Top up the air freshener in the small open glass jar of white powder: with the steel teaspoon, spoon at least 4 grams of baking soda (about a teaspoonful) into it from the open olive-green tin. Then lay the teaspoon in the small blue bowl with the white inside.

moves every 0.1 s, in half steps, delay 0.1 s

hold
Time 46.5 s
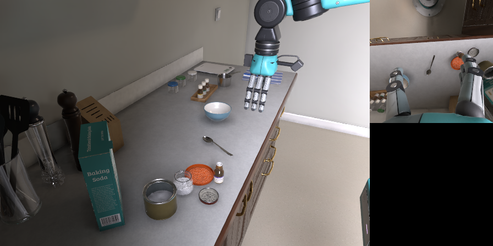C530 R554573408500600500452500412106t500436622i519562623m500562623r481562623

Ri500502499r500502499
Ri500509496r500509496
Ri500512494r500512494
Ri500520488r500520488
hold
Ri500512491r500512491
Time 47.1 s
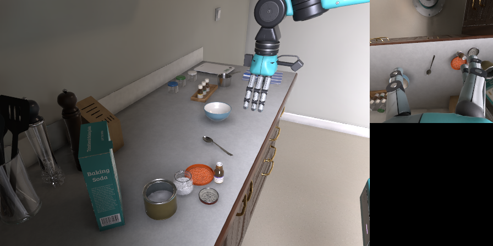C530 R554573408500600500452500412106t500436622i519574618m500562623r481574618

hold
hold
R498504501
R493520504t500504500i500501499m500496500r500501499
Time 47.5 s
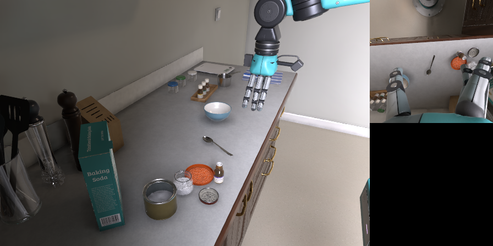C530 R554573408500600500452500412106t500436622i519585610m500562623r481585610

R483538507498502501500t500507500m500493500
R472558512497506504500t500510500m500490500
R465574516497512506500t500511500m500490500
R464580517493516508500t500510499m500489499
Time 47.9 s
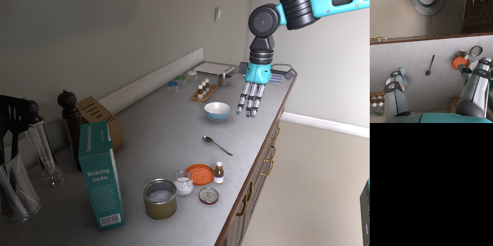C530 R549583410498600499449498414095t500444622i519585610m500554624r481585610

R464580517490518512500t500508499m500489498
R465578516487522514500t500506500m500489495
R465578516482524514500t500506499m500490491
R468582517482524514500t500506497m500490488
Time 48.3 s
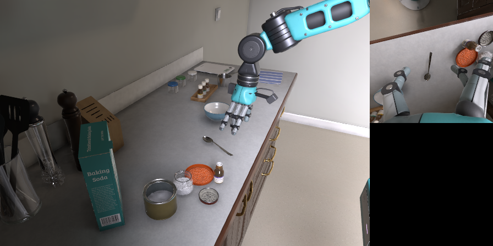C530 R542599413491599492439488422075t500452622i519585610m500542622r481585610

R472578515484522513500t500508494m500490490
R479564511489516508500t500509491m500490494
R486548507494508505500t500509489m500489497
R492526502t500510490m500490499
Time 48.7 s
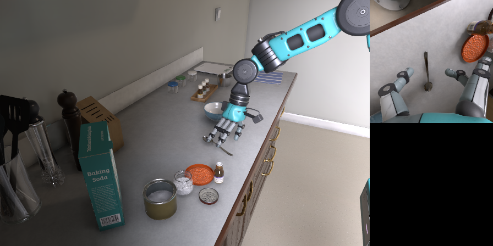C530 R535617416480596482428473435051t500462616i519585610m500528610r481585610

R498508501498500501500t500509493m500495500
Rt500507497m500495500
Rt500506499m500496500
Rt500506501
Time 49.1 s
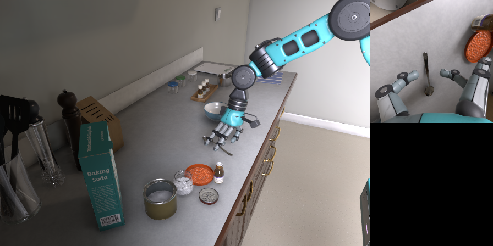C530 R534619416479596481428472436033t500472607i519585610m500520609r481585610

Rt500508501
Rt500505500
Rt500504500
hold
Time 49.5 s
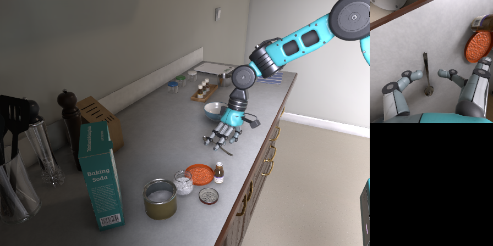C530 R534619416479596481428472436024t500478608i519585610m500517609r481585610

Rt500502499i500501499m500495498r500501499
Rt500501500m500501500
Rt500501499m500498499
Rt500502500i500502498m500502501r500502498
hold
Rt500501500
R498502501i500503497r500503497
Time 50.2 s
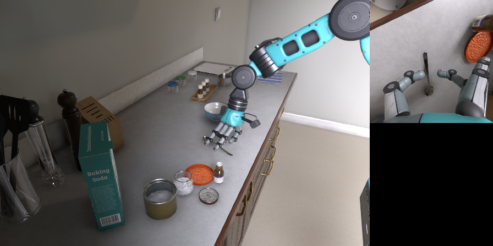C530 R534619416479596481428472436021t500481608i519584610m500516609r481584610

R496510509500504500500
R494520519500506500500
R495532516500506500500
R494536510
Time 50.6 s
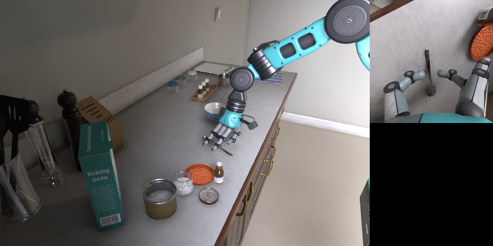C530 R533622418479596482427472438021t500481608i519584610m500517609r481584610

R496532505500502500500
R496522500
R496514497
R496514497500500500500
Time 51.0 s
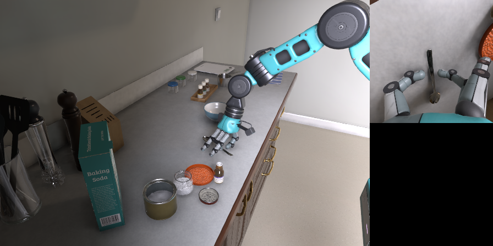C530 R533627419479596483426473439021t500481607i519584610m500517609r481584610

R496514497t500500501
Rt500500502
hold
hold
R496510497t500500502
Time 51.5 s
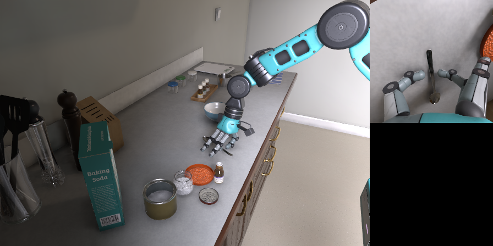C530 R532627419480597484425474439021t500481607i519584610m500517609r481584610

R498508496
R498508496t500500502
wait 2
Rt500505500i500502498m500497500r500502498
Rt500506500m500495500
hold
Rm500495500
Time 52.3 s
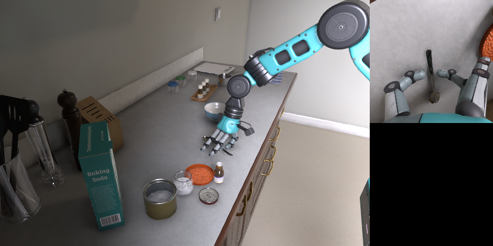C530 R532627419479596484425474439015t500484608i519584610m500514609r481584610

Rt500504500m500495500
Rm500495500
Rt500504500m500495500
Rt500504500m500495500
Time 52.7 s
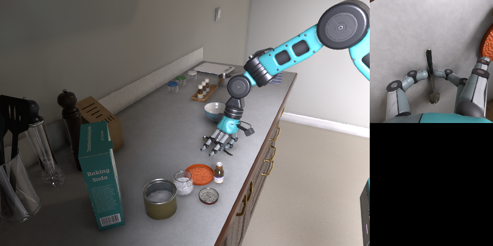C530 R532627419479596483425473439007t500487607i519584611m500509609r481584611

Rt500504500m500495500
Rt500504500
Rt500502498i500501499m500494496r500501499
hold
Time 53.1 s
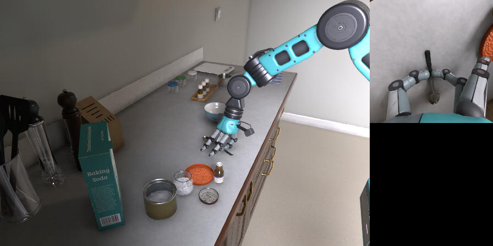C530 R532627419479596483426473439002t500489608i519584611m500506610r481584611

Ri500500499r500500499
Rt500502499
hold
Rt500502500i500502499r500502499
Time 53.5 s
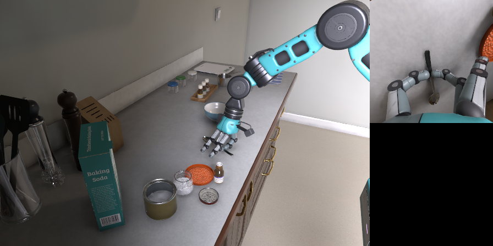C530 R532627419479596483426473439002t500489606i519581613m500506609r481581613

R499502498
R499500498
R499498498
Ri500499500r500499500
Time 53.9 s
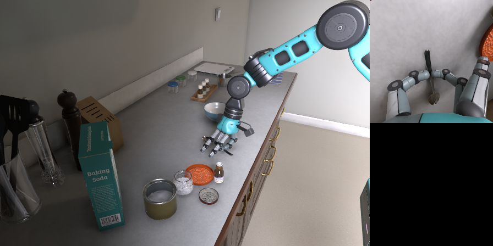C530 R532627419479596483426473439002t500489607i519583612m500506609r481583612

R500496500
Rt500504498i500497502m500492495r500497502
R500496500
R500494500t500505498m500491494
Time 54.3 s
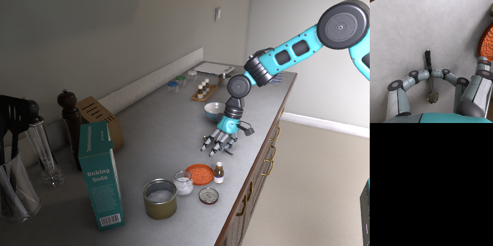C530 R532627419479596483426472439002t500489607i519581612m500506609r481581612

R500492500t500506497i500498502m500490493r500498502
R500490500
R502486499t500506497i500498502m500488492r500498502
R500488500
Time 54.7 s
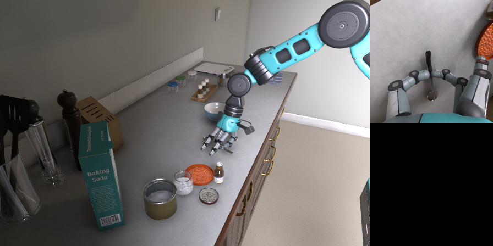C530 R532625419479596483426472439002t500489607i519579614m500506609r481579614

Rt500507496m500486490
Rt500508496i500500499r500500499
Ri500501499m500485489r500501499
Rt500509496i500500499m500484488r500500499
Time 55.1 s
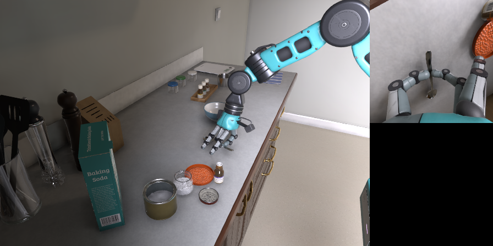C530 R532624419479596482426472439001t500490607i519578615m500506610r481578615

R500502500t500509495i500497502m500483486r500497502
R500504500m500482485
R500508500i500497502m500481483r500497502
R500512500t500507497i500497502m500480482r500497502
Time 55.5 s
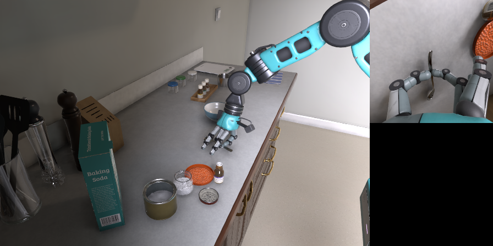C530 R532624419479596482426472439000t500492605i519576616m500506611r481576616

R500512500
R502510499t500508497m500480482
R502508499
R500504500t500509496i500498501m500479481r500498501
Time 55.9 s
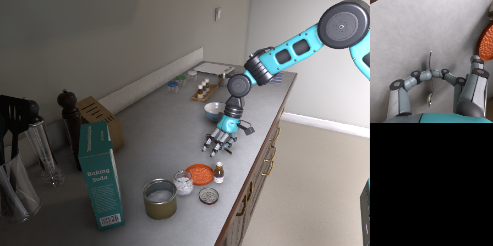C530 R532626419478596483426472439000t500493605i519574618m500505610r481574618

hold
Rt500510495i500498501m500478479r500498501
hold
Rt500505497m500487490
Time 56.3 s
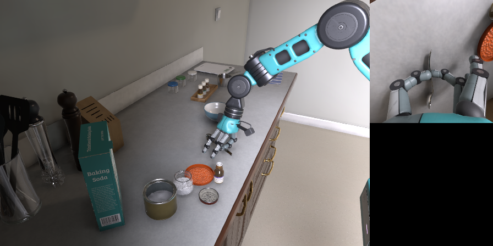C530 R532627419479596483426472439000t500493606i519572619m500504610r481572619

Rt500500499i500501500m500500501r500501500
Rt500499500m500501500
hold
Rt500499500m500501499
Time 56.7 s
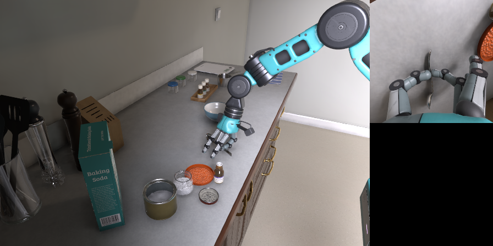C530 R532627419479596483426472439000t500492606i519573618m500505611r481573618

Rt500498500m500501499
Rt500494500i500500499m500505499r500500499
Rt500490501i500507495m500511499r500507495
Rt500490501i500509494r500509494
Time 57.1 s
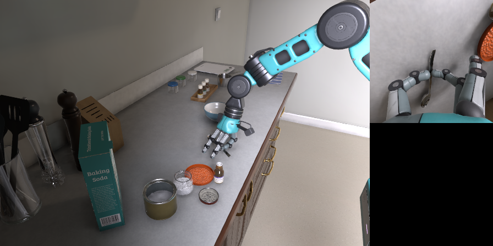C530 R532627419479596482426472439005t500488606i519572618m500508609r481572618

Rt500493501i500510493r500510493
Rt500497501i500508494m500503500r500508494
Rt500500501
hold
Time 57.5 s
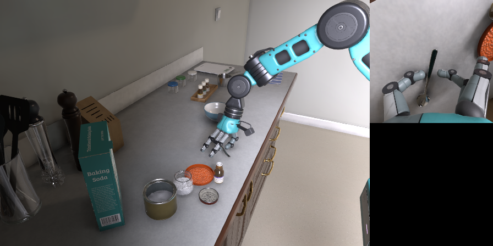C530 R532627419479596482426472439021t500481607i519584611m500517609r481584611

Ri500501499r500501499
Ri500501499r500501499
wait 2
R502498499500510500500
R502496499499522503500
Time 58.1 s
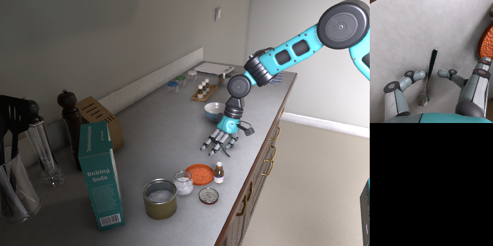C530 R532627419479596483425472440020t500482608i519585610m500517609r481585610

R501498497499530503500
R504500498499532503500
R502500499499528503500
R502502499498522501500
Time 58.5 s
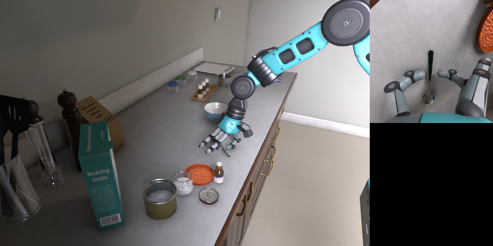C530 R533626419473596488414470458020t500482608i519585610m500517609r481585610

R501506497
R499508498
R499508498500500500500
hold
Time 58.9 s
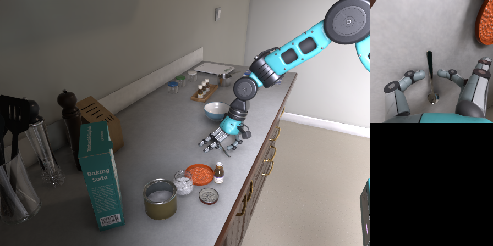C530 R533627418472595489411470465020t500482608i519585610m500517609r481585610

hold
Rt500503500m500497500
Rt500505500m500495500
hold
Rm500495500
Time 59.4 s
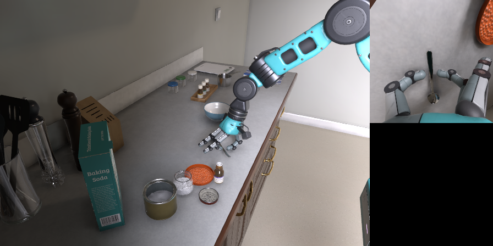C530 R533627418473596489411471465017t500483607i519585610m500515609r481585610

Rt500503500m500495500
R500506500t500503500m500495500
Rt500503500m500495500
Rt500504501m500495500
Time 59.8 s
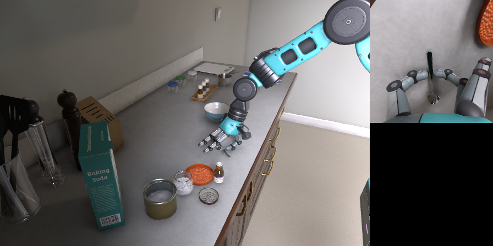C530 R533627418473596489411471465006t500487607i519585610m500508609r481585610

Rt500504501m500495500
Rt500500501m500499500
Rt500506496i500500499m500488492r500500499
Rt500512490i500498502m500479481r500498502
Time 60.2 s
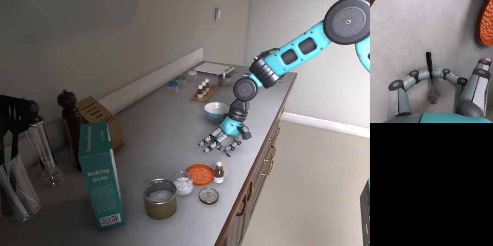C530 R533627418472596489411470465003t500489608i519585610m500507610r481585610

Rt500517485i500495504m500474473r500495504
Ri500494504r500494504
Rt500519485i500494504m500472473r500494504
Ri500494504r500494504
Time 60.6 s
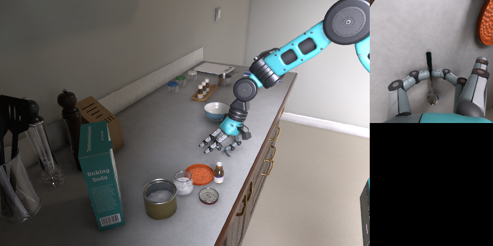C530 R533627418472595489411470465003t500489608i519579615m500507609r481579615

Rt500518485i500494504r500494504
hold
Ri500494503r500494503
hold
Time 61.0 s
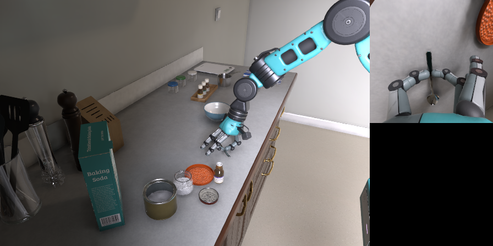C530 R533627418472595489411470465002t500489608i519572619m500507610r481572619

R500502500
R500500500i500496502r500496502
R500498500
R500498500
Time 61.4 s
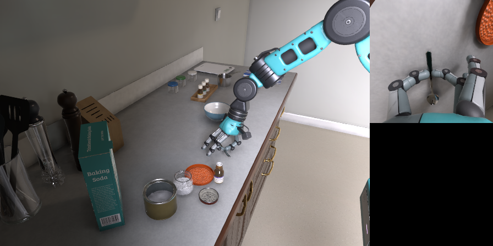C530 R533627418472595489411470465002t500489608i519568621m500506610r481568621

R500496500
R500496500
R500496500
R500494500
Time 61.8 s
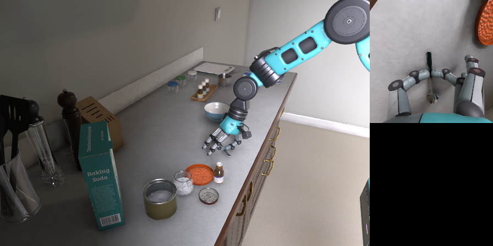C530 R533626418472595489411470465002t500489608i519566622m500506610r481566622

R500492500
R500490500
R500486500
R500488500t500519483i500499500m500473474r500499500
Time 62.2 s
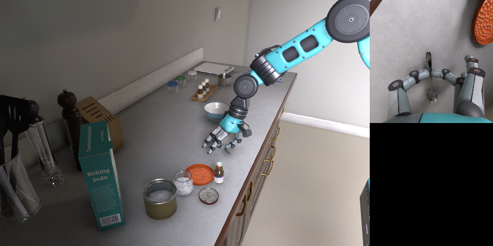C530 R533624418472595489411470465002t500489609i519566622m500505609r481566622

R500494500t500518486m500476478
Rt500517488m500476478
hold
Rm500476477
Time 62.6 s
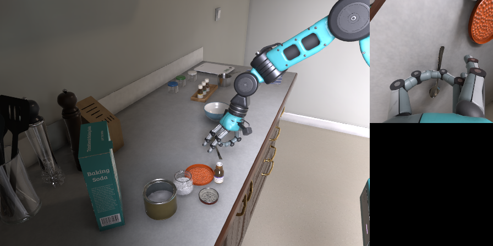C530 R533623418472595489411470465000t500493606i519565622m500502608r481565622

hold
hold
R497500499500504500500t500515488i500498501m500477478r500498501
R494500497500508500500t500511490i500502499m500482483r500502499
R491500496500512500500t500500496i500512494m500498494r500512494
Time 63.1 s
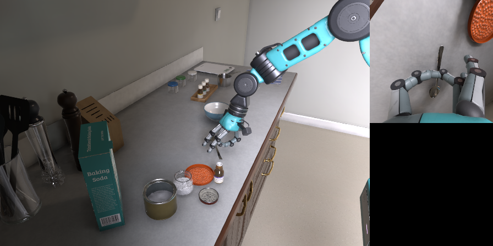C530 R532623418472595489411470467000t500493607i519564622m500502608r481564622

R489500497502516499500t500488501i500515492m500514501r500515492
R487502496501518497500t500485502i500516490m500519502r500516490
R486502494501518497500t500487503i500511492r500511492
R491504496502514499500t500492501i500509493m500510502r500509493
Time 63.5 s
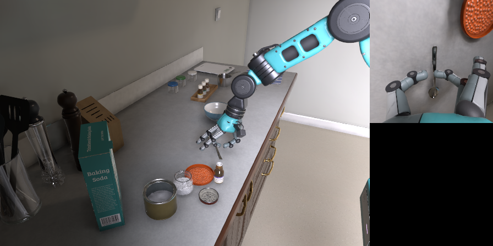C530 R529623417472596494406472479019t500482607i519581613m500516609r481581613

R494504497500510500500t500497500m500503501
R495508498499508498500
R495510498t500501500m500499500
R495512498
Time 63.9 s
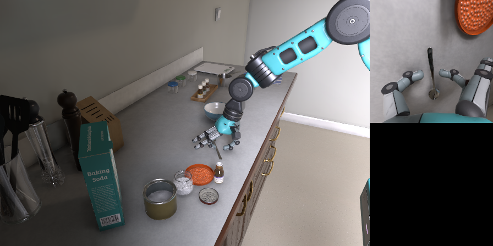C530 R528625416473596495405472485025t500479607i519587608m500519610r481587608

R496514500
R497512499m500499500
R497508499
R497508499t500501501m500499500
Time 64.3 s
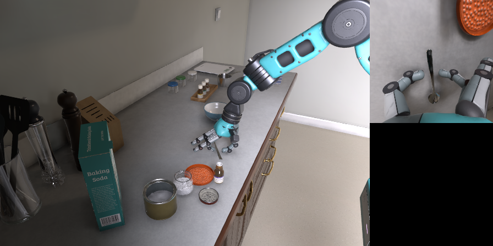C530 R527627416473596496405473485024t500480607i519587608m500518609r481587608

Rt500502501
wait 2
Rt500503500m500496500
Rt500505500m500495500
Rm500495500
Rm500495499
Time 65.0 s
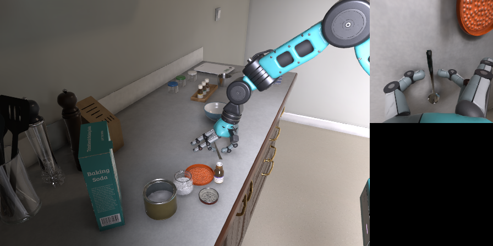C530 R527627416473596496405473485017t500483607i519587608m500515609r481587608

Rt500504500m500495499
Rm500495500
Rt500504500m500495500
Rt500504500m500495500
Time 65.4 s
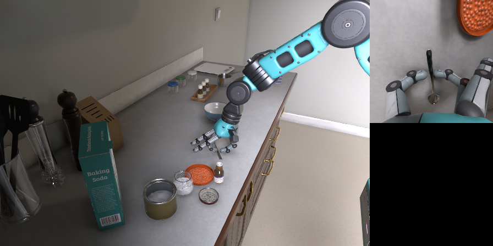C530 R527627416473596496405473485008t500486607i519587608m500509609r481587608

Rt500504500m500495500
Rt500504500m500495500
Rt500499500m500499499
Rt500506496i500498502m500488491r500498502
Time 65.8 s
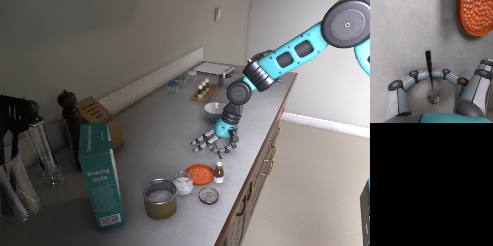C530 R527627416473596496405473484003t500489608i519587608m500506610r481587608

Rt500504497i500497503m500490493r500497503
Rt500505498i500496503r500496503
Rt500505497i500497503m500489493r500497503
Rt500506497
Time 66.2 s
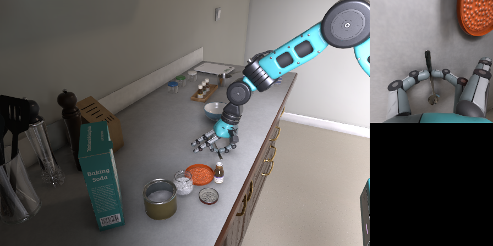C530 R527627416473596496405473484002t500489607i519584611m500506609r481584611

Ri500496503m500488492r500496503
Rt500507496i500497502m500487491r500497502
hold
Rt500508496i500497502m500485490r500497502
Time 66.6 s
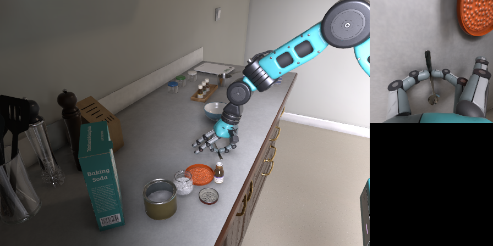C530 R527627416473596496405473484002t500489607i519579614m500506609r481579614

R500500500t500508495i500496502m500485489r500496502
R500498500
R500498500t500509494i500497502m500483487r500497502
R500496500
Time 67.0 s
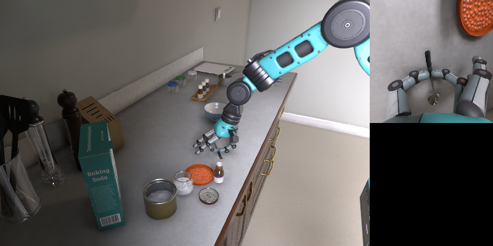C530 R527627416473596495405472484002t500489607i519576616m500506610r481576616

Rt500510494i500499501m500482486r500499501
R500496500
R500496500t500510495i500498501m500481484r500498501
R500494500m500480483
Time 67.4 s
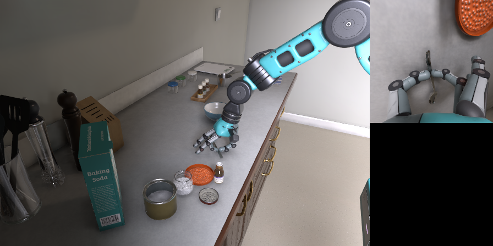C530 R527626416473596496405472484001t500490606i519575617m500506610r481575617

R500492500t500510495i500498501m500479481r500498501
R500490500
R500488500t500510496i500498501m500478479r500498501
R500488500
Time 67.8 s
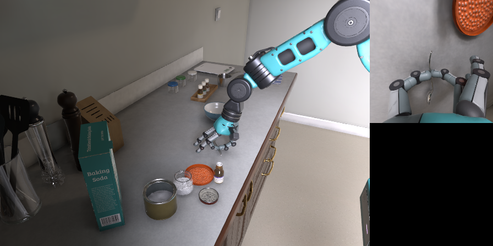C530 R527624416473596495405472484000t500492605i519573618m500504610r481573618

hold
Rt500511494i500498501m500477478r500498501
hold
Rt500512493i500498502m500477476r500498502
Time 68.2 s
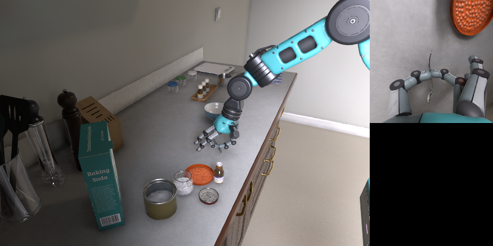C530 R527623416473596495405472484000t500492606i519571619m500504609r481571619

R496488493501502502500
R489468483502506504500t500513492i500498501m500476474r500498501
R478448466502516508500
R465434446503528514500m500475473
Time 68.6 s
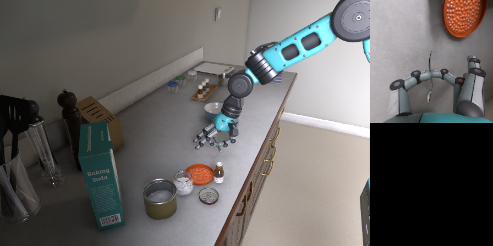C530 R525619414471596497405470488000t500493606i519569620m500504609r481569620

R456432433505538522500t500514491i500498501m500475472r500498501
R449438425504544529500
R449446420501548536500i500498501m500474471r500498501
R449454420496546540500
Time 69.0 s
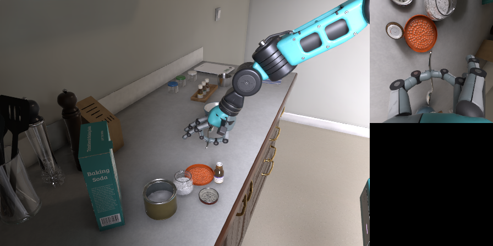C530 R515604398454588511413453515000t500493606i519567621m500503609r481567621

R447458420493542547500
R447462420488538551500
R449468423482532552500
R448470421479526554500
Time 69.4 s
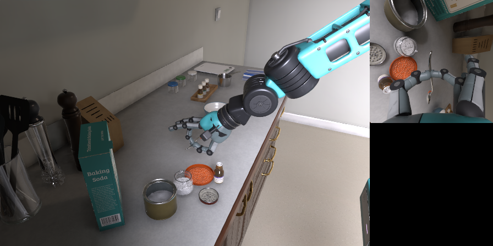C530 R503595381431569522444429543000t500493606i519566621m500503609r481566621

R446474422475518556500
R445478420471512556500
R445482420468506555500
R443486417464498553500
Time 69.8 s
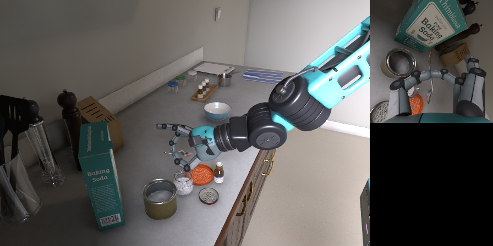C530 R491589363411540521481425564000t500493606i519566621m500503609r481566621

R448494426469492543500
R458500441477492530500
R474504464488496515500t500514492i500499501m500474470r500499501
R489502483495498507500
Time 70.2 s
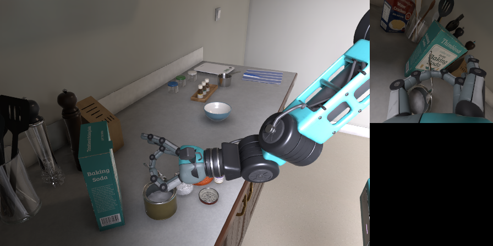C530 R480587348402518511498437578000t500493606i519566621m500503609r481566621

R496500497
hold
hold
hold
R503506494498500501500
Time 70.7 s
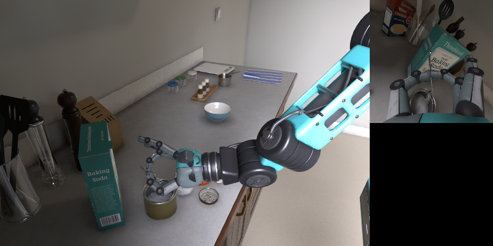C530 R480588347402516510498438579000t500492606i519565622m500503609r481565622

R505516488492500502500
R506530495484500504500
R507538505478500505500
R508540507479500504500
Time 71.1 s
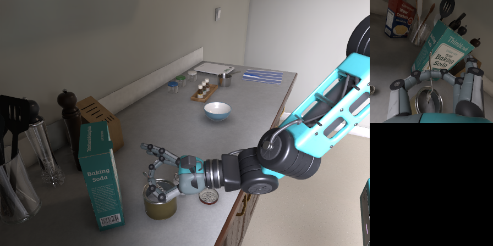C530 R481594346401515509500447585000t500492606i519565622m500503609r481565622

R506538503486500503500i500501499m500475469r500501499
R504534500
R502530499
R502526499502500499500i500499500r500499500
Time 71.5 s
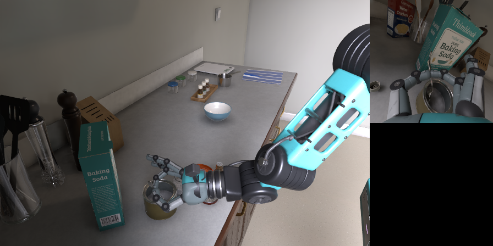C530 R482601346401514508500453588000t500492606i519566622m500503609r481566622

R500520500506500499500
R500518500519500497500
R499518498529500494500
R499516498531500495500
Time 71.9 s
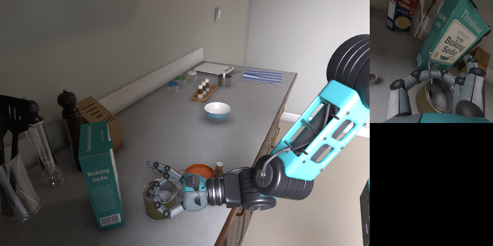C530 R482606346402515510499442581000t500492606i519564622m500503609r481564622

R500516500531500495500
R501518502533500494500
R500516504533500494500
R498510501532502492500
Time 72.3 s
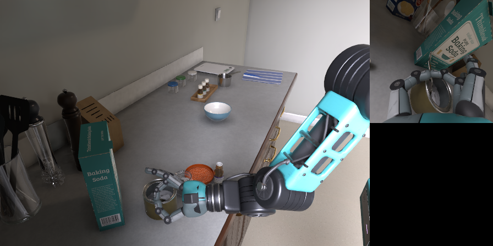C530 R482609347402516513496424565000t500492606i519564622m500503609r481564622

R500506496532502492500
R499502489531500495500t500513493i500501500m500475468r500501500
R495502487531500495500
R495502487533500494500
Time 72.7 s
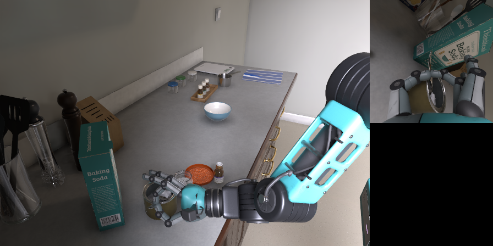C530 R482610345403517518493411544000t500492606i519565622m500503609r481565622

R494500485533500494500
R492492484531500495500
R493484486529500494500
R493472486522500495500
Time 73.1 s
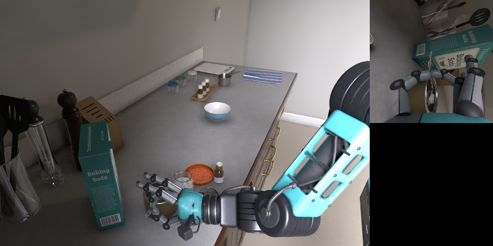C530 R480609342404516522489404524000t500492606i519566622m500503609r481566622

R495466491514498497500
R513472502506490499500
R532480513500480500500
R538490516497476499500
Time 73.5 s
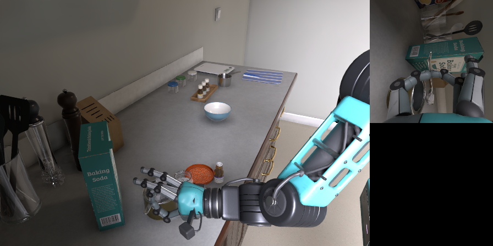C530 R482603341403516518486402514000t500492606i519566622m500503609r481566622

R538494516497474499500
R534498514497476499500
R528498510498482501500
R523500509497484499500
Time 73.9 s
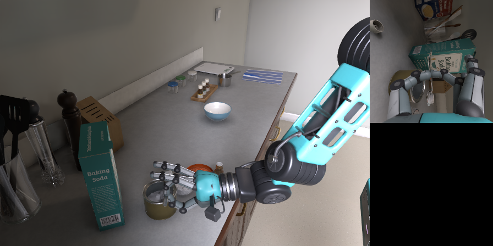C530 R489602344401516500484402513000t500492606i519566622m500503609r481566622

R519500510497486499500m500475467
R518500509500486500500
R517500507500486500500
R516500510499488498500
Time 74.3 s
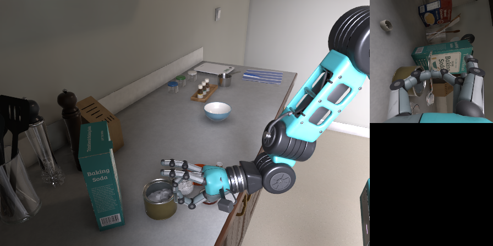C530 R494602346402516489482402512000t500492606i519566622m500503609r481566622

R516502510499486498500
R518504509497484499500
R523502513497482499500
R529502516498478501500
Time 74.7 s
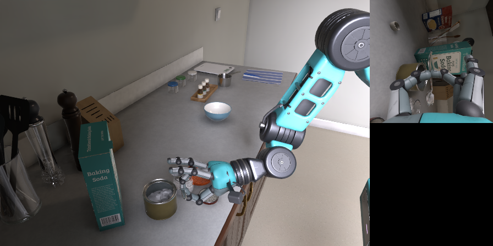C530 R498602348404517480480403512000t500492606i519566622m500503609r481566622

R531504520498476501500
R528506519498480501500
R521510514498486501500
R511508508498492501500
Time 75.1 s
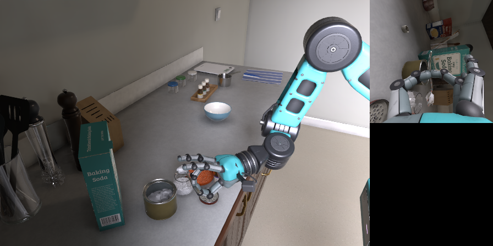C530 R505603353408516465479403510000t500492606i519566622m500503609r481566622

R504504503
R500502500
hold
hold
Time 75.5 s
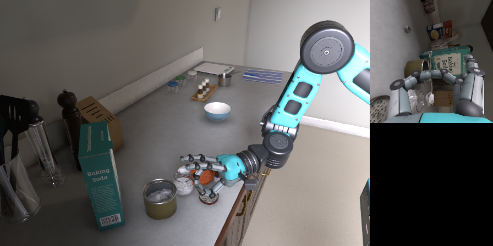C530 R506604353408516464479403510000t500492606i519566622m500503609r481566622

Rt500513494m500475466
hold
hold
hold
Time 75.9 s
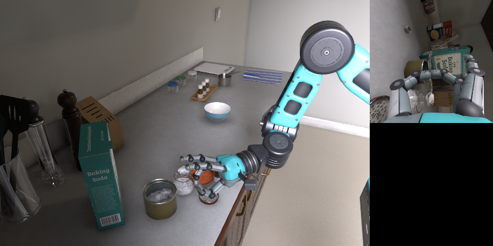C530 R506604353408516464479403510000t500492606i519566622m500503609r481566622

hold
hold
hold
hold
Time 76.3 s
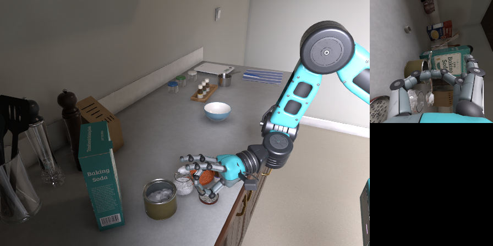C530 R506604353408516464479403510000t500492606i519566622m500503609r481566622

hold
hold
hold
hold
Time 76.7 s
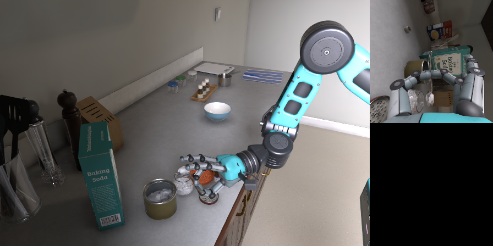C530 R506604353408516464479403510000t500492606i519566622m500503609r481566622

hold
hold
hold
hold
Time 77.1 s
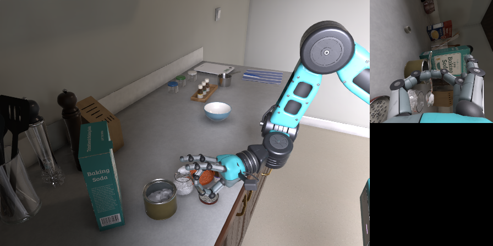C530 R506604353408516464479403510000t500492606i519566622m500503609r481566622

Rt500513495m500475465
hold
hold
hold
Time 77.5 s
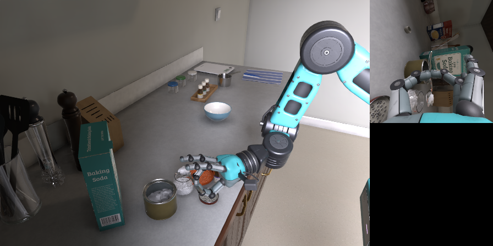C530 R506604353408516464479403510000t500492607i519566622m500503609r481566622

hold
hold
hold
hold
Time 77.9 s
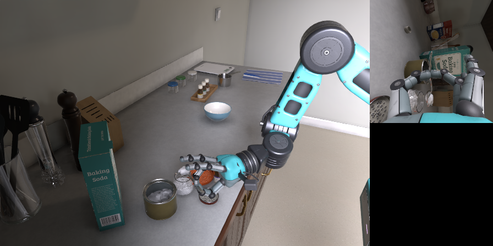C530 R506604353408516464479403510000t500492607i519566622m500503609r481566622

hold
hold
hold
hold
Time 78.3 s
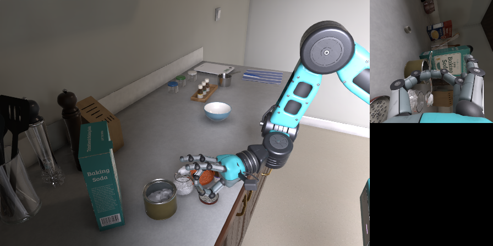C530 R506604353408516464479403510000t500492607i519566622m500503609r481566622

hold
hold
hold
hold
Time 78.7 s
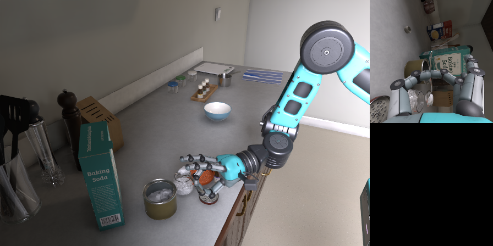C530 R506604353408516464479403510000t500492607i519566622m500503609r481566622

hold
hold
hold
hold
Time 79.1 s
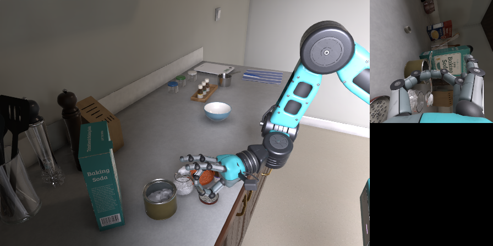C530 R506604353408516464479403510000t500492607i519566622m500503609r481566622

hold
hold
hold
hold
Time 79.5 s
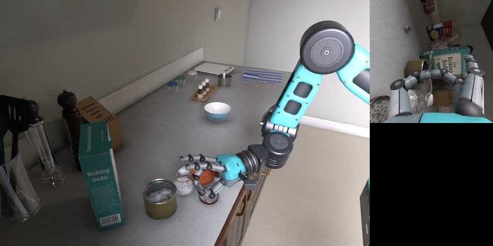C530 R506604353408516464479403510000t500492607i519566622m500503609r481566622

hold
hold
hold
hold
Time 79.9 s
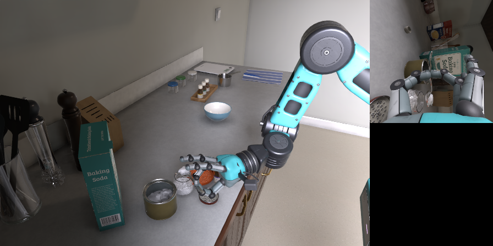C530 R506604353408516464479403510000t500492607i519566622m500503609r481566622

hold
hold
hold
hold
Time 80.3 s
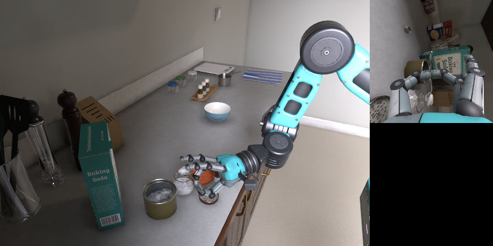C530 R506604353408516464479403510000t500492607i519566622m500503609r481566622

hold
hold
hold
hold
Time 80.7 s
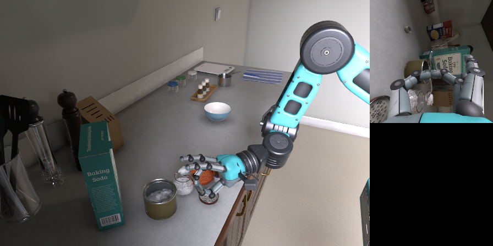C530 R506604353408516464479403510000t500492607i519566622m500503609r481566622

hold
hold
hold
hold
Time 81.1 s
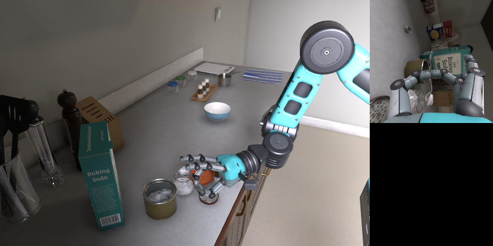C530 R506604353408516464479403510000t500492607i519566622m500503609r481566622

Rt500512495m500475464
hold
hold
hold
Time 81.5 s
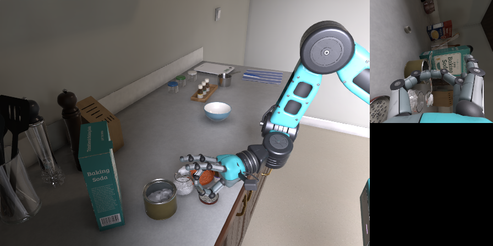C530 R506604353408516464479403510000t500492607i519566622m500503609r481566622

hold
hold
hold
hold
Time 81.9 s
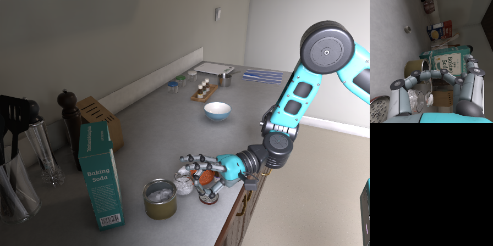C530 R506604353408516464479403510000t500492607i519566622m500503609r481566622

hold
hold
hold
hold
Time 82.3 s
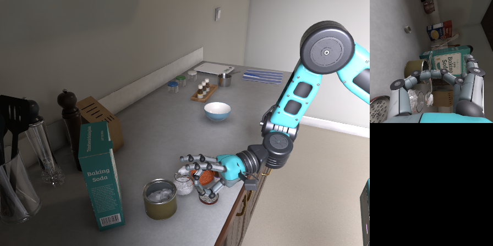C530 R506604353408516464479403510000t500492607i519566622m500503609r481566622

hold
hold
hold
R500498504499500498500
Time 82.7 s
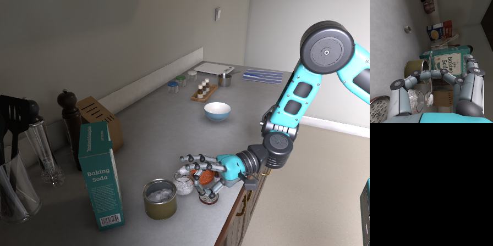C530 R506604353408516464479403510000t500492607i519566622m500503609r481566622

R502498508494500497500
R500502509486500494500
R497506511478500489500
R497502511476500488500
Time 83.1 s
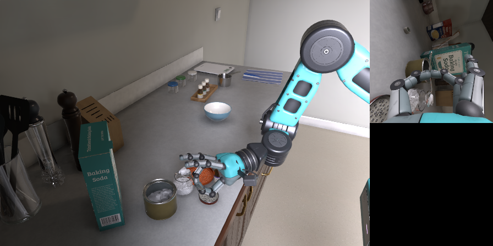C530 R505604355409517462474405520000t500492607i519566622m500503609r481566622

R497496511474500489500
R494492510474500489500
R494492510474500489500
R495490512474500489500
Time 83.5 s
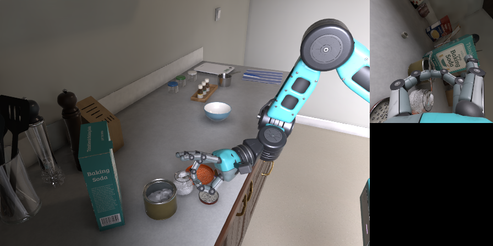C530 R504603357411517458466414538000t500492607i519566622m500503609r481566622

R495488512474500489500
R495488512474500489500
R494488514474500489500
R492488515474500489500
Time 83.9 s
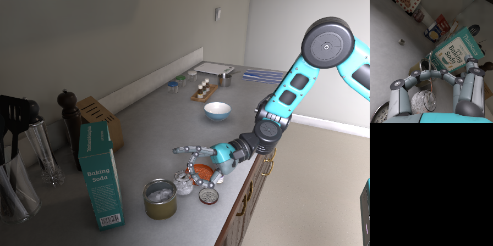C530 R503601360412516455459425552000t500492607i519566622m500503609r481566622

R492488515474500489500
R492488515474500489500
R493488517474500489500
R493490517474500489500
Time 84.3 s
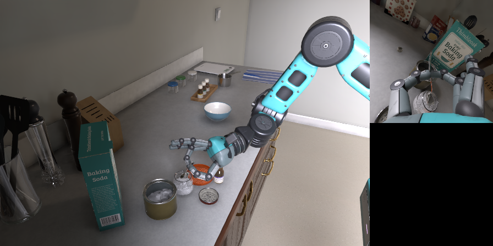C530 R502598363414515452453441566000t500492607i519566622m500503609r481566622

R491490518476500488500
R490492519476500488500
R491490518477500490500
R497480508
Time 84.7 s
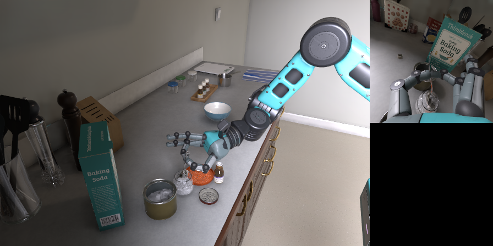C530 R500596368415513449448461576000t500492607i519566622m500503609r481566622

R504472495503500501500
R506468486515500508500
R505470479523502509500
R493472474519506493500
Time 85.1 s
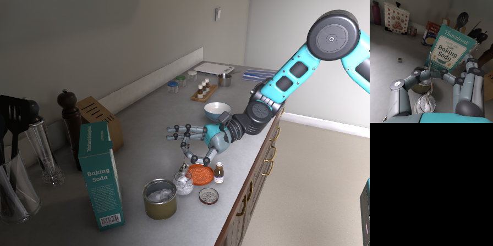C530 R500590366415514450449455574000t500492607i519566622m500503609r481566622

R479476473511514478500
R474480473509520475500
R475486474512524476500
R474492475512528480500
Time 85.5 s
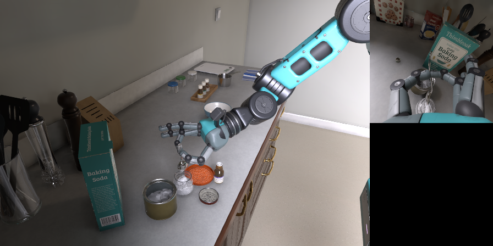C530 R495585359413533464452455575000t500492607i519566622m500503609r481566622

R474494475513530486500
R473496474513530495500
R473500474513532502500
R472502472513530511500
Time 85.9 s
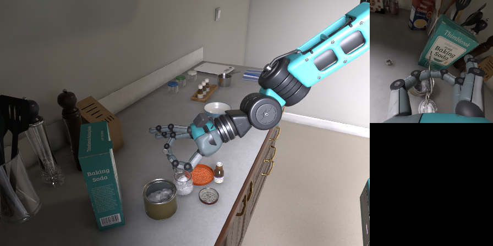C530 R489585354409539488468450581000t500492607i519566622m500503609r481566622

R472504472512528519500
R472510472510524524500
R471516470509518527500
R475520474508512523500
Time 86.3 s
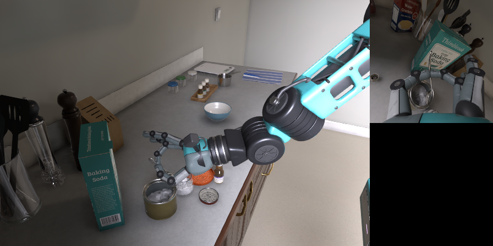C530 R483586348404526505489442581000t500492607i519566622m500503609r481566622

R481520481505508518500
R488512490501504511500
R496506497
hold
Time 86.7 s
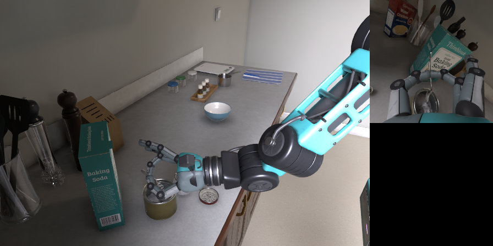C530 R480589345402515510499440580000t500492607i519566622m500503609r481566622

hold
hold
R497506504496498502500
R495516507491498505500
R494530510485500506500
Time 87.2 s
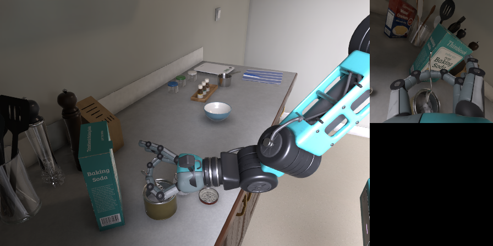C530 R480590345401514509499441581000t500492607i519566622m500503608r481566622

R493538508482500505500
R492538506484498504500
R493536504489498501500
R496532502496500500500
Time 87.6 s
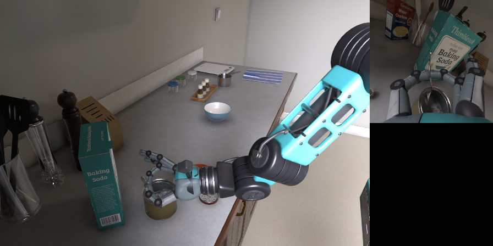C530 R478598347401512507500451587000t500492607i519566622m500503608r481566622

R498526501
R500524500506500499500
R500520500512500498500
R499518498521500496500
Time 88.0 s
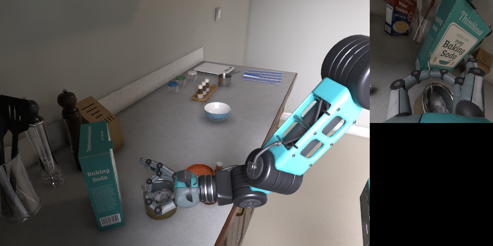C530 R478604347401513507500450586000t500492607i519566622m500503608r481566622

R499518498529500494500
R499516498530500493500
R500516500531500495500
R501516502531500495500
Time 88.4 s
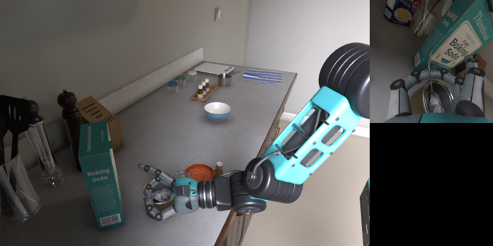C530 R478608347402515511497430572000t500492607i519566622m500503608r481566622

R500514504533500494500
R501510502533502494500
R499506494530502493500
R498502488530500493500
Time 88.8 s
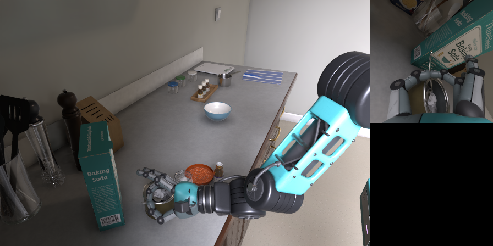C530 R478610347402516515494415553000t500492607i519566622m500503608r481566622

R497500486533500494500
R499500485533500494500
R501500484531500495500
R502490483529500496500
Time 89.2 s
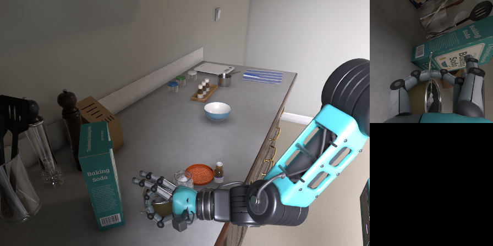C530 R478610344403516519491406533000t500492607i519566622m500503608r481566622

R504482482527500495500
R504472487521500496500
R507468492514498497500
R522472502506490499500
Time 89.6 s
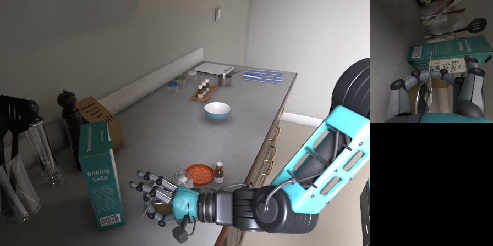C530 R479605341403516521487402514000t500492607i519566622m500503608r481566622

R535482511500480500500
R539490518497476499500
R538494516497476499500
R532498513497478499500
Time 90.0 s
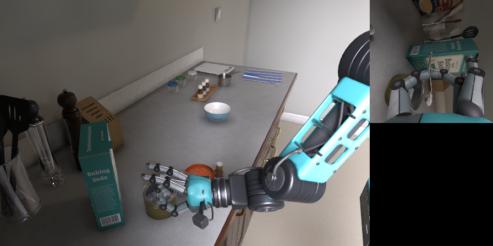C530 R487602344401516505485402513000t500492607i519566622m500503608r481566622

R526498511497482499500
R523498510499484498500
R520500508500486500500
R518500509498488501500
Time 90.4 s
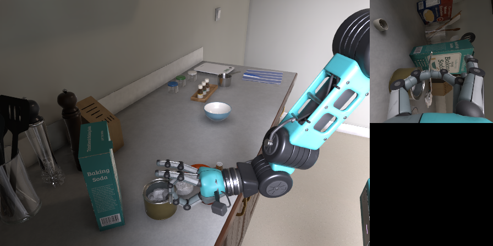C530 R492602346402516493483402511000t500492607i519566622m500503608r481566622

R516500510497488499500
R516500510499486498500
R518500509499484498500
R521500509498484501500
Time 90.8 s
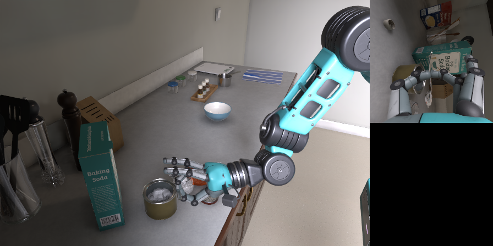C530 R496602348403517483481402511000t500492607i519566622m500503608r481566622

R524500512498482501500
R530504518497476499500
R534504523497474499500
R531506520498480501500
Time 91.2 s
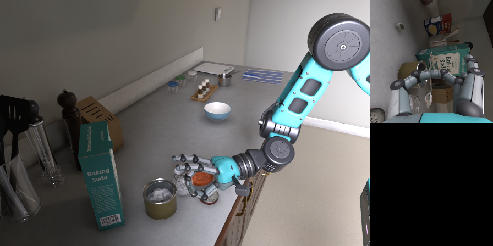C530 R503602352407517468480403509000t500492607i519566622m500503608r481566622

R521508514498486501500
R511506508t500515491m500477470
R505502504500496500500t500517489m500477472
hold
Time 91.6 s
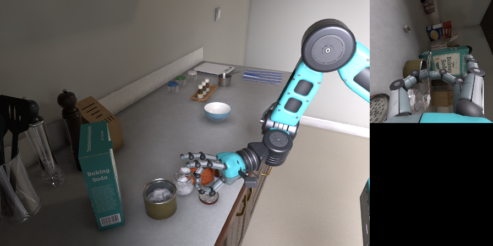C530 R506603354409516462479403508000t500490609i519566622m500501605r481566622

hold
hold
Rt500517488m500477474
hold
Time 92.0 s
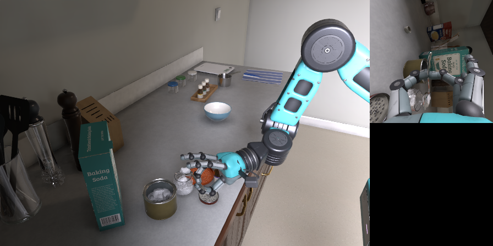C530 R506603354409516462479403508000t500490609i519566622m500501605r481566622

hold
hold
Rt500518487m500477475
hold
hold
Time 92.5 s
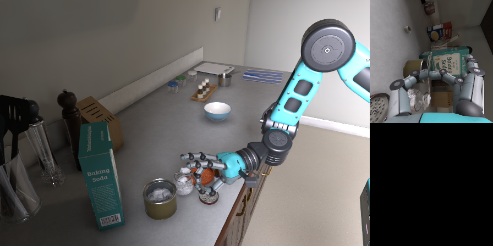C530 R506603354409516462479403508000t500490609i519566622m500501605r481566622

Rm500477476
hold
hold
R498498496505496497500t500518485m500477477
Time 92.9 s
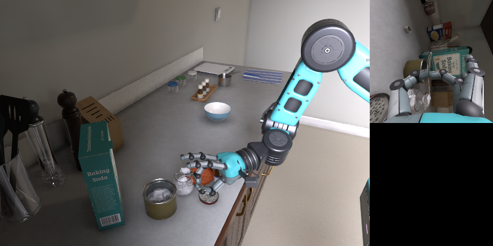C530 R506603354409516462479403508000t500490609i519566622m500501605r481566622

R496498497508494494500
R494502501503494489500
R493506504495494487500t500518486m500477478
R495504507485496488500
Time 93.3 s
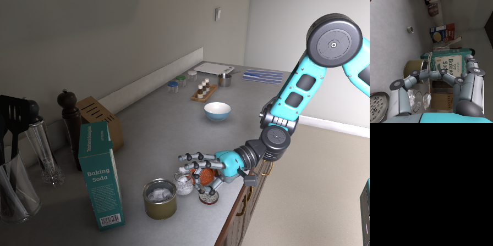C530 R505603354411521459475403505000t500490609i519566622m500501605r481566622

R496502509476500488500
R495498512474500489500t500518485m500477479
R495492512472500490500
R495490512472500490500
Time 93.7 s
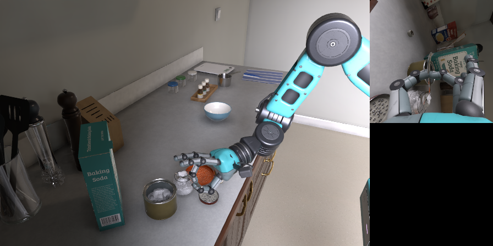C530 R504603356414522454465409521000t500490609i519566622m500501606r481566622

R495490512474500489500
R494488514474500489500t500519484m500477480
R494490514472500490500
R494490514472500490500
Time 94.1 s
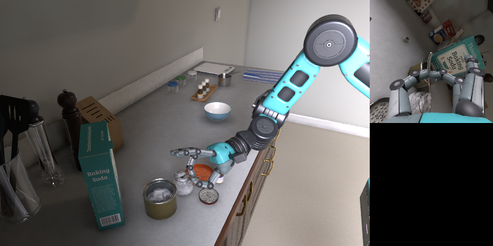C530 R503601358416520450458417537000t500490609i519566622m500501606r481566622

R494488514474500489500
R493488517474500489500
R493488517472500490500t500519483m500477482
R491488518472500490500
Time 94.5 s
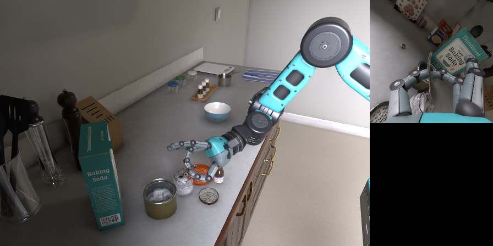C530 R501598362418516445450433555000t500491609i519566622m500501606r481566622

R491488518474500489500
R492490520474500489500
R492490520474500489500
R494486514480500492500t500519482
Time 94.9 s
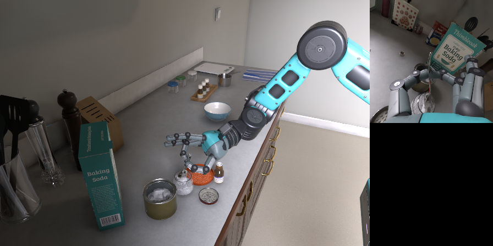C530 R500596366419512443446448566000t500491609i519566622m500501606r481566622

R498480505
R503472494506500503500
R508468489517500507500t500519481m500477483
R514470513520500508500
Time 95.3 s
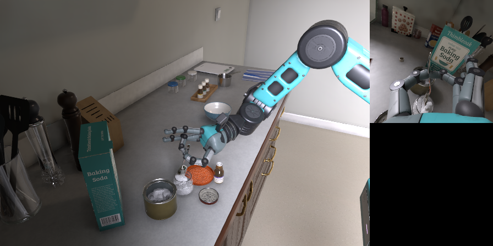C530 R499592367419511442444454569000t500491609i519566622m500502606r481566622

R521476545514500506500
R526484576513498502500
R529492591512498501500
R530498597512498501500
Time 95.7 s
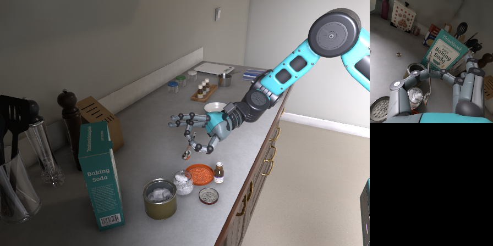C530 R504586376419514443446443562000t500491609i519566622m500502607r481566622

R529500595513498500500
R530502597515500499500
R529502595517500498500t500519481m500477484
R528504593518500495500
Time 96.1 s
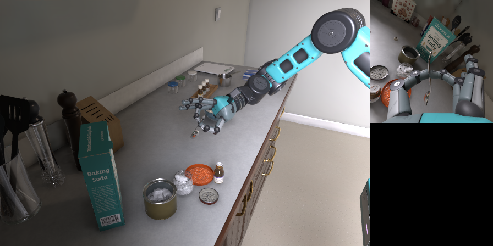C530 R511587400420521444445436555000t500491609i519566622m500502607r481566622

R529506595517502493500
R531506594517502493500
R529506595519504493500
R530508597520504490500
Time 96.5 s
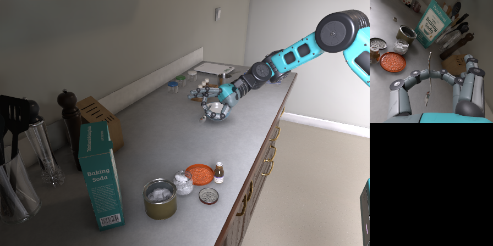C530 R517588418420531448443433547000t500491609i519566622m500502607r481566622

R528510593520506490500
R528512593517506489500t500519479m500478484
R528512593517506489500
R530514593517508489500
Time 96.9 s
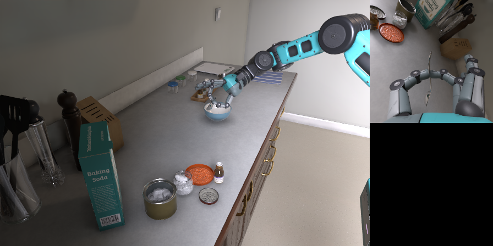C530 R524591443422545458439431539000t500491608i519566622m500502607r481566622

R528516589516508487500
R522516572511506490500
R515514551
R507508526502502499500
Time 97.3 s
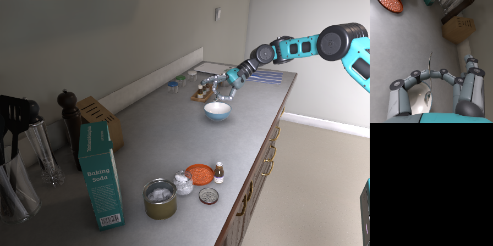C530 R530594460424555466436432535000t500492608i519566622m500502607r481566622

R502502508502500499500
hold
R500500500
Rm500477485
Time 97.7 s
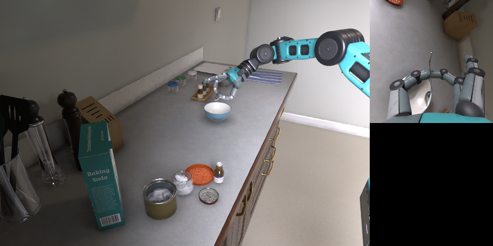C530 R531595463424556467435432535000t500492608i519566622m500502607r481566622

hold
R499502498
R500510496497504499500t500517482m500476481
R502522490494508497500t500516486m500471474
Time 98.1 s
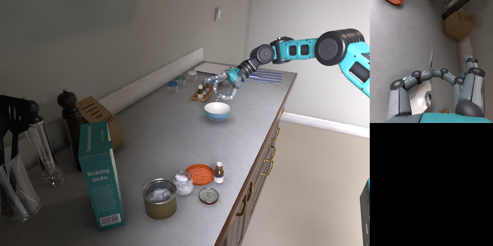C530 R530595462424555467435432535000t500497602i519566622m500503612r481566622

R502534490494506497500t500498508i500501499m500495492r500501499
R502540495496504497500t500492514i500505497m500504500r500505497
R501542497t500491514i500510494m500506501r500510494
R500538500t500490513i500513493m500506501r500513493
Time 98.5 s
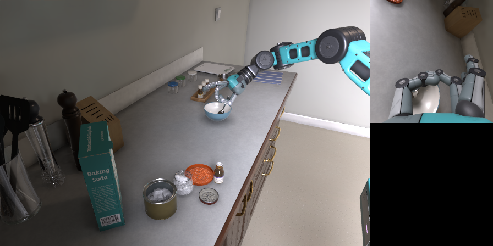C530 R531603461423556468436435540000t500504596i519568621m500497608r481568621

R501532502i500513492m500504500r500513492
R501520502t500492510i500510493m500500498r500510493
Rt500496507i500504497m500492492r500504497
Ri500495504m500491491r500495503
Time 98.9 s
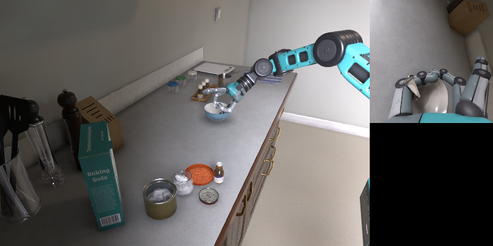C530 R531609461423556468436435541000t500503599i519581612m500502612r481581612

R500500500t500495507i500495504m500495494r500495504
Rt500493508i500495504m500498496r500495504
Rt500492509i500499501m500499497r500496503
Ri500502498m500499497r500501499
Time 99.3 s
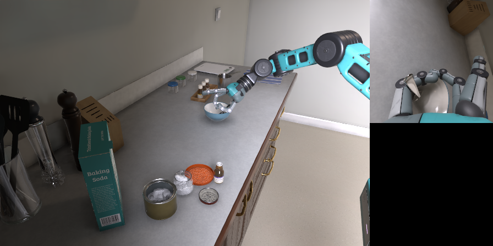C530 R531609461423556468436435541000t500503599i519577616m500502611r481577616

Ri500505496m500499497r500504497
Ri500506495r500507495
Rr500506496
Rr500504497
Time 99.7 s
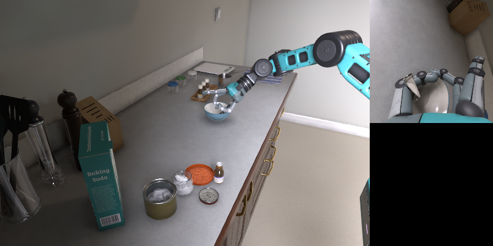C530 R531609461423556468436435541000t500502599i519580614m500503612r481581613

Rr500502498
Ri500503497r500502498
hold
hold
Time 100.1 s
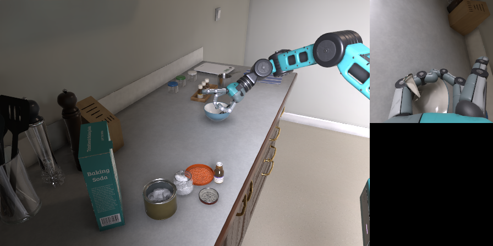C530 R531609461423556468436435541000t500502599i519581613m500503612r481583612

hold
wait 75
R500502500t500490508i500502498m500501497
R501502497t500481510m500512499r500502498
R503504496t500469510m500524499r500503497
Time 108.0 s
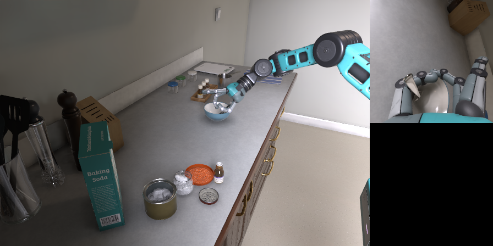C530 R531609461423556468436435540000t500502599i519582612m500503612r481584611

R503506496t500468508m500525498
R500506496
R500506496t500486501
R502506495
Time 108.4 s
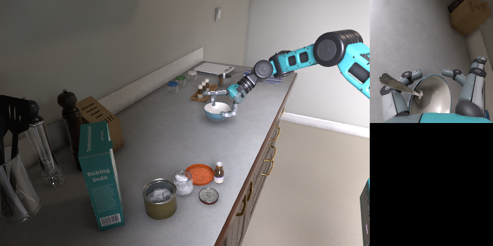C530 R531610460423556468436435541042t500472609i519580614m500529611r481584611

R503506496t500496501
R503506496t500498500
R502508495
hold
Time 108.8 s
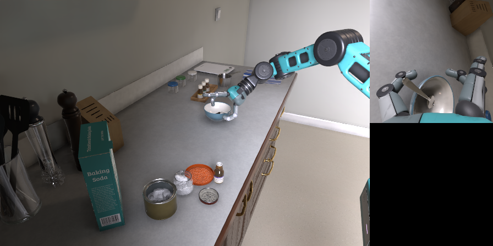C530 R532611459423556468436435541049t500467609i519580614m500531610r481584611

R501502497
hold
hold
hold
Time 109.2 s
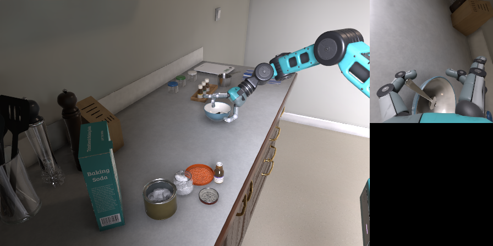C530 R532612458423556468436435541050t500467609i519580614m500531610r481584611

R504502491t500497504m500504504
R509502482t500493508m500507508
R514500470t500490512m500508511
R519498463t500489510m500511510
R524490456t500491506m500509506
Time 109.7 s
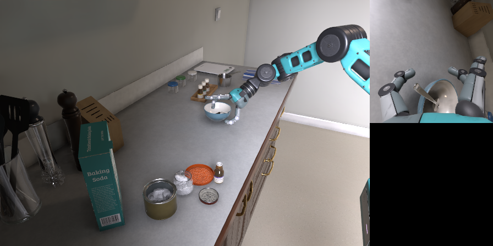C530 R534612453423556468436435541066t500459618i519580614m500540619r481584611

R527480452
R528462454
R527444457
R525428466
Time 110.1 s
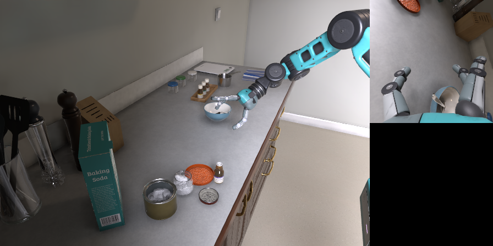C530 R540606443423556468436435541081t500451622i519580614m500547623r481584610

R523418475r500503497
R517428484
R511446492
R504470495
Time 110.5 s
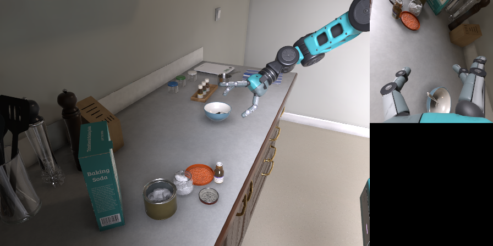C530 R545590439423556468436435541080t500452622i519580614m500547623r481584610

hold
R500500500
hold
hold
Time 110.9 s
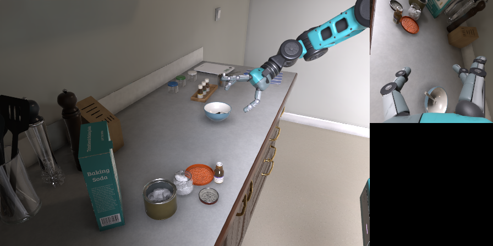C530 R545587438423556468436435541080t500452622i519580614m500547623r481584610

hold
hold
hold
hold
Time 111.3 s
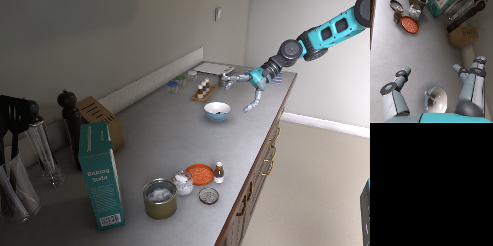C530 R545587438423556468436435541080t500452622i519580614m500547623r481584610

hold
hold
hold
hold
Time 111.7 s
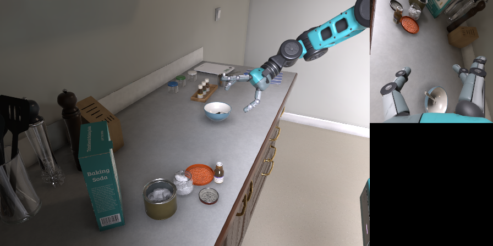C530 R545587438423556468436435541080t500452622i519580614m500547623r481584610

done
